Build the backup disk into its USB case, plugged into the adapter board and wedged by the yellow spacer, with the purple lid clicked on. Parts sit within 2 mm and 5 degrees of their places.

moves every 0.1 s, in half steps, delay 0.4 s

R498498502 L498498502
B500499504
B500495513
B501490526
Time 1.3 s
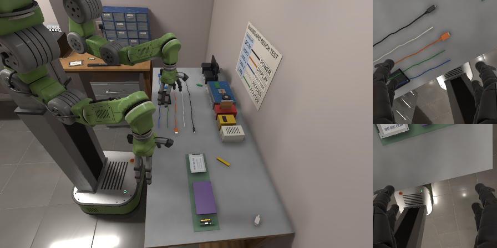C546 R476646344504600501488501401126t518426647i518574647m482574647r482426647e408610373 L489646441501600498456499410126t518574647i518426647m482426647r482574647e420607468

L498500498 B501485539
B502481550
B503477560
B503474568
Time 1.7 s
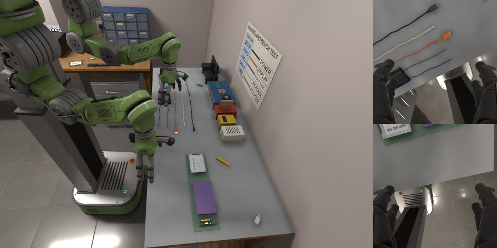C546 R481645347504600501493501400126t518426647i518574647m482574647r482426647e410610372 L488646445501600498461499408126t518574647i518426647m482426647r482574647e418607468

B503472574
B503471577
B504470578
B504471577
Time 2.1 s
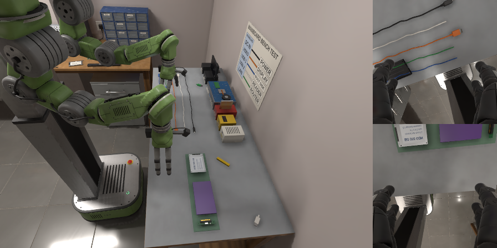C546 R493646356504600502509502400126t518426647i518574647m482574647r482426647e420610370 L486646453502600498476499403126t518574647i518426647m482426647r482574647e412607466

B504472573
B503475566
B502478558
B502482548
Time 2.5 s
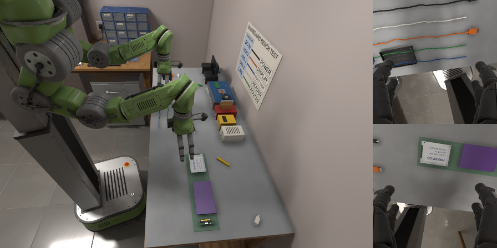C546 R509646372503600503531502405126t518426647i518574647m482574647r482426647e435610369 L479646465502600499499499400126t518574647i518426647m482426647r482574647e405607461

B501486536
B501491523
B500496510
hold
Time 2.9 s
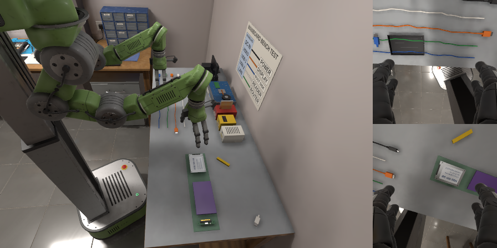C546 R518646387502600503547502412126t518426647i518574647m482574647r482426647e445610371 L473646473502600499516499401126t518574647i518426647m482426647r482574647e400607456

hold
hold
hold
hold
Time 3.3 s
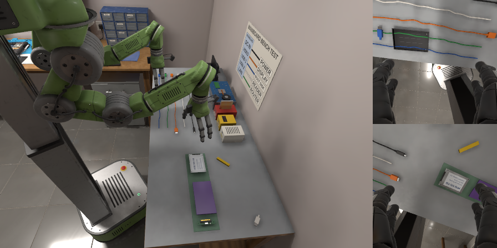C546 R520646390502600503551502414126t518426647i518574647m482574647r482426647e448610372 L471646475502600499521499402126t518574647i518426647m482426647r482574647e399607454

R517502493503496494500t500502500i500498500m500498500r500502500 L509500513503498494500
R534506483505492488500t500508500i500492500m500492500r500508500 L517500534507492489500
R544516456504480474500t500512500i500488500m500488500r500512500 L512500567514484477500
R547524426503470462500t500511500i500489500m500489500r500511500 L499500596519478468500
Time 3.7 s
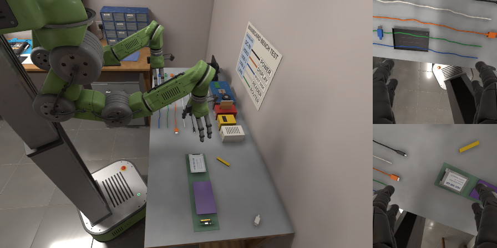C546 R520646390502600503551502414126t518426647i518574647m482574647r482426647e448610372 L470646475502600499520499402126t518574647i518426647m482426647r482574647e399607454

R539528401496464457500t500508500i500490500m500490500r500511500 L480502611521474464500
R528530390486462461500t500506500i500489500m500489500r500511500 L467500616523472468500
R518534385477462468500t500505500i500489500m500489500r500511500 L459502617520472474500
R512536385472464477500t500505500i500489500m500489500r500511500 L457502617516472477500
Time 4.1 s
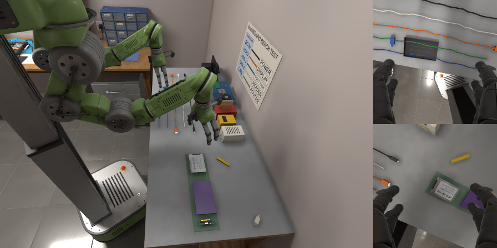C546 R531650379521597509564493424105t518439647i518561647m482561647r482439647e448620370 L473646492519597511533504406126t518574647i518426647m482426647r482574647e397614456

R508538384471462487500t500507500i500489500m500489500r500511500 L453504616514472483500
R503538384474462498500t500508500i500489500m500489500r500511500e514526483 L449502614511472489500e491508507
R495540383483460509500t500509500i500489500m500489500r500511500e513514489 L444502611509470493500e494508522
R491542383494456520500t500509500i500488500m500488500r500512500 L440500607507470495500
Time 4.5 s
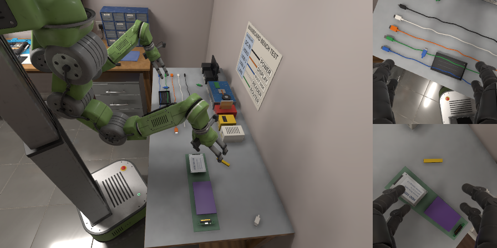C546 R535656358538592504577471444088t518445647i518549647m482549647r482451647e443632367 L466646514532591526550507414126t518574647i518426647m482426647r482574647e389622458

R488544386509452529500t500509500i500489500m500489500r500511500 L438498607505470494500
R486546392525450534500t500509500i500494500m500494500r500506500 L436502607504468496500
R482544408539454532500t500511499i500496499m500496499r500504499 L432502604502466496500
R483540426546462528500t500504499i500493498m500493498r500507498 L430502602502466496500
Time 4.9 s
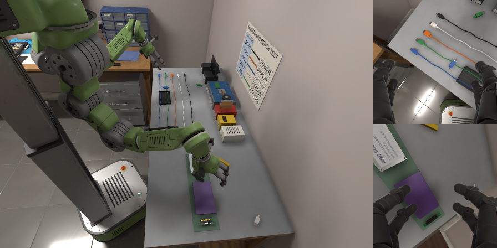C546 R535665334532595504592470473063t518456647i518536647m482536647r482465647e449633361 L455647538531587538568508427126t518574647i518426647m482426647r482574647e388624462

R484534452538474520500t500513497i500477493m500477493r500522493 L429502596505468492500
R488524473525486512500t500504500i500500501m500500501r500499500 L430502588505470488500
R491512489512494505500t500508499i500494499m500494499r500506499 L439502571505476488500
R496502498t500498501i500512503m500512503r500489503 L457502548505484490500
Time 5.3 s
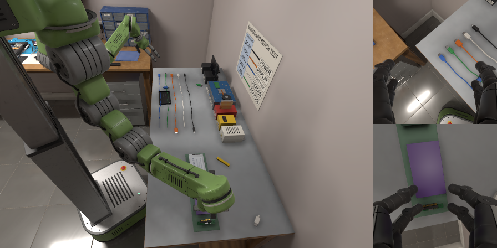C546 R531675315504593536600495502044t518468646i518528646m482528646r482472646e469622340 L441648560524586545583506445126t518574647i518426647m482426647r482574647e389624471

Rt500498501 L478502524505492494500
hold
hold
Ri500501500m500501500 L498498498
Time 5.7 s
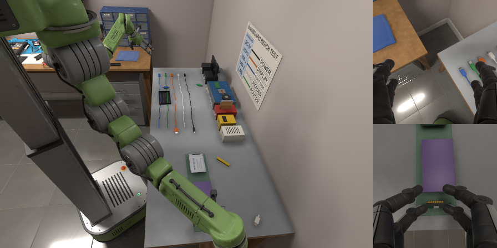C546 R530679312496588548600500509029t518475645i518520645m482520645r482480645e475618332 L430648575522583552591500460126t518574647i518426647m482426647r482574647e387624477

hold
hold
R496496502 L494500501
R494496501 L494500501
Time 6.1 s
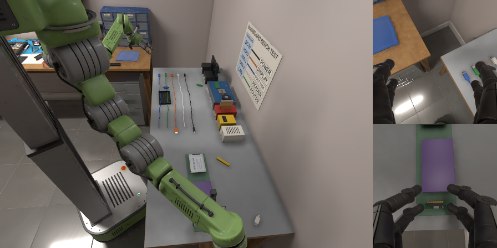C546 R530679311496588547600500509040t518472647i518528647m482528647r482473646e475618332 L429648576522582553592500461126t518574647i518426647m482426647r482574647e387624477

hold
hold
hold
R498514502
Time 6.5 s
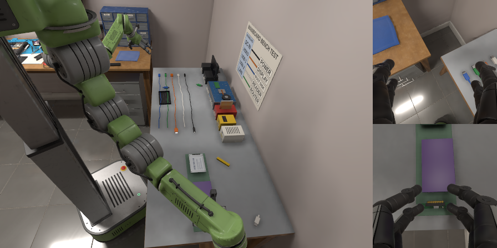C546 R530679312496588547600500509040t518472647i518528647m482528647r482473646e474618333 L429648576522582553592500461126t518574647i518426647m482426647r482574647e386624477

R500530502500498500500
R498534502
R498526500
R498514500
R498502500
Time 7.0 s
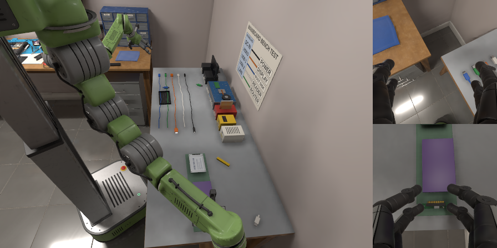C546 R530681312496588547600500509040t518472647i518528647m482528647r482473646e475619333 L429648576522582553592500461126t518574647i518426647m482426647r482574647e386624477

hold
hold
hold
Rt500505500i500495500m500495500r500504500
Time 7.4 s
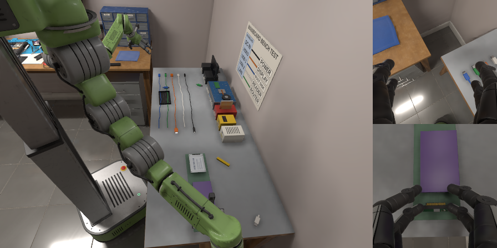C546 R530686312495588547600500510040t518472647i518528647m482528647r482473646e475620332 L429648576522582553592500461126t518574647i518426647m482426647r482574647e386624477

hold
Rt500505500i500495500m500495500r500504500
Rt500505500i500495500m500501500r500499500
Rt500502499i500497499m500496499r500504499
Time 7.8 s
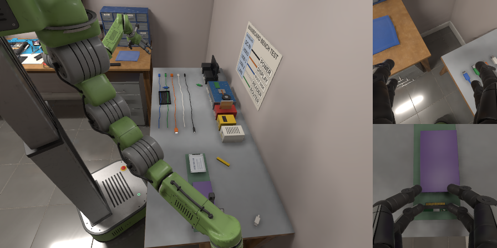C546 R530686312495588547600500510038t518473647i518527647m482527647r482473646e475621333 L429648576522582553592500461126t518574647i518426647m482426647r482574647e386624477

Rt500504499i500493498m500490498r500509498
Rt500503499i500494498m500490498
Rt500504499i500494498m500490497r500509498
Rt500504498i500495498m500490497r500510497
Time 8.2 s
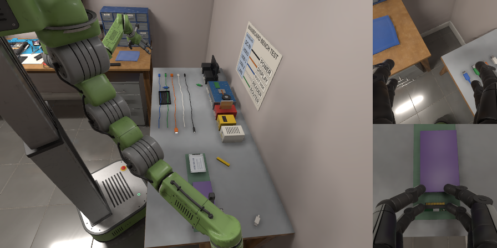C546 R530686312495588547600500510025t518479646i518521646m482526647r482474647e475620333 L429648576522582553592500461126t518574647i518426647m482426647r482574647e386624477

Rt500504499i500495499m500488497r500512497
Rt500503499i500495499m500487496r500513496
Rt500502499i500496499r500514496
hold
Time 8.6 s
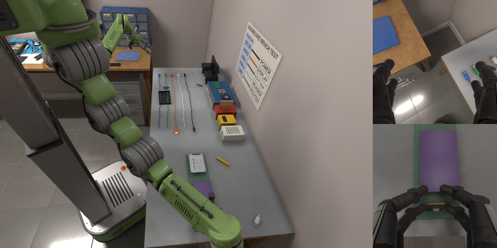C546 R530685312495588547600500510014t518484645i518514644m482523646r482477646e475620333 L429648576522582553592500461126t518574647i518426647m482426647r482574647e386624477

Rt500501500
hold
hold
R498492500t500493503i500510504m500497500r500504500
R498482502m500496500r500505500
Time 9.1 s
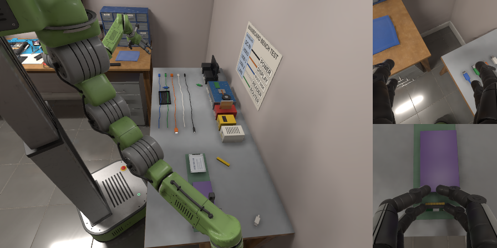C546 R530685312495588547600500510006t518487644i518509643m482523646r482477646e475620333 L429648576522582553592500461126t518574647i518426647m482426647r482574647e387624477

R501472514m500495500r500505500
R503466532r500506500
R508464565m500494499e488508539
R511468597i500501500m500493499r500507499e483510557 Le500502500
R509476619m500493498r500507498
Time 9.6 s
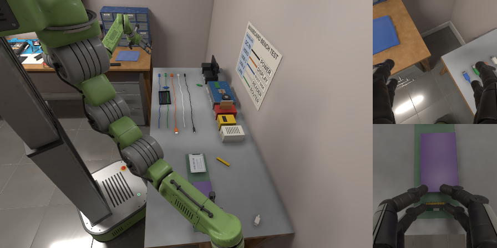C546 R530682313495588547600500510021t518481646i518518646m482523647r482477647e474620334 L429648576522582553592500461126t518574647i518426647m482426647r482574647e387624477

R509480627500498500500m500492498r500508498
R504486629r500508497
R500488629m500491497r500509497
R496492628
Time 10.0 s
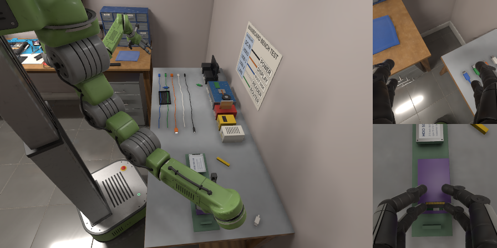C546 R532676331496589546600500510023t518480647i518519647m482523648r482478648e470621344 L429648576522582553592500461126t518574647i518426647m482426647r482574647e387624477

R492494628m500490496r500510496
R488496629r500511496e472516544
R484496629502498500500m500489496e472520540 Le500496500
R480498629m500488496r500512496
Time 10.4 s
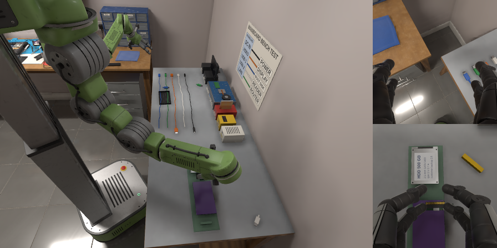C546 R533674358495589545599500510023t518480647i518519647m482523648r482478648e464623357 L429648576522582553592500461126t518574647i518426647m482426647r482574647e387625477

R474498626
R469498626m500487496r500513495
R467498625m500486495
R461500623r500514495
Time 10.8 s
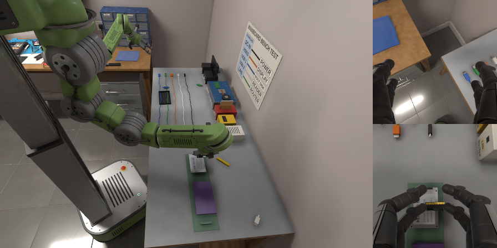C546 R529673389495589545599500511023t518480647i518519646m482523647r482478647e457627366 L429648576522582553592500461126t518574647i518426647m482426647r482574647e386624477

R457500623m500485495
R453500620502498500500r500515495
R451502618m500484494r500516494
R445502618m500483494e490512519 Le500498502
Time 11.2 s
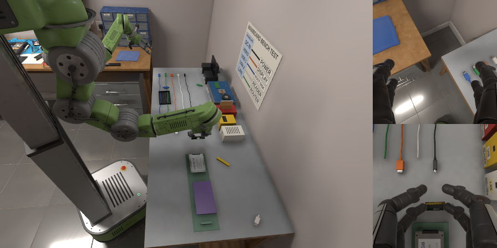C546 R523673412495589545599500511023t518480647i518519646m482523647r482477647e451628371 L428648576522582553592500461126t518574647i518426647m482426647r482574647e386624477

R441502615r500517494
R440504613m500482494
R436504613r500518494
R434506610502498500500m500481493r500519493
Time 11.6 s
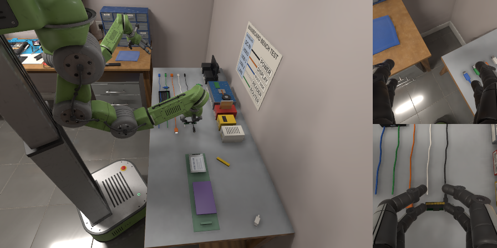C546 R512673438494589545599500512023t518480647i518519646m482523647r482477647e448629375 L429648576522582553592500461126t518574647i518426647m482426647r482574647e386624477

R432506606
R428508606m500480493r500520493
R424512604m500479493 L498498498
R425518598m500479492r500521492
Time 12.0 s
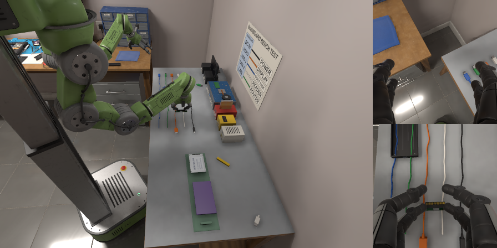C546 R497674464494589545599500513023t518480647i518519646m482523647r482477647e447630381 L428648576522582553592500461126t518574647i518426647m482426647r482574647e386624477

R432522588502498500500m500478492
R448526566r500522492
R466526539m500477491
R484516517r500523491
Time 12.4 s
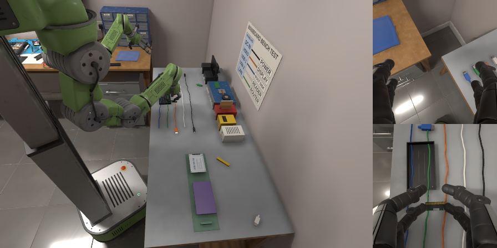C546 R484677483494589544599500513023t518480647i518519646m482523647r482477647e447629390 L428648576522582553592500461126t518574647i518426647m482426647r482574647e386624477

Rm500476491
Rm500475490r500524491
hold
R498500498r500525490
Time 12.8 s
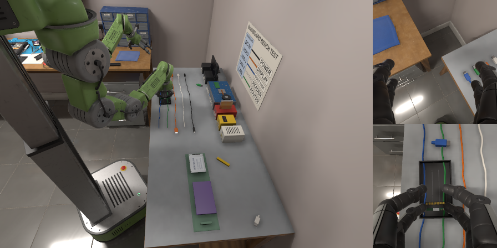C546 R476682494493589545599500514023t518480647i518519646m482523647r482477647e447629396 L428648576522582553592500461126t518574647i518426647m482426647r482574647e386624476

Rm500474489r500526490
R501500494498500498500
R503502486496500498500m500473488r500527489
R502502480496500500500m500472488
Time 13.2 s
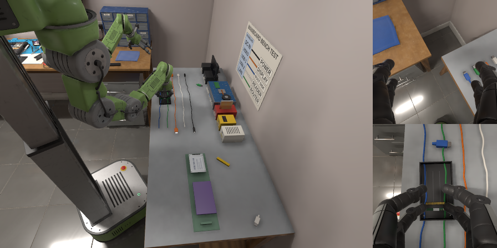C546 R475682494493589545599500514023t518480647i518519646m482523647r482477647e447629395 L428648576522582553592500461126t518574647i518426647m482426647r482574647e386624476

R502502476496500500500r500528489
R504504482r500528488
R501506490m500471487r500529488
R498508496m500470487
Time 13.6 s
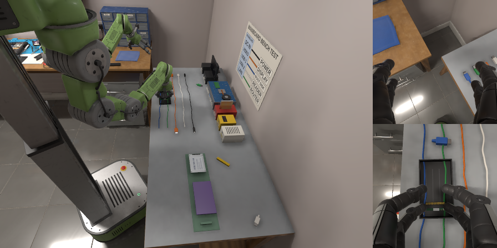C546 R476682492494590543599500514023t518480647i518519646m482523647r482477647e446629395 L428648576522582553592500461126t518574647i518426647m482426647r482574647e386624477

R498510498r500530487
R500510498m500469486
R500508496
R501504494r500531486
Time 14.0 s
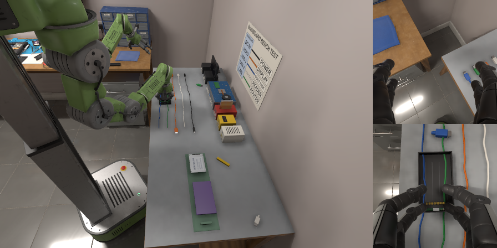C546 R476684489494591542599500514023t518480647i518519646m482523647r482477647e446630393 L428648576522582553592500461126t518574647i518426647m482426647r482574647e386624477

R501502494m500468485
R501502494r500532486
R498504496m500467484r500532485
R498508498r500533485
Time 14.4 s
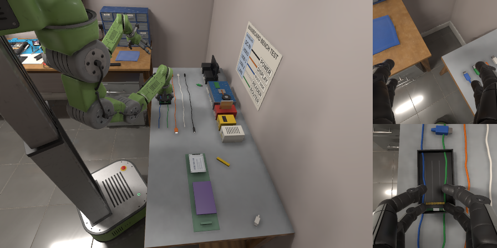C546 R476686489494591542599500514023t518480647i518519646m482523647r482477647e446630393 L428648576522582553592500461126t518574647i518426647m482426647r482574647e386624477

R500510498m500466483r500533484
R500508498r500534484
R500502498m500465483
R498500498r500535483
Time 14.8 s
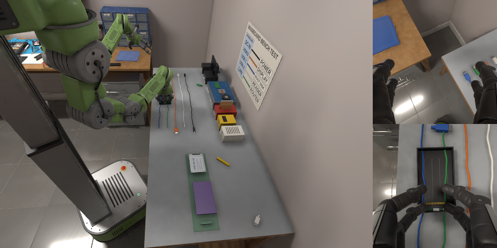C546 R476687489494591542599500514023t518480647i518519646m482523647r482477647e446630393 L428648576522582553592500461126t518574647i518426647m482426647r482574647e386624477

Rm500464482
Rr500536483
Rr500536482
Rm500463481
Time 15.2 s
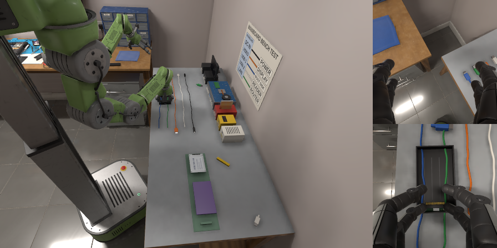C546 R476688489494591542599500514023t518480647i518519646m482523647r482477647e446630393 L428648576522582553592500461126t518574647i518426647m482426647r482574647e386624477

Rt500494500i500503500m500503500r500497500
Rm500504500r500496500
Rt500495500i500504500
Ri500504500r500495500
Ri500504500r500498500
Rm500499500r500501500
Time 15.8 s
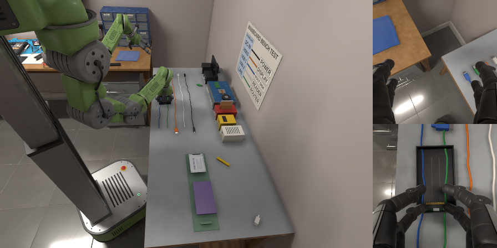C546 R476688489494591542599500514029t518476647i518521647m482523647r482477647e446630393 L428648576522582553592500461126t518574647i518426647m482426647r482574647e386624477

Rr500502500
hold
hold
hold
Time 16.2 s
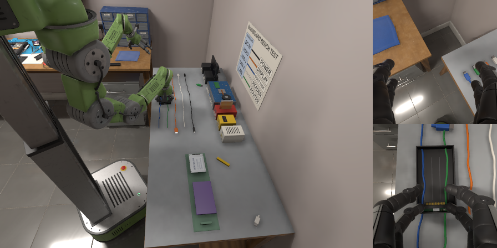C546 R476688489494591542599500514036t518474647i518526647m482526647r482474647e446631393 L428648576522582553592500461126t518574647i518426647m482426647r482574647e386624477

hold
R500498496
R503498494
R503500494
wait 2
R500490498t500495500i500505500m500506499r500494499
R500478496498498498500t500490500i500510500m500511499r500486499
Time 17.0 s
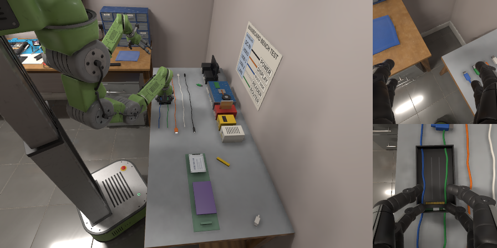C546 R477688488494591542599500514036t518474647i518526647m482525647r482475647e446631393 L428648576522582553592500461126t518574647i518426647m482426647r482574647e386624477

R507466495499492494500t500487500i500513500m500515500r500484500
R515462489497484488500t500490500i500510500m500511500r500489500
R534460481494468475500r500495500
R551464468493452463500r500499500
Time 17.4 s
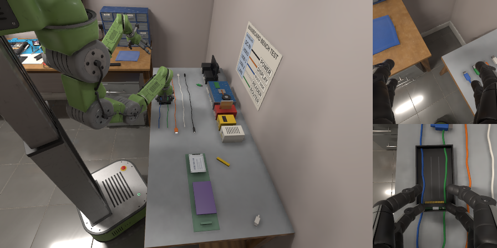C546 R477686488495591542599499514045t518469647i518530647m482530647r482470647e446630393 L428648576522582553592500461126t518574647i518426647m482426647r482574647e386624477

R560470455492442457500
R563476445488438455500
R566482438486436455500
R566486432486436457500
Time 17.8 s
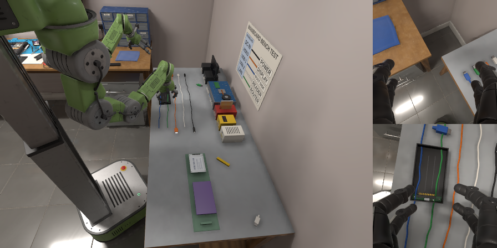C546 R484678484502592538592483536064t518460647i518540647m482540647r482459647e447629392 L428648576523582553592500461126t518574647i518426647m482426647r482574647e386624477

R565490424484436458500
R566492414480436458500
R565494405476436460500
R561494401471438463500
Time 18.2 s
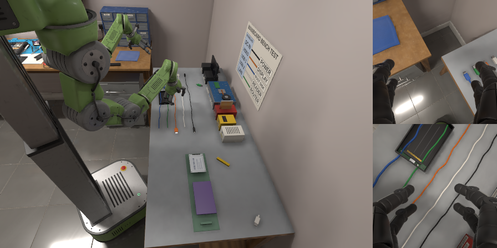C546 R498674472515593534556463574064t518459647i518540647m482540647r482459647e446630387 L428648576523582553592500461126t518574647i518426647m482426647r482574647e386624477

R558496395467438467500
R554498388463438470500
R549498386460438476500
R543500383455440482500
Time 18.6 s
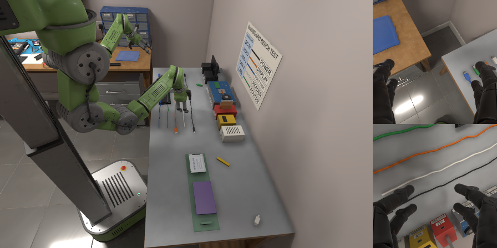C546 R512672453527592529505469595064t518459647i518540647m482540647r482459647e444633380 L428648576523582553592500461126t518574647i518426647m482426647r482574647e386624477

R537500383451442488500
R529500382448442495500
R521502383445442503500
R514504387445444509500
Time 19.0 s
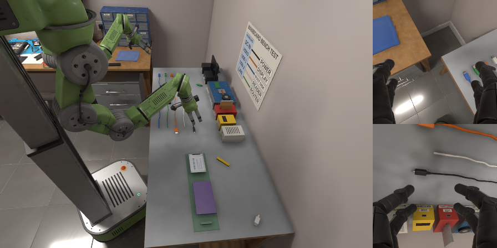C546 R523672429533593517457499590064t518459647i518540647m482540647r482459647e442634375 L428648576523582553592500461126t518574647i518426647m482426647r482574647e386624477

R508504392444448517500
R503504396444448523500
R497506403445450529500
R490510409445454535500
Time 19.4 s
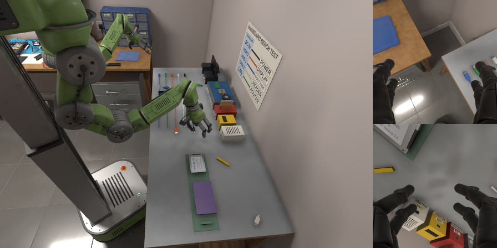C546 R528673404530595494424527559064t518459647i518540647m482540647r482459647e444634373 L428648576522582553592500461126t518574647i518426647m482426647r482574647e386624477

R487510421448458537500
R486514428452464538500
R487514447463474533500
R489516467476482524500
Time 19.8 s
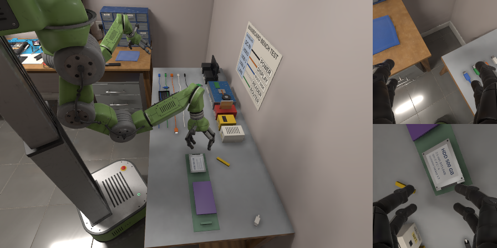C546 R528674382518592466404524516064t518459647i518540647m482540647r482459647e447634374 L428648576522582553592500461126t518574647i518426647m482426647r482574647e386624477

R493510485487492511500
R497504494496498504500
hold
hold
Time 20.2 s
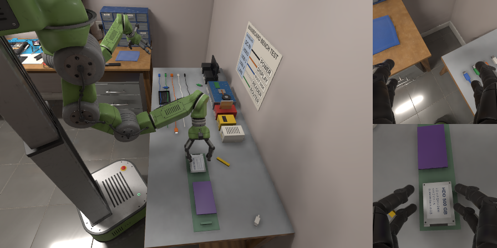C546 R525677370506583445400502491064t518459647i518540647m482540647r482459647e450635375 L428648576522582553592500461126t518574647i518426647m482426647r482574647e386624477

hold
hold
hold
R498500500
hold
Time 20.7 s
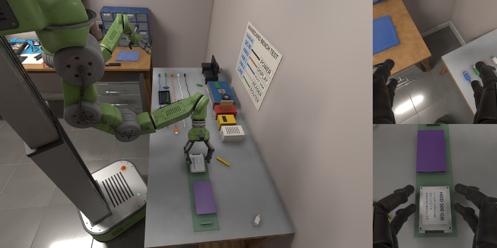C546 R525678369506582443400500490064t518459647i518540647m482540647r482459647e450635375 L428648576522582553592500461126t518574647i518426647m482426647r482574647e386624477

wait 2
R500516500
R500532500
R500534500
R498526500
R498516500
R498504498
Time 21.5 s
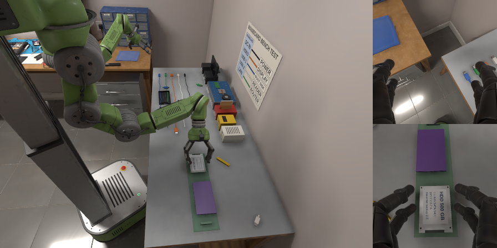C546 R525680369505582443400500490064t518459647i518540647m482540647r482459647e450636375 L428648576522582553592500461126t518574647i518426647m482426647r482574647e386624477

hold
hold
Rt500503500i500497500m500497500r500503500
Rt500508500i500492500m500492500r500508500
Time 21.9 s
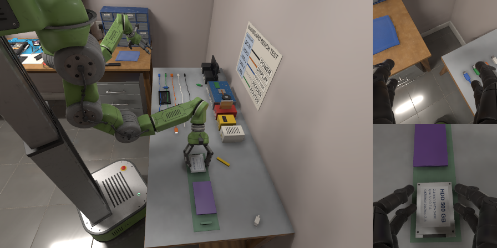C546 R525685370505582443400500490064t518459647i518540647m482540647r482459647e450636375 L428648576522582553592500461126t518574647i518426647m482426647r482574647e386624477

Rt500502500i500498500m500498500r500502500
Rt500507499i500490499m500489499r500511499
Rt500513497i500481496m500480496r500520496
Rt500518496i500475494m500474494r500526494
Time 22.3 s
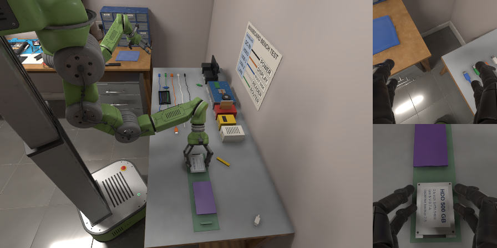C546 R525685369506582443400500490059t518463647i518537647m482538647r482462647e450636375 L428648576522582553592500461126t518574647i518426647m482426647r482574647e386624477

Rm500475493r500526493
Rt500505499i500492498m500476494r500524494
Rt500490504i500516505m500494500r500506500
Rm500493500r500508500
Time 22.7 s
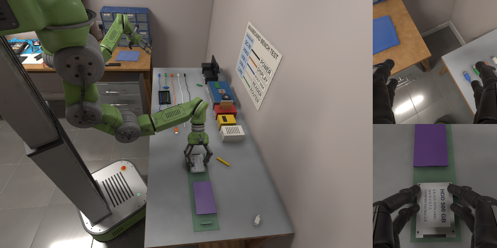C546 R525685369506582443400500490027t518476644i518519644m482534646r482465647e450636375 L428648576522582553592500461126t518574647i518426647m482426647r482574647e386624477

Rm500492500r500509500
Rt500497500i500506501m500491499r500510499
Rm500490499r500511499
Rm500489499
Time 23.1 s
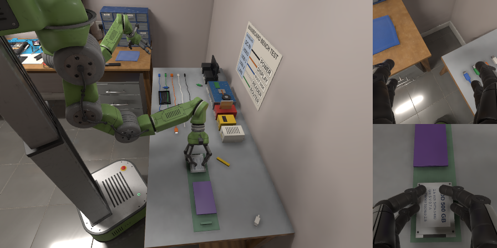C546 R525684370506582443400500490034t518473646i518523646m482534647r482465647e450636375 L428648576522582553592500461126t518574647i518426647m482426647r482574647e386624477

R498494498r500513498
R498484500m500487498
R497468508502504496500r500514497
R492458521507512491500m500485497r500515497
R479454550514530481500r500516496
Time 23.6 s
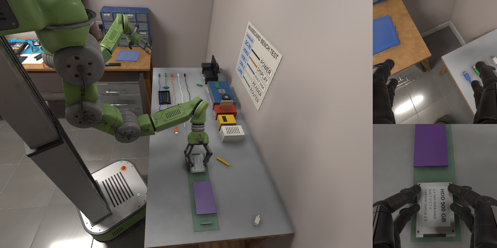C546 R525684370506582443400500490042t518471646i518529647m482534648r482465648e450636375 L428648576522582553592500461126t518574647i518426647m482426647r482574647e386624477

R469456579522546474500m500483496r500517496
R465462593527556472500
R465472599529560472500m500481495r500518495
R463478601530562475500r500519495
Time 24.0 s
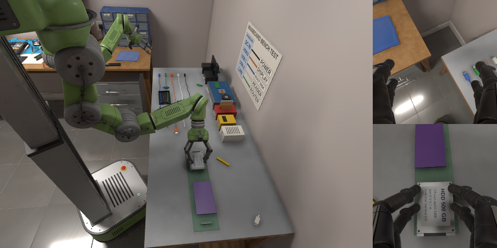C546 R523678373506584446400505497042t518470646i518529647m482535648r482466648e449633376 L429648576522582553592500461126t518574647i518426647m482426647r482574647e386624477

R463484599530564479500m500480494r500520495
R463486599530566483500m500479494r500521494
R463490599530566485500m500478493
R463492601529566487500m500477493r500522494
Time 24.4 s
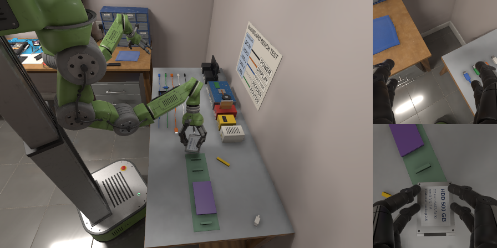C546 R516671394506592460410522538043t518470646i518529647m482535648r482466648e448625378 L428648576522582553592500461126t518574647i518426647m482426647r482574647e386624477

R463494601531566489500m500476493r500523493e497472512 Le500502500
R463496599531566493500m500475493r500524493e497480512
R461498599531568495500m500474492r500525492
R461500601530568499500m500473492r500526492
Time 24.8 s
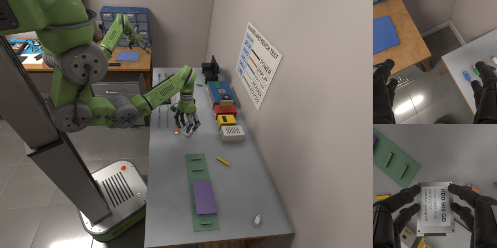C546 R508669416504597477442521579043t518470646i518529647m482535647r482466647e448619381 L428648576522582553592500461126t518574647i518426647m482426647r482574647e386624477

R463500601530568503500m500472492r500527492
R465500599530566505500m500471491r500528491
R463502599529566509500
R463504601529568511500m500470490r500529490
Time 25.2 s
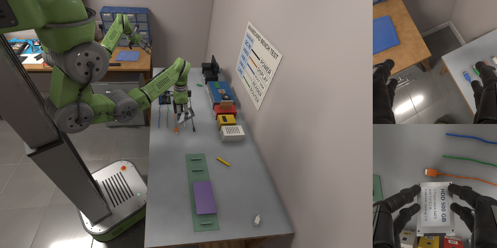C546 R500668437503600496487504599043t518470646i518529647m482535647r482466647e447615383 L428648576522582553592500461126t518574647i518426647m482426647r482574647e386624477

R463508599529566513500m500469490r500530490
R463510601531566517500m500468490r500531490
R463512601530566519500m500467489r500532489
R463516599528564523500m500466489
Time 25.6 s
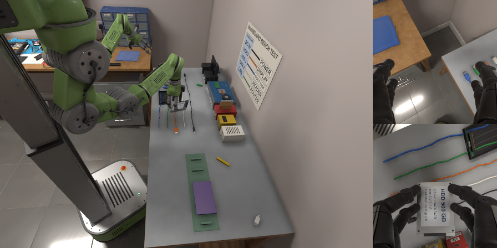C546 R492669459501599515535486592043t518470646i518529647m482535647r482466647e447615388 L428648576522582553592500461126t518574647i518426647m482426647r482574647e386624477

R463518597528562525500m500465488r500533488
R465524595528560527500r500534488
R468532589528554527500m500464487r500535487
R476536566522540522500m500463487
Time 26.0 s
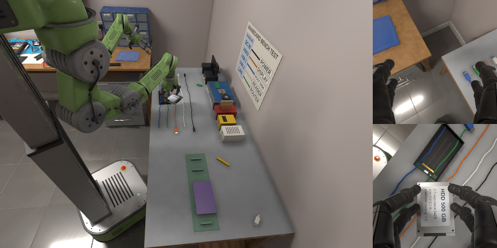C546 R484672484500594535580479556043t518470646i518529647m482535647r482466647e447616394 L428648576522582553592500461126t518574647i518426647m482426647r482574647e386624477

R484534539515526513500m500462486r500536486
R492520517507512507500m500461486r500537486
hold
Rm500460485r500538486
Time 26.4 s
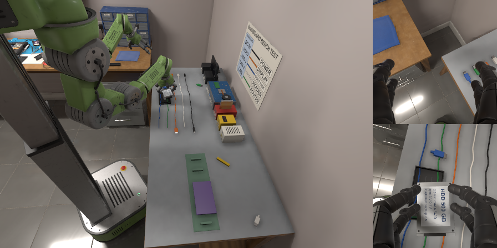C546 R477678502500587549597488522043t518470646i518529647m482535647r482466647e447618401 L428648576522582553592500461126t518574647i518426647m482426647r482574647e386624477

Rm500459484
Rr500539485
Rm500458484r500540485
R499500494
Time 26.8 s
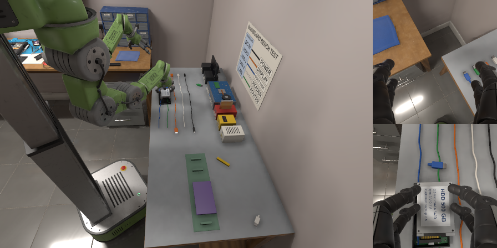C546 R476682506500585552599492514043t518470646i518529647m482535647r482466647e447619401 L428648576522582553592500461126t518574647i518426647m482426647r482574647e386624476

R493502489500500498500r500541484
R491504489
R493506491
R496508496
R500508498
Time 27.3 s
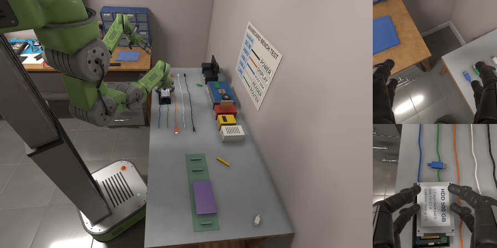C546 R476682505500585552599491514043t518470646i518529647m482534647r482466647e447619401 L428648576522582553592500461126t518574647i518426647m482426647r482574647e386624477

R498506498
R494504495
R494502495498500502500
R498502498499500508500
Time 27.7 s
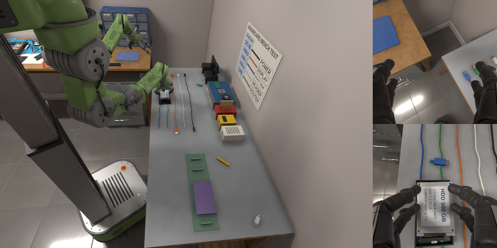C546 R474684504501585552599491514043t518470646i518529647m482535647r482466647e446620400 L428648576522582553592500461126t518574647i518426647m482426647r482574647e386624477

R502504498499500512500
R506506497499500512500
R506502497499500508500
R503504494
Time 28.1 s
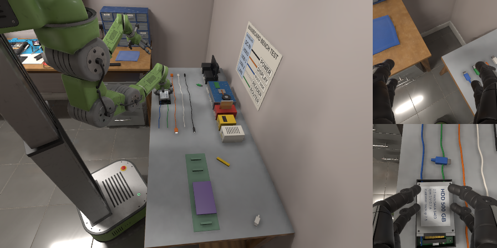C546 R474685504500586552599492514043t518470646i518529647m482535647r482466647e446620400 L428648576522582553592500461126t518574647i518426647m482426647r482574647e386624477

R501502494
hold
hold
hold
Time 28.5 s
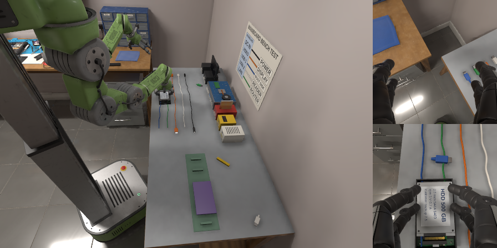C546 R475686504493586551599499514043t518470646i518529647m482534647r482466647e448619402 L428648576522582553592500461126t518574647i518426647m482426647r482574647e386624477

Rt500492500i500507500m500482496r500518496
Rm500504500r500496500
Ri500507500m500505500r500495500
Rm500507500r500494500
Rm500508500r500493500
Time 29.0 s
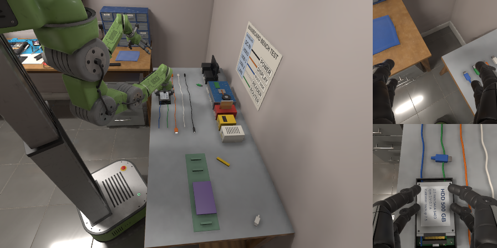C546 R475686504493586551599499514045t518469646i518530647m482535647r482465647e448620402 L428648576522582553592500461126t518574647i518426647m482426647r482574647e386624477

Rm500509500r500492500
Rm500505501
Rm500497500r500494501
Rm500494500r500496501
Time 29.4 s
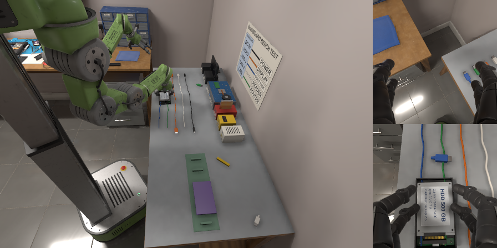C546 R475686504494586551599499514058t518463646i518537647m482535647r482465647e448620402 L428648576522582553592500461126t518574647i518426647m482426647r482574647e386624477

Rr500498501
Rr500499501
Rr500499501
R498500498t500498500i500503500m500503499r500496499
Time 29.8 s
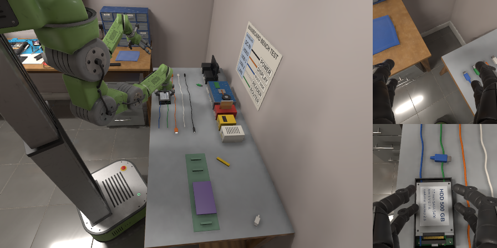C546 R475686504494586551599499514058t518463646i518537647m482540647r482463647e448620402 L428648576522582553592500461126t518574647i518426647m482426647r482574647e386624477

R498490498t500492500i500508500m500509499r500488499
R498478498t500487500i500514500m500514499r500480498
R498466498499494492500t500483500i500517500m500517500r500477499
R498464496496486482500t500483500i500518500m500518500r500482500
R501466494493474465500t500488500r500490500
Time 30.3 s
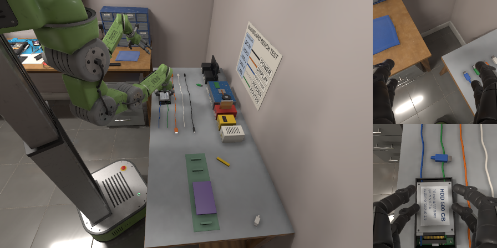C546 R475686504493586551599499514061t518461646i518538647m482538647r482464647e448619402 L428648576522582553592500461126t518574647i518426647m482426647r482574647e386624477

R501470492490460451500
R503476490487450447500
R503484492483446446500
R503492490479444448500
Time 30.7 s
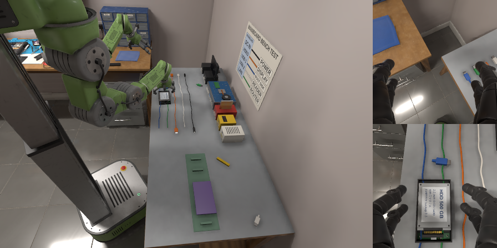C546 R475680503498587549597490521101t518441647i518558647m482558647r482439646e447618401 L428648576522582553592500461126t518574647i518426647m482426647r482574647e386624477

R503496490476442452500
R503498490470442455500
R501502490466444457500
R501506492460448456500
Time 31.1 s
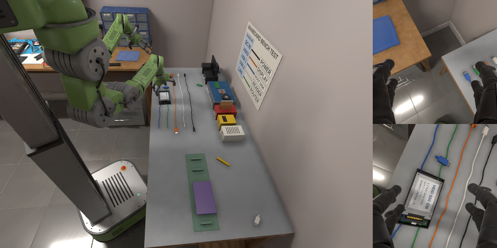C546 R476676502516589542573460556108t518438647i518562647m482562646r482437646e443618401 L428648576522582553592500461126t518574647i518426647m482426647r482574647e386624477

R501508494456452458500
R501512494451458459500
R501516494451464463500
R501518494460474472500
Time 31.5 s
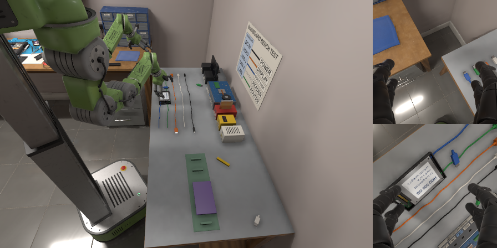C546 R477677499533590529521463590108t518438647i518562647m482562646r482437646e441617405 L428648576522582553592500461126t518574647i518426647m482426647r482574647e386624477

R500518496474484482500
R498512496487494491500
hold
hold
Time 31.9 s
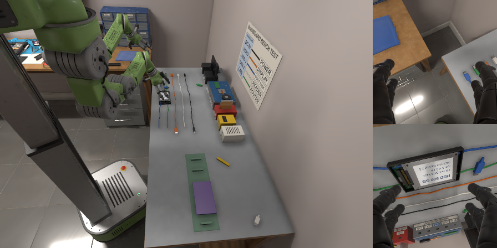C546 R478680499549586512491491599108t518438647i518562647m482562646r482437646e438615415 L428648576522582553592500461126t518574647i518426647m482426647r482574647e386624477

R500498496502500500500
hold
R500498498
R498500498
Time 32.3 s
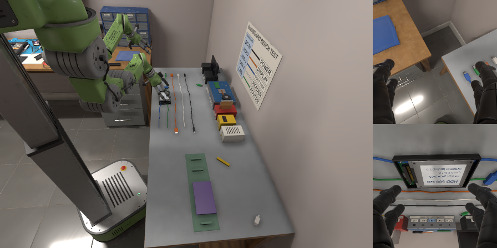C546 R478682498554584507486501599108t518438647i518562647m482562646r482437646e438614418 L428648576522582553592500461126t518574647i518426647m482426647r482574647e386624476

R498512498
R498524498e500512504
R500526498
R500520496
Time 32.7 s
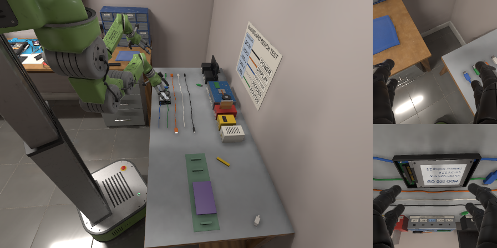C546 R478682498554584507486500599108t518438647i518562647m482562646r482437646e438614418 L428648576522582553592500461126t518574647i518426647m482426647r482574647e386624477

R500508498
hold
hold
hold
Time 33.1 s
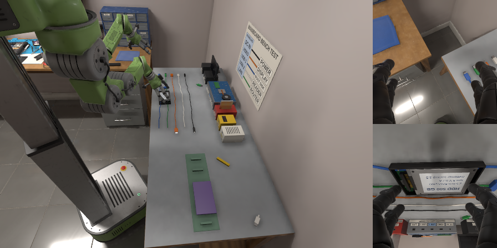C546 R478687498554584507486500599108t518438647i518562647m482562646r482437646e438616418 L428648576523582553592500461126t518574647i518426647m482426647r482574647e386625477

Ri500501499
Rt500507500i500496499m500494500r500507500
Rt500513500i500490500m500488500r500512500
Ri500487500m500488500r500513500
Rt500502500i500499500m500495500r500506500
R500500498t500496500i500499500m500499500
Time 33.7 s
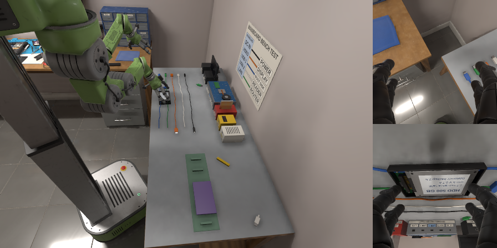C546 R478687498554584507486500599106t518439647i518561646m482561646r482439646e438616418 L428648576522582553592500461126t518574647i518426647m482426647r482574647e386625477

Rt500503501i500488501m500489501r500511501
Rt500514501i500474499m500476499r500524499
Rt500522499i500467496m500468495r500532495
Rm500477495r500523495
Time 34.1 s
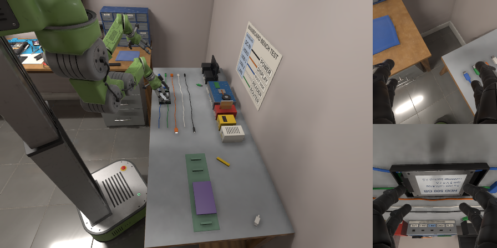C546 R478687498554584507486500599093t518445647i518554646m482551646r482449646e438616418 L428648576522582553592500461126t518574647i518426647m482426647r482574647e386625477

Rt500509499i500496500m500518501r500481501
Rt500510500i500495500
Rt500510500i500494500
Rt501511500i500491500r500491500
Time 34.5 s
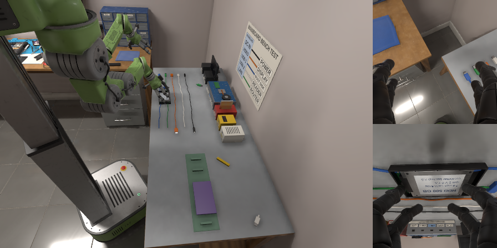C546 R478687498554584508486500599090t518445647i518552647m482522643r482479643e438617418 L428648576522582553592500461126t518574647i518426647m482426647r482574647e386625477

Rt501511500i500490500
Rt501512500i500489500
Rt500513500i500487500
Rt500514500i500486501
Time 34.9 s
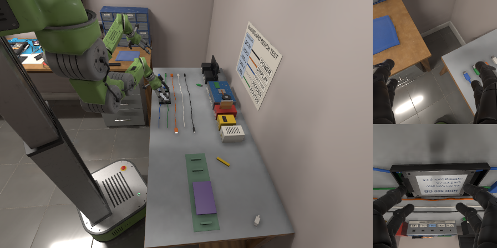C546 R478687498554584507486500599091t518447646i518554646m482547647r482453646e438617418 L428648576522582553592500461126t518574647i518426647m482426647r482574647e386625477

Rt500515500i500485501
Rt500516500i500484501
Rt500490499i500507500m500508500r500492500
Rt500487498i500508499
Rt500484497i500511498m500507500r500493500
Rt500486496i500511498m500506500r500495500
Rt500495500i500502500r500496500
Rt500505502i500496501
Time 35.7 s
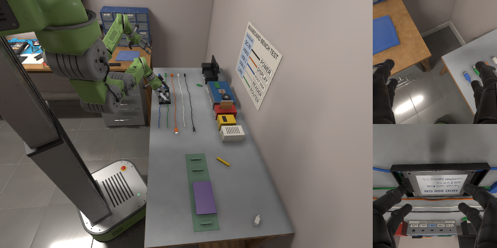C546 R478687498554584507486500599100t518441646i518557646m482553647r482447647e438617418 L428648576522582553592500461126t518574647i518426647m482426647r482574647e386625477

Rt500509503i500491502
Rt500508502i500495501
Rt500505501
hold
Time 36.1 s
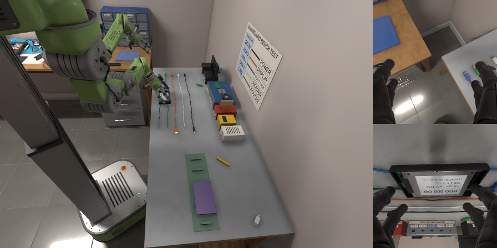C546 R478687498554584507486500599116t518431644i518564645m482558647r482442647e438617418 L428648576522582553592500461126t518574647i518426647m482426647r482574647e386625477

Rt500503501
Rt500504501
Rt500506501
Rt500506501
R500498498t500502500i500496500m500498500r500503500
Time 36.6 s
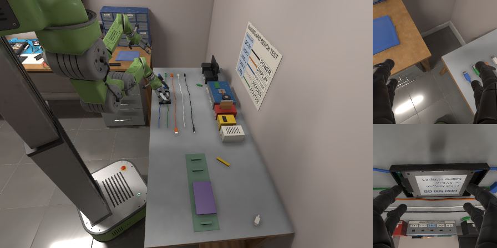C546 R478687498554584507486500599103t518440647i518559646m482559647r482441647e438617418 L428648576522582553592500461126t518574647i518426647m482426647r482574647e386625477

R500490498t500506500i500491500m500492500r500508500
R500480496t500510500i500487500m500488500r500512500
R511472487500504502500t500510500i500487500m500488500r500512500
R526466476497512506500i500489500m500488500r500511500
R548452456493524511500t500504500i500494500m500495500r500505500
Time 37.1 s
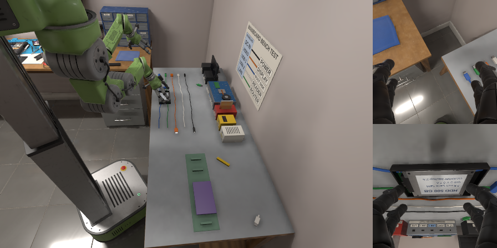C546 R478687498554584507486500599095t518444647i518555646m482556647r482444647e438616418 L428648576522582553592500461126t518574647i518426647m482426647r482574647e386625477

R566440438492534517500t500505500i500496500m500495500r500504500
R580452417492544523500t500496500m500498500
R589476400491554527500t500501500i500490499m500489499r500511499
R588490390495560528500t500502500i500499500m500499500r500501500
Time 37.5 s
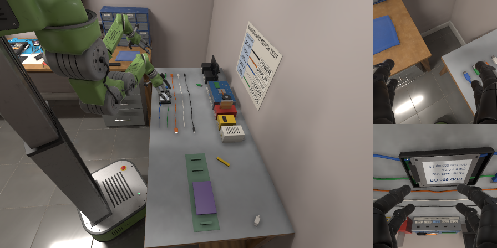C546 R485678491549587499498503600070t518455647i518541646m482542647r482458647e441614417 L428648576523582553592500461126t518574647i518426647m482426647r482574647e386625477

R583494387499564528500r500499500
R574498388502566526500t500500499m500503500r500497500e561482469
R568498392506566525500t500503500m500502500r500498500e557494465
R566498398510566521500i500501500e554498459
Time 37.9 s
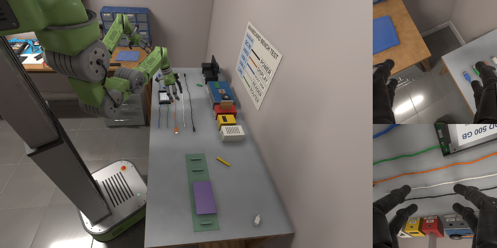C546 R503673470527595481535509593064t518457647i518536646m482537646r482463646e452608413 L428648576523582553592500461126t518574647i518426647m482426647r482574647e386625477

R563498401512566519500
R561500405516564518500t500501500e545496452
R560500411519564514500e539504447
R562500413521564508500e531506445
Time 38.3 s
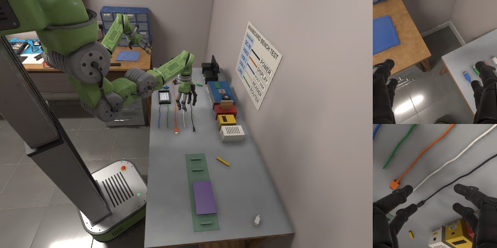C546 R515673451503598480569513572064t518459647i518539646m482540647r482460646e464606404 L428648576523582553592500461126t518574647i518426647m482426647r482574647e386625477

R566498414524564504500e526504440
R566498412526564502500e518506437
R569498408528562499500e512512437
R569500404531560493500 Le502496502
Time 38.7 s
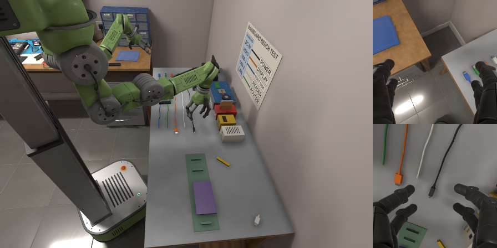C546 R528673433486599496593514534063t518460647i518539646m482540647r482460646e472606393 L428648576523582553592500461126t518574647i518426647m482426647r482574647e386625477

R567500400531560487500
R562500391530560483500
R554504386530556479500
R542516389526550474500
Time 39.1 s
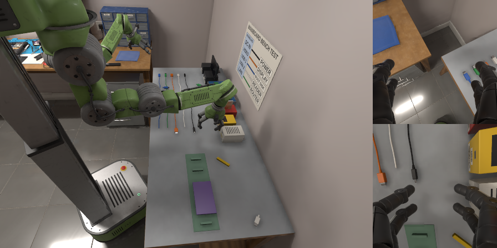C546 R543673414491597523599512491063t518460647i518539646m482540647r482460646e474608379 L428648576523582553592500461126t518574647i518426647m482426647r482574647e386625477

R527532398522544474500
R515538425516532479500
R506532452509520485500
R502520478
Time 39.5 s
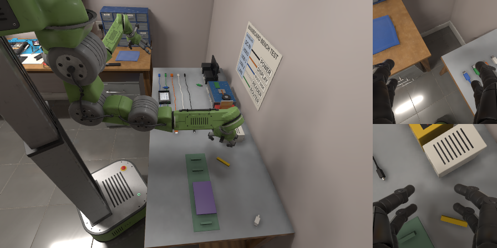C546 R556674391518589543588505454063t518460647i518539646m482540647r482460646e468614367 L428648576523582553592500461126t518574647i518426647m482426647r482574647e386624477

R499508494500504496500
hold
hold
hold
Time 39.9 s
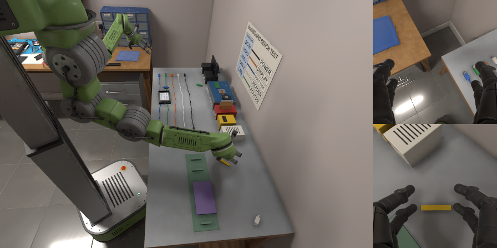C546 R559681380534582546580501440063t518460647i518539646m482540647r482460646e462619364 L428648576522582553592500461126t518574647i518426647m482426647r482574647e386624477

hold
hold
hold
R496498502
hold
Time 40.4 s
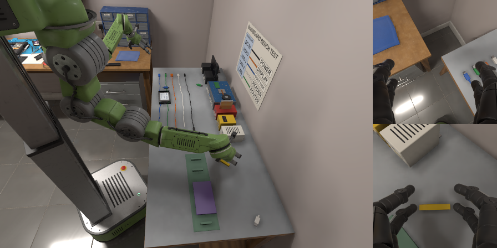C546 R559681380535582546579500439063t518460647i518539646m482540647r482460646e461619364 L428648576522582553592500461126t518574647i518426647m482426647r482574647e386624477

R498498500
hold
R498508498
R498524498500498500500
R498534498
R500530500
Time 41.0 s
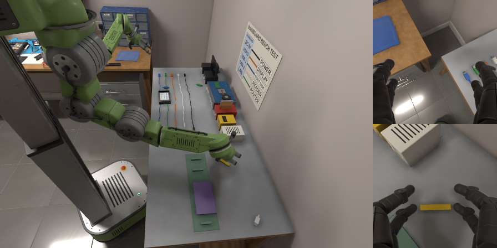C546 R559681380535582546579500439063t518460647i518539646m482540647r482460646e461619364 L428648576522582553592500461126t518574647i518426647m482426647r482574647e386624477

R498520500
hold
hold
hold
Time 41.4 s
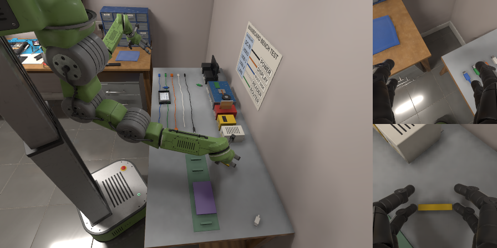C546 R559687380534582546580500440063t518460647i518539646m482540647r482460646e462621364 L428648576522582553592500461126t518574647i518426647m482426647r482574647e386624477

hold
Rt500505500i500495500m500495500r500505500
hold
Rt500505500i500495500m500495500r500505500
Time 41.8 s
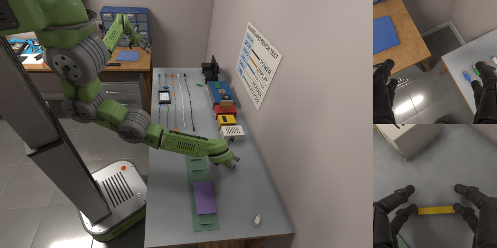C546 R559688380535582546580500440063t518460647i518539646m482540647r482460646e462622364 L428648576522582553592500461126t518574647i518426647m482426647r482574647e386624477

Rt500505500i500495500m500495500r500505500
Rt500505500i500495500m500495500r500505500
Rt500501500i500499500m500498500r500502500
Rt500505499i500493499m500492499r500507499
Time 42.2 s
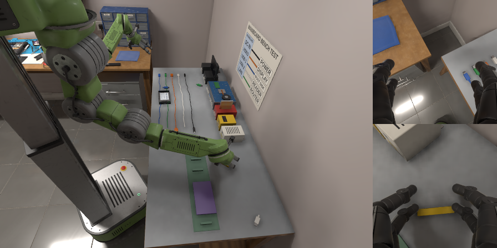C546 R559688380535582546580500440053t518465647i518535646m482536647r482465647e462622364 L428648576522582553592500461126t518574647i518426647m482426647r482574647e386624477

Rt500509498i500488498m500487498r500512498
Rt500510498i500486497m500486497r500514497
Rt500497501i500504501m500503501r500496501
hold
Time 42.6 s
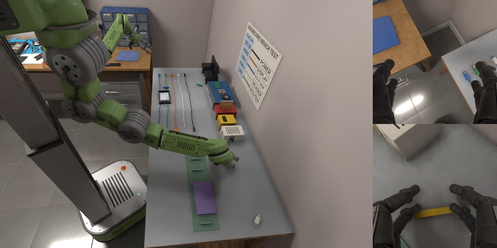C546 R559688380535582546580500440046t518469647i518531646m482532647r482469646e462622364 L428648576522582553592500461126t518574647i518426647m482426647r482574647e386624477

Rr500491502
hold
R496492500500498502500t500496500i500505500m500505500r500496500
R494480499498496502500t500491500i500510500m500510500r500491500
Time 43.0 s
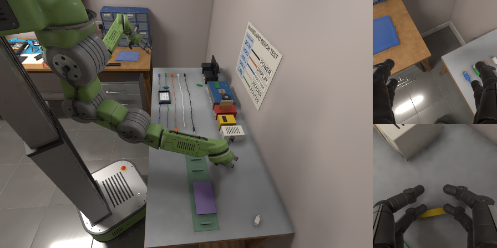C546 R559688380535582546580500440041t518471647i518528646m482528647r482471646e462622364 L428648576522582553592500461126t518574647i518426647m482426647r482574647e386624477

R490476499494492503500t500491500r500491500
R484486501489486507500
R482492502487484509500
R484494503489484507500
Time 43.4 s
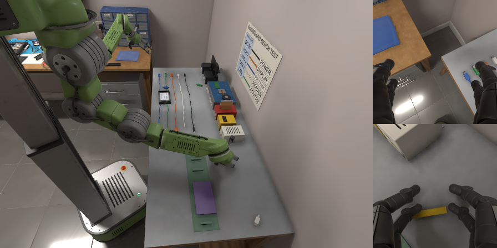C546 R558686380533582546581500441051t518466647i518534646m482534647r482467647e462621364 L428648576522582553592500461126t518574647i518426647m482426647r482574647e386624477

R488496501493488505500
hold
hold
hold
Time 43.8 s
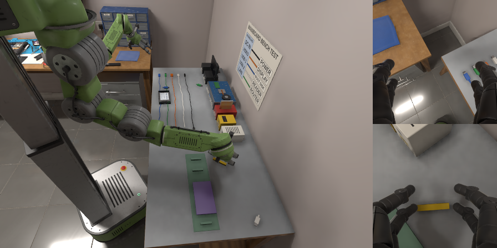C546 R555684381525587542586500450063t518460647i518539646m482539647r482461647e464619364 L428648576522582553592500461126t518574647i518426647m482426647r482574647e386624477

R498508500
R498518500
R498520500
R498516500
R498508500
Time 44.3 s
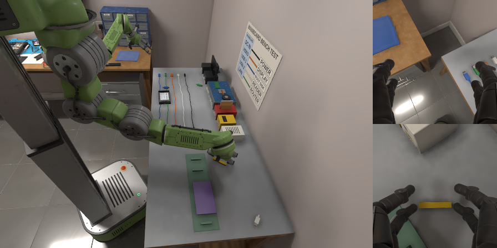C546 R554684381523588541588500452063t518460647i518539646m482539647r482461647e464618364 L428648576522582553592500461126t518574647i518426647m482426647r482574647e386624477

hold
hold
Rt500505500i500495500m500495500r500505500
hold
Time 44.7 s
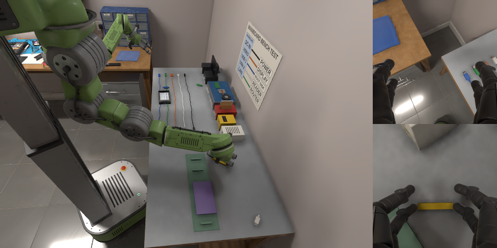C546 R554688381522588541588501452063t518460647i518539646m482539647r482461647e465619364 L428648576522582553592500461126t518574647i518426647m482426647r482574647e386624477

Rt500505500i500495500m500495500r500505500
Rt500505500i500495500m500500499r500505500
Ri500495500r500505500
Rt500501500i500499500m500499500r500501500
Rt500504499i500495499m500492499r500507499
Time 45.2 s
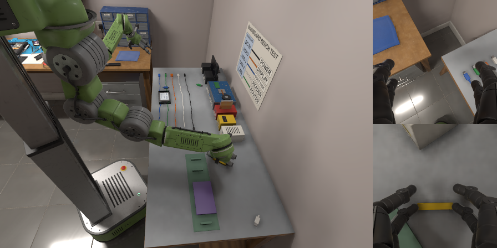C546 R554688381522588541588500452055t518465647i518536646m482537647r482463647e464619364 L428648576522582553592500461126t518574647i518426647m482426647r482574647e386624477

Rt500508498i500490498m500486498r500512498
Rt500510498i500486497m500484497r500516497
Ri500490498
Rt500494501i500507502m500495500r500504500
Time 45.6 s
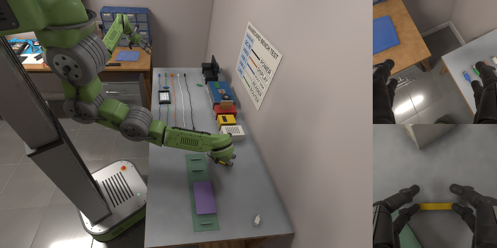C546 R554688381522588541588500452048t518468647i518532647m482537646r482465647e465619364 L428648576522582553592500461126t518574647i518426647m482426647r482574647e386624477

Rm500494501r500505500
Rm500493500r500506500
Rm500493500
Rm500492499r500508499
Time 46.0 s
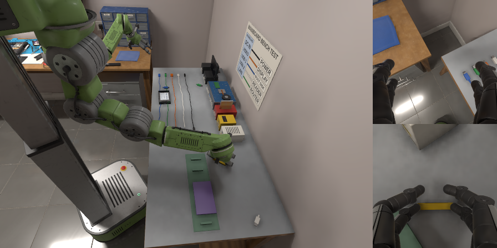C546 R554688381522588541588500452026t518478645i518519644m482535646r482466647e465619364 L428648576522582553592500461126t518574647i518426647m482426647r482574647e386624477

R498498500
R498488500m500491499r500509498
R498474504m500490499r500510498
R497460508
R491448529498496500500m500489498r500511498
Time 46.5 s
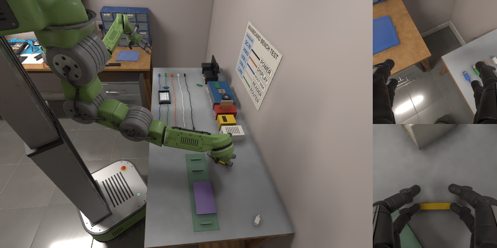C546 R554688381523588541588500452044t518470646i518530647m482534647r482466647e464619364 L428648576522582553592500461126t518574647i518426647m482426647r482574647e386624477

R482436561496492500500m500488498r500512498
R472438590496488502500m500487497e482486526
R466448607496486502500r500513497e481492528
R461460617496484502500m500486497r500514497
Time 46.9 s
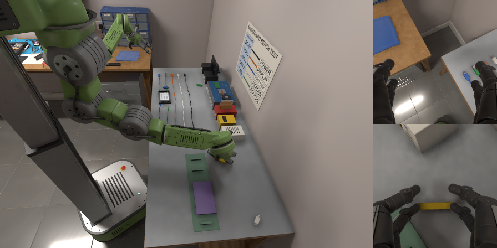C546 R554682382523588541588500452044t518470646i518530647m482534648r482466647e463617365 L429648576522582553592500461126t518574647i518426647m482426647r482574647e386624477

R457470621496484500500m500485497
R453476620498486500500m500485496r500515496
R449482618498486502500m500484496r500516496e491498529
R445486616496486502500m500483496r500517496e495508530 Le502500502
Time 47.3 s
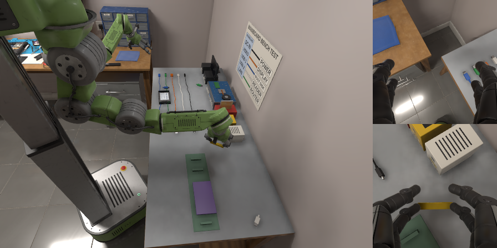C546 R547669405518590539592498461044t518470646i518530647m482534648r482466647e458615371 L428648576522582553592500461126t518574647i518426647m482426647r482574647e386624477

R443488615496486500500m500483496e497506532
R442490613498486500500m500482495r500518496e497498532
R438494613498486500500m500481495r500519495e501494536
R434496610498486500500e501494538
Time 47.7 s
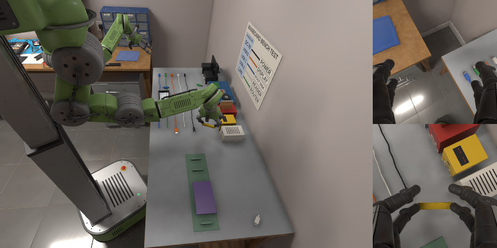C546 R537666427515591538595497469044t518470646i518530647m482534647r482466647e456614377 L428648576522582553592500461126t518574647i518426647m482426647r482574647e386625477

R432498608496486500500m500480495r500520495e502494542
R430500606496486500500m500479494r500521495e502496546 Le502498502
R428502606498484500500
R426504604498484500500m500478494r500522494
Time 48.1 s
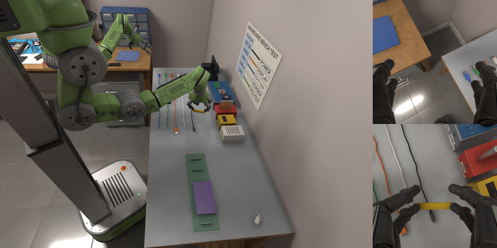C546 R523664455511593536598496480044t518470646i518530647m482534647r482466647e455614385 L428648576522582553592500461126t518574647i518426647m482426647r482574647e386624477

R423506599496486500500r500523494
R421510599496486498500m500477493
R419514599498484498500m500476493r500524493
R417518595496484498500r500525493
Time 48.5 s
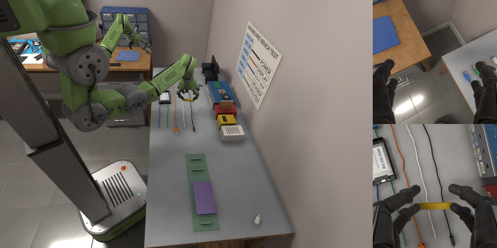C546 R509665475509594534599495490044t518470646i518530647m482534647r482466647e455612396 L428648576522582553592500461126t518574647i518426647m482426647r482574647e386624477

R417524593496484498500m500475493
R420534587498484498500m500474492r500526492
R427544578498486498500r500527492
R440550559498488500500m500473492
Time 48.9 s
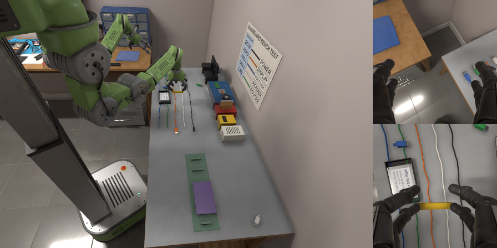C546 R492668496506595531600493501044t518470646i518530647m482534647r482466647e453609410 L428648576522582553592500461126t518574647i518426647m482426647r482574647e386624477

R465546533500492500500m500472491r500528491
R485534513r500529491
R498516502m500471491
R500504496m500471490r500530490
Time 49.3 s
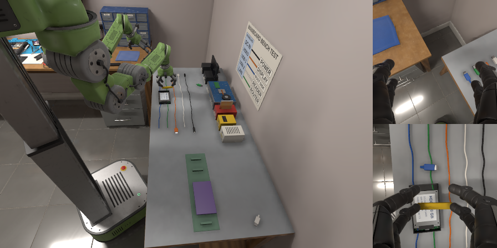C546 R474678516504596527599492513044t518470646i518530647m482534647r482466647e450606425 L428648576522582553592500461126t518574647i518426647m482426647r482574647e386624476

Rm500470490r500531490
Rm500469490
Rm500469489r500532489
Rm500468489
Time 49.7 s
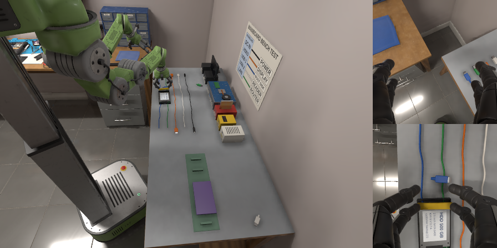C546 R472682518504596528599492514044t518470646i518530647m482534647r482466647e450607427 L428648576522582553592500461126t518574647i518426647m482426647r482574647e386624476

R503498494r500533489
Rm500467488r500534488
hold
Rm500466488r500535488
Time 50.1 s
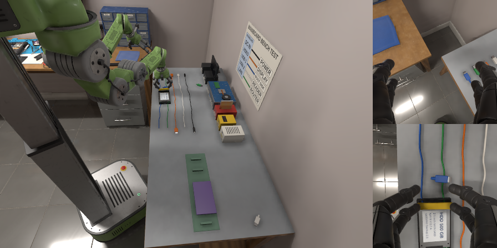C546 R472682518504596528599492514044t518470646i518530647m482534647r482466647e450607427 L428648576522582553592500461126t518574647i518426647m482426647r482574647e386624476

Rm500465487r500536487
R498500498
R498506496m500464487
R501512494502498500500r500537486
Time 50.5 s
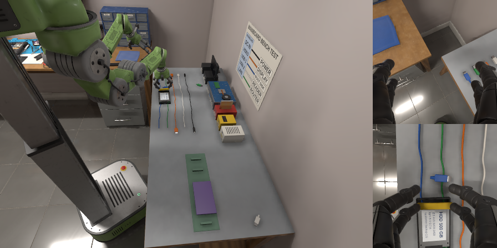C546 R473682517504596528599492514044t518470646i518530647m482534647r482466647e450607426 L428648576522582553592500461126t518574647i518426647m482426647r482574647e386624476

R501512494m500463486r500538486
R498508498
R498504500
R496502500m500462486r500539485
R494500497502500500500
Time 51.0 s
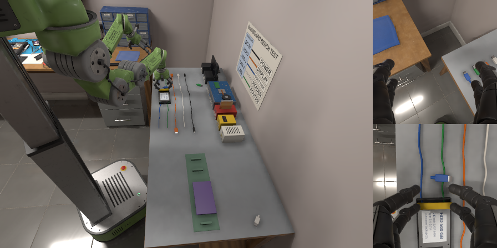C546 R473684517504596529599492515044t518470646i518530647m482534647r482466647e450609426 L428648576522582553592500461126t518574647i518426647m482426647r482574647e386624476

R494500495506500501500m500461485r500540485
R499502494512500505500
R503502492515500511500
R505504490519500516500m500460485
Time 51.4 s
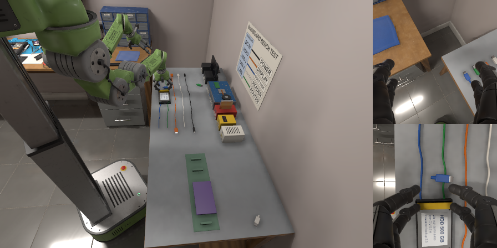C546 R472686518504596529599492515044t518470646i518530647m482534647r482466647e450609426 L428648576522582553592500461126t518574647i518426647m482426647r482574647e386624476

R507504491521500514500
R505504492513500509500
hold
R500502498
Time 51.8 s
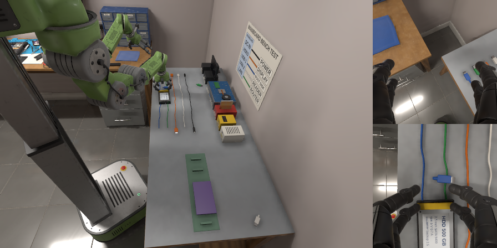C546 R472686517499593537599496514044t518470646i518530647m482534647r482466647e450613420 L428648576523582553592500461126t518574647i518426647m482426647r482574647e386624476

hold
hold
hold
Rt500493500i500505500m500505500r500497500
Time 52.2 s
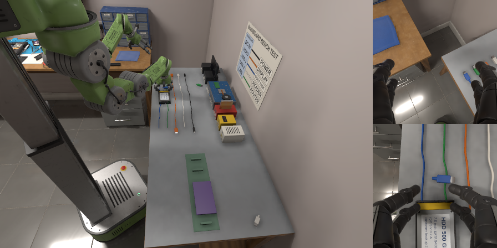C546 R473687516493590544599500514044t518470646i518530647m482534647r482466647e451615417 L428648576522582553592500461126t518574647i518426647m482426647r482574647e386624477

Rr500496500
Rm500506500r500495500
Ri500505500r500495500
hold
hold
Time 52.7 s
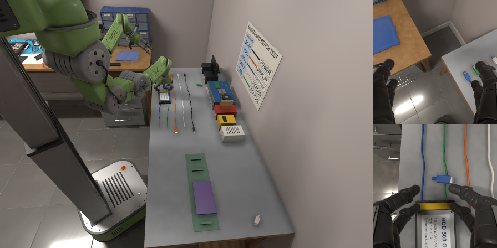C546 R473687517493590544599500514053t518465646i518533647m482534647r482465647e451615417 L428648576522582553592500461126t518574647i518426647m482426647r482574647e386624477

hold
hold
hold
R500490496m500501500r500500501
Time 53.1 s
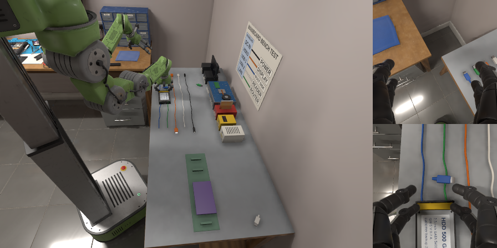C546 R473687517493590544599500514059t518463646i518538647m482535647r482465647e451615418 L428648576522582553592500461126t518574647i518426647m482426647r482574647e386624477

R501478494m500500501r500501500
R507468487t500497500i500502500m500503500r500497500
R518462474502500500500t500492500i500508500m500509500r500491499
R539462447i500507500
R557464423504500500500
R569472404
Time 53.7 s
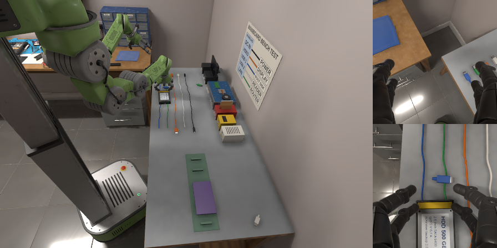C546 R473684516493590544599500514059t518463646i518538647m482536647r482464647e451615416 L428648576522582553592500461126t518574647i518426647m482426647r482574647e386624477

R572480396502502500500e506520430 Le502498502
R572486392502502500500
R570490390502500500500
R566492388502500500500
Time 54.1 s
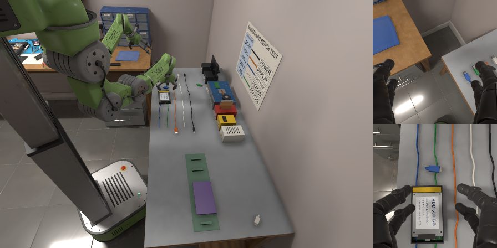C546 R482676504494588546599500514073t518455646i518545647m482544647r482456646e452616404 L428648576523582553592500461126t518574647i518426647m482426647r482574647e386624476

R564494387
R563496385502502500500
R561498383
R557500381502500500500
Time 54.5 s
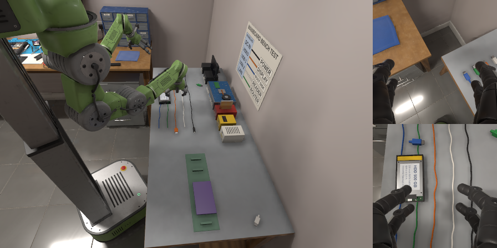C546 R499673479494587549599500513074t518455646i518545647m482545647r482455646e452619390 L428648576523582553592500461126t518574647i518426647m482426647r482574647e386624477

R555498380
R551500378502500502500
R547500380
R541502377500502500500
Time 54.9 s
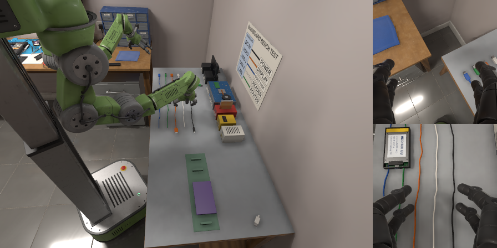C546 R512673454494586550599499512074t518455646i518545647m482545647r482455646e451620380 L428648576523582553592500461126t518574647i518426647m482426647r482574647e386624477

R539500375
R535500375500500500500
R532502372502500500500
R526504372
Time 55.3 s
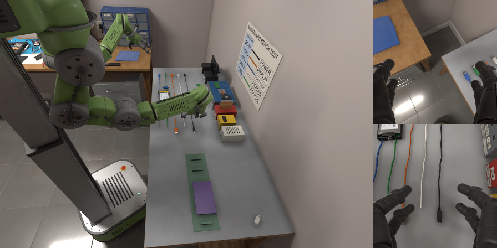C546 R521672432494585552599500512074t518455646i518545647m482545647r482455646e452619374 L428648576523582553592500461126t518574647i518426647m482426647r482574647e386624477

R522504371
R518504371500500502500
R514504369502502502500
R508504368
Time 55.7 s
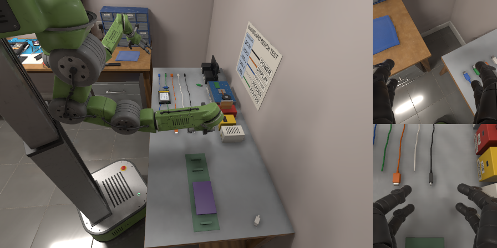C546 R529673406494584554599500512074t518455646i518545647m482545647r482455646e456618368 L428648576523582553592500461126t518574647i518426647m482426647r482574647e386624477

R504506370500500500500
R498508369500500500500
R494510369502502500500
R489512373
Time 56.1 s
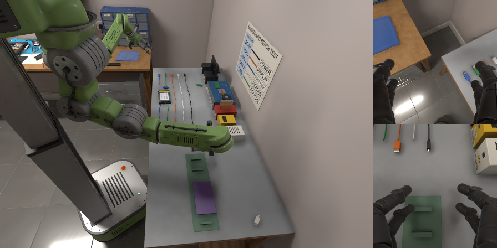C546 R532673379494583555599500511074t518455646i518545647m482545647r482455646e462616361 L428648576523582553592500461126t518574647i518426647m482426647r482574647e386624477

R487516382500500500500
R486520412500500500500
R489520443
R492512473
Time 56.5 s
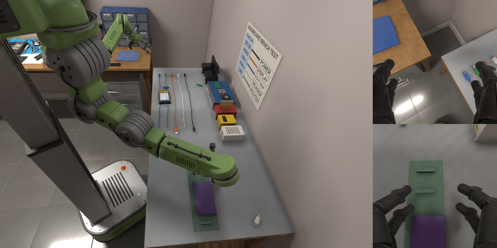C546 R532675352494582557599500510074t518455646i518545647m482545647r482455646e468614349 L428648576523582553592500461126t518574647i518426647m482426647r482574647e386624477

hold
hold
hold
hold
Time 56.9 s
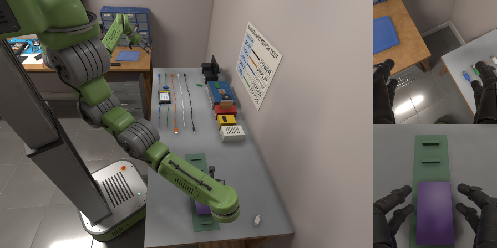C546 R530680335494581558599500510074t518455646i518545647m482545647r482455646e471614342 L429648576522582553592500461126t518574647i518426647m482426647r482574647e386624477

hold
hold
hold
R498498502
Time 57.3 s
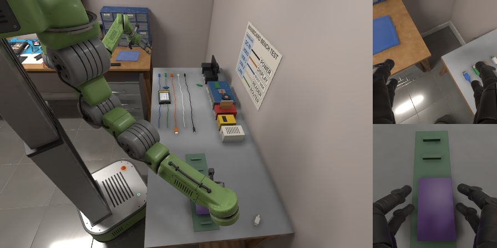C546 R530680335494582557600500510074t518455646i518545647m482545647r482455646e471614342 L429648576522582553592500461126t518574647i518426647m482426647r482574647e386624477

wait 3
R498516500 Le500490496
R498532500
R498534500
R498526500
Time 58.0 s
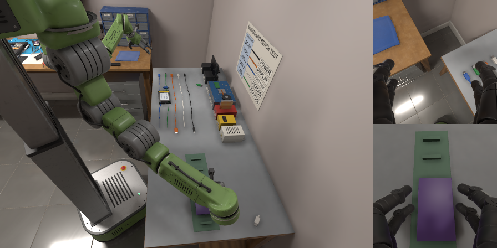C546 R530680336494582557600500510074t518455646i518545647m482545647r482455646e471614343 L429648576522582553592500461126t518574647i518426647m482426647r482574647e386624477

R498512500
hold
hold
R498498500
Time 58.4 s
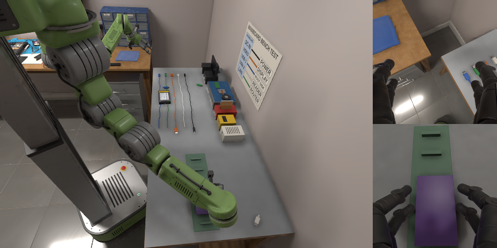C546 R530686336494582557599500510074t518455646i518545647m482545647r482455646e472616342 L429648576522582553592500461126t518574647i518426647m482426647r482574647e386623476

Rt500501501i500499500r500501501
Rt500506501i500494500m500494500r500506501
Rt500507500i500490500m500490500r500506500
Rt500505500i500495500m500495500
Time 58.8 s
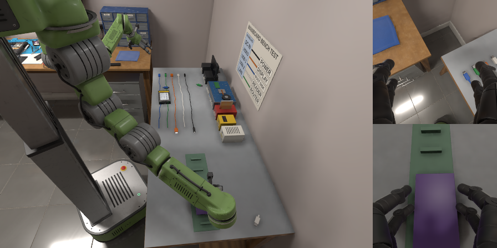C546 R530687336494582557600500510074t518455646i518545647m482545647r482455646e472617342 L428648576522582553592500461126t518574647i518426647m482426647r482574647e386623476

Rt500505500i500495500m500495500r500505500
Rt500504500i500497500m500495500r500505500
Rr500505500
Rt500502499i500496499m500495499
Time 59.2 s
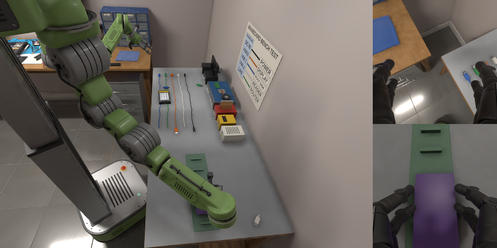C546 R530686336494582557600500510060t518461647i518538647m482540647r482459647e472617342 L429648576522582553592500461126t518574647i518426647m482426647r482574647e386623476

Rt500506498i500490498m500488498r500512498
Rt500511497i500483496m500480496r500519496
Rt500511498i500484497m500478496r500522496
Rt500495502i500508502m500494500r500505500
Rr500506500
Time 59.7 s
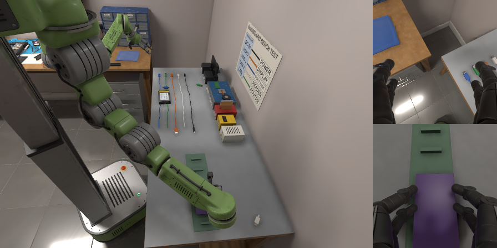C546 R530686336494582557600500510051t518466646i518534646m482540647r482461647e472617342 L428648576522582553592500461126t518574647i518426647m482426647r482574647e386623476

Rt500491502m500492500r500507500
R498496500r500508499
R498488500m500491499r500509499
R501472506m500490499r500510499
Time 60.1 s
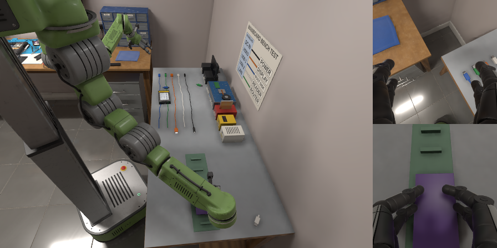C546 R530686336494582557600500510038t518471646i518525645m482540647r482461647e472617342 L428648576522582553592500461126t518574647i518426647m482426647r482574647e386623476

R507460515m500489498r500511499
R518452540m500488498r500512499
R534450573500498500500m500487498
R541456604m500486498r500514499
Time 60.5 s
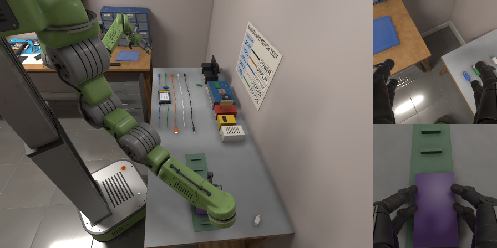C546 R530685336494582557600500510052t518466647i518534647m482539647r482461647e471616343 L429648576522582553592500461126t518574647i518426647m482426647r482574647e386623476

R537466618r500515498
R527476625500500500500m500485497r500516497
R518480628m500484497
R510484629500498500500m500483497r500517497
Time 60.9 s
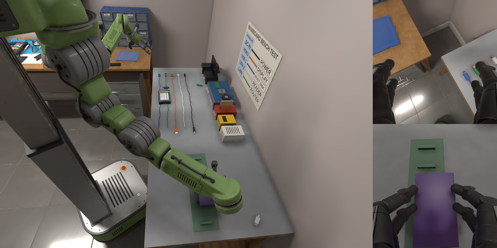C546 R537674350494583556599500511052t518465647i518534647m482539647r482460647e472612349 L428648576522582553592500461126t518574647i518426647m482426647r482574647e386623476

R504488631m500482497r500518497
R494492632m500481496r500519496
R488492631m500480496r500520496
R480494631500500500500
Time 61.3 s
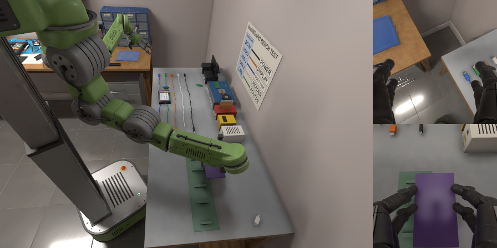C546 R541671374494583555599500511052t518465647i518534647m482539647r482461647e470611360 L429648576522582553592500461126t518574647i518426647m482426647r482574647e386623476

R472494630m500478495r500522495
R464496629
R461496625502500498500m500477495r500523495
R455498622m500476494r500524494
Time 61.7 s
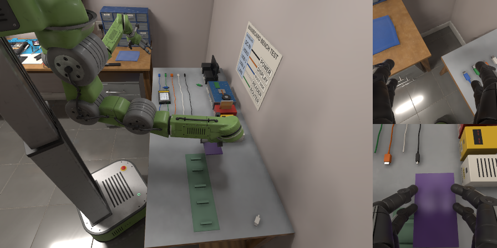C546 R539669405493584554599501512052t518465647i518534647m482539647r482461647e467612369 L428648576522582553592500461126t518574647i518426647m482426647r482574647e386623476

R447498622500498500500m500475494r500525494
R441500619m500474493r500526493
R436502613
R430502610500500498500m500473493r500527493
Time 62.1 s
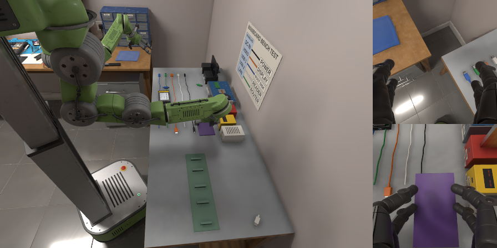C546 R532668429493584554599500512052t518465647i518534647m482539647r482461647e461613376 L428648576522582553592500461126t518574647i518426647m482426647r482574647e386623476

R424502608m500472493r500528492
R418504603m500471492r500529492
R413508599500498500500m500470492r500530492
R407510594r500531491
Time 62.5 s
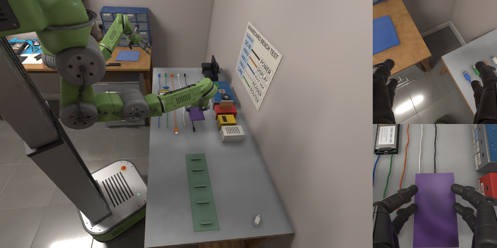C546 R520668454493584553599501513052t518465647i518534647m482539647r482461647e457614383 L428648576522582553592500461126t518574647i518426647m482426647r482574647e386623476

R402514585m500469491
R399522575500500500500m500468491r500532491
R396530565500498500500m500467490r500533490
R416536545500498500500m500466490r500534490
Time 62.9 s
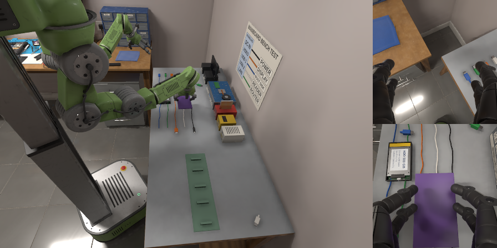C546 R499670479493585552599500514052t518465647i518534647m482539647r482461647e452614389 L428648576522582553592500461126t518574647i518426647m482426647r482574647e386623476

R446538523r500535489
R473530508m500465489
Rm500464489r500536489
Rm500463489
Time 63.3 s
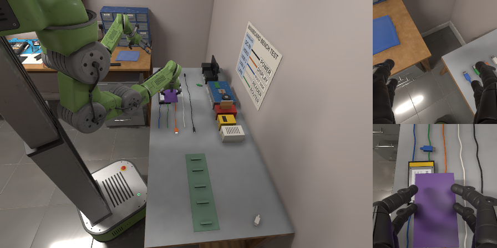C546 R479676493493586551599500514052t518465647i518534647m482539647r482461647e447616393 L428648576522582553592500461126t518574647i518426647m482426647r482574647e386623476

Rm500463488r500537488
Rm500462488r500538488
hold
Rm500461488r500539488
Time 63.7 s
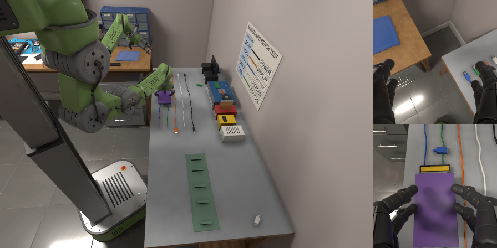C546 R475680494493585552599500514052t518465647i518534647m482539647r482461647e446617393 L428648576522582553592500461126t518574647i518426647m482426647r482574647e386623476

R500498496m500460487
Rr500540487
Rm500459487
Rr500541487
Rm500458487r500542487
R500500500m500458486r500542486
R497506514502500500500
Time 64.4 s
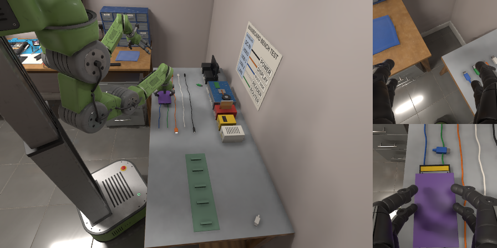C546 R476680494493585552599500514052t518465647i518534647m482539647r482461647e446617393 L428648576522582553592500461126t518574647i518426647m482426647r482574647e386623476

R495510530
R495512538504500500500
R495512534
R496510518
R498506504502500498500
R498508496
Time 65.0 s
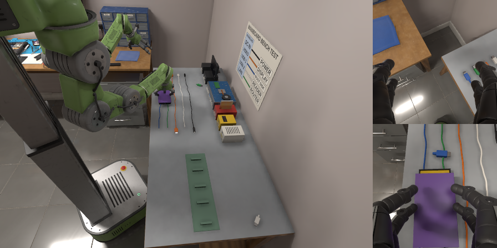C546 R475683501492584553599500514052t518465647i518534647m482539647r482461647e447618397 L428648576522582553592500461126t518574647i518426647m482426647r482574647e386623476

R498508496
R500506498
R500506498
R500506496
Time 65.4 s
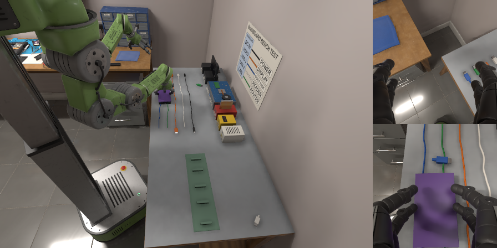C546 R474684502493584554599499514052t518465647i518534647m482539647r482461647e448618399 L428648576522582553592500461126t518574647i518426647m482426647r482574647e386623476

R500504498
hold
hold
hold
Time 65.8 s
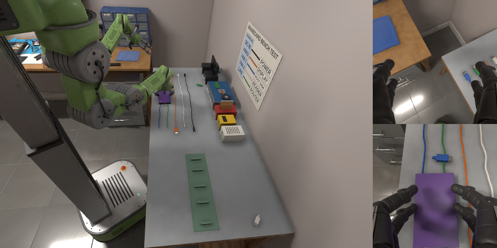C546 R475686502493584554599499514052t518465647i518534647m482539647r482461647e448619399 L428648576522582553592500461126t518574647i518426647m482426647r482574647e386623476

R498504496
R498508496
R500514498500500500500
R500518496
R498522496
R498526496
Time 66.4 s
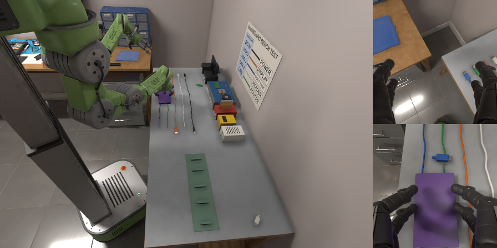C546 R475686502493584554599500514052t518465647i518534647m482539647r482461647e448619399 L428648576522582553592500461126t518574647i518426647m482426647r482574647e386623476

R498526498
R498524498
R498516496
R498506496
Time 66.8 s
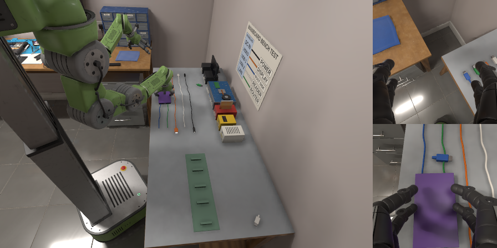C546 R475686502492584554599500514052t518465647i518534647m482539647r482461647e448619400 L428648576523582553592500461126t518574647i518426647m482426647r482574647e386623476

R498500496
R498494496
R498490496
R498486498
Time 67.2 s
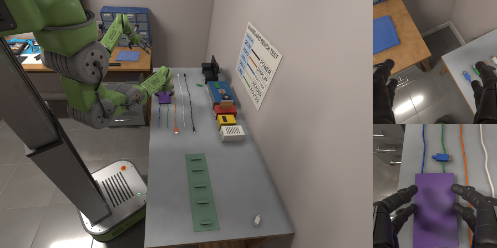C546 R475686502492584554599500515052t518465647i518534647m482539647r482460647e448619400 L428648576523582553592500461126t518574647i518426647m482426647r482574647e386623476

R498488498
hold
hold
hold
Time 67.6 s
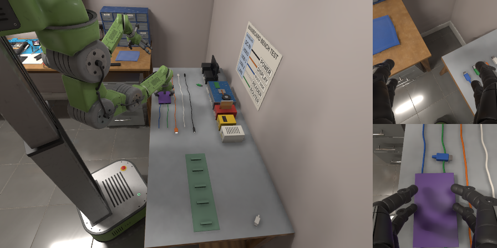C546 R475686502492584554599500514052t518465647i518534647m482539647r482460647e448619399 L428648576522582553592500461126t518574647i518426647m482426647r482574647e386623476

R500502498
R500508498
R500508496
R500504496
hold
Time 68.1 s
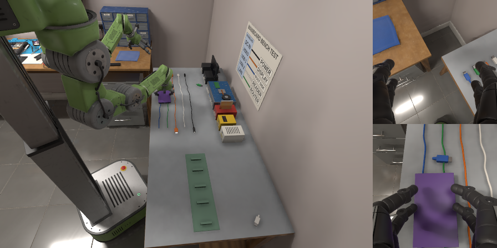C546 R474685502492584554599500514052t518465647i518534647m482539647r482460647e448619399 L428648576522582553592500461126t518574647i518426647m482426647r482574647e386623476

hold
Rt500489500i500508501m500508500r500492500
hold
Ri500507500
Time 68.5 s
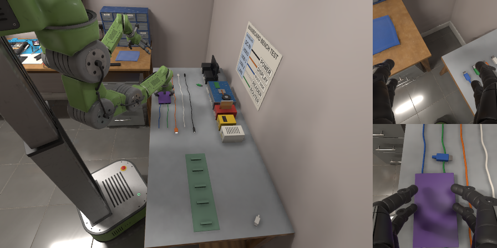C546 R475686502492584554599500515052t518465647i518534647m482539647r482460647e448619399 L428648576523582553592500461126t518574647i518426647m482426647r482574647e386623476

Ri500506499m500508500r500492500
Rt500499500i500505499m500503500r500493500
Rm500500499r500499500
Rm500498500r500502500
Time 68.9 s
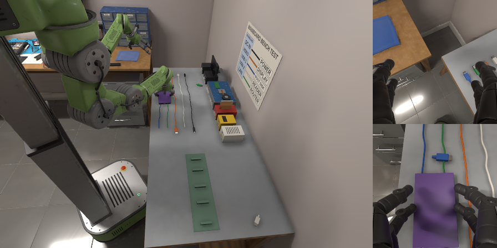C546 R475687502492584554599500514070t518455647i518542647m482546647r482454647e448619399 L428648576522582553592500461126t518574647i518426647m482426647r482574647e386623476

Rr500504500
hold
hold
R498488498t500493500i500506500m500506500r500494500
R498478498t500488500i500512500m500512500r500488500
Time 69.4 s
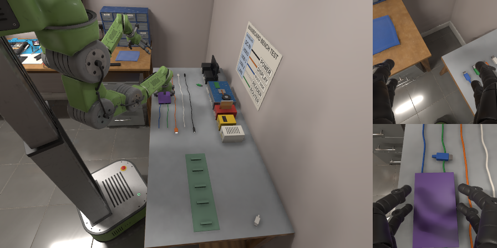C546 R475687502492584554599500514075t518455647i518546647m482546647r482453647e448619399 L428648576522582553592500461126t518574647i518426647m482426647r482574647e386623476

R500468496t500487500i500513500m500513500r500487500
R501458490
R501436486r500496499
R502418482
R502408480i500501500
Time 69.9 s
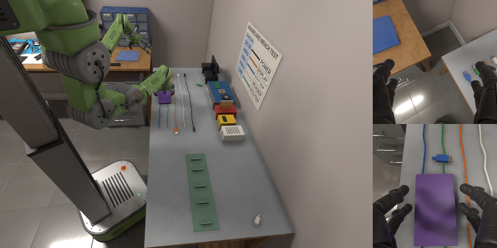C546 R474684502493584554599500514092t518446647i518554647m482554647r482446647e448618399 L428648576522582553592500461126t518574647i518426647m482426647r482574647e386623476

R502408480
R501428484
R503448490
R501474494
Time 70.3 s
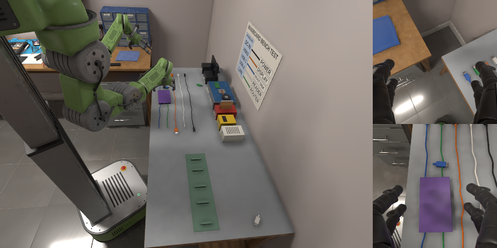C546 R475670500493584554599499514103t518440647i518560647m482559647r482440647e446613395 L428648576522582553592500461126t518574647i518426647m482426647r482574647e386623476

hold
hold
hold
hold
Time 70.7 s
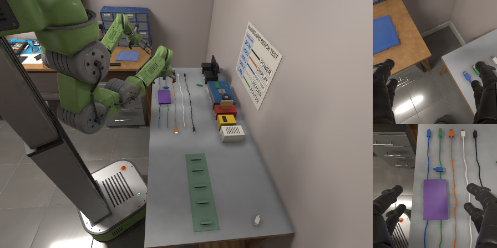C546 R475656497493584554599499514104t518440647i518560647m482560647r482440646e446609394 L428648576523582553592500461126t518574647i518426647m482426647r482574647e386623476

hold
hold
hold
hold
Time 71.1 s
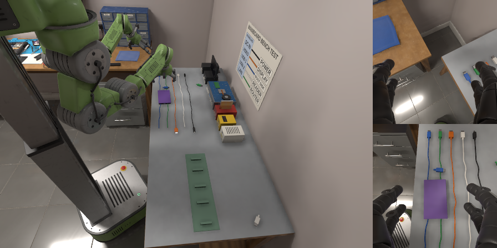C546 R475656497492584554599500514104t518440647i518560647m482560647r482440646e446609394 L428648576522582553592500461126t518574647i518426647m482426647r482574647e386623476

hold
hold
hold
hold
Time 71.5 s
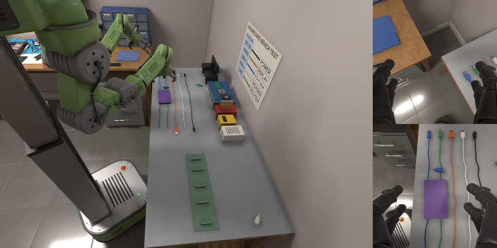C546 R475656497492584554599500514104t518440647i518560647m482560647r482440646e446609394 L428648576522582553592500461126t518574647i518426647m482426647r482574647e386623476

done
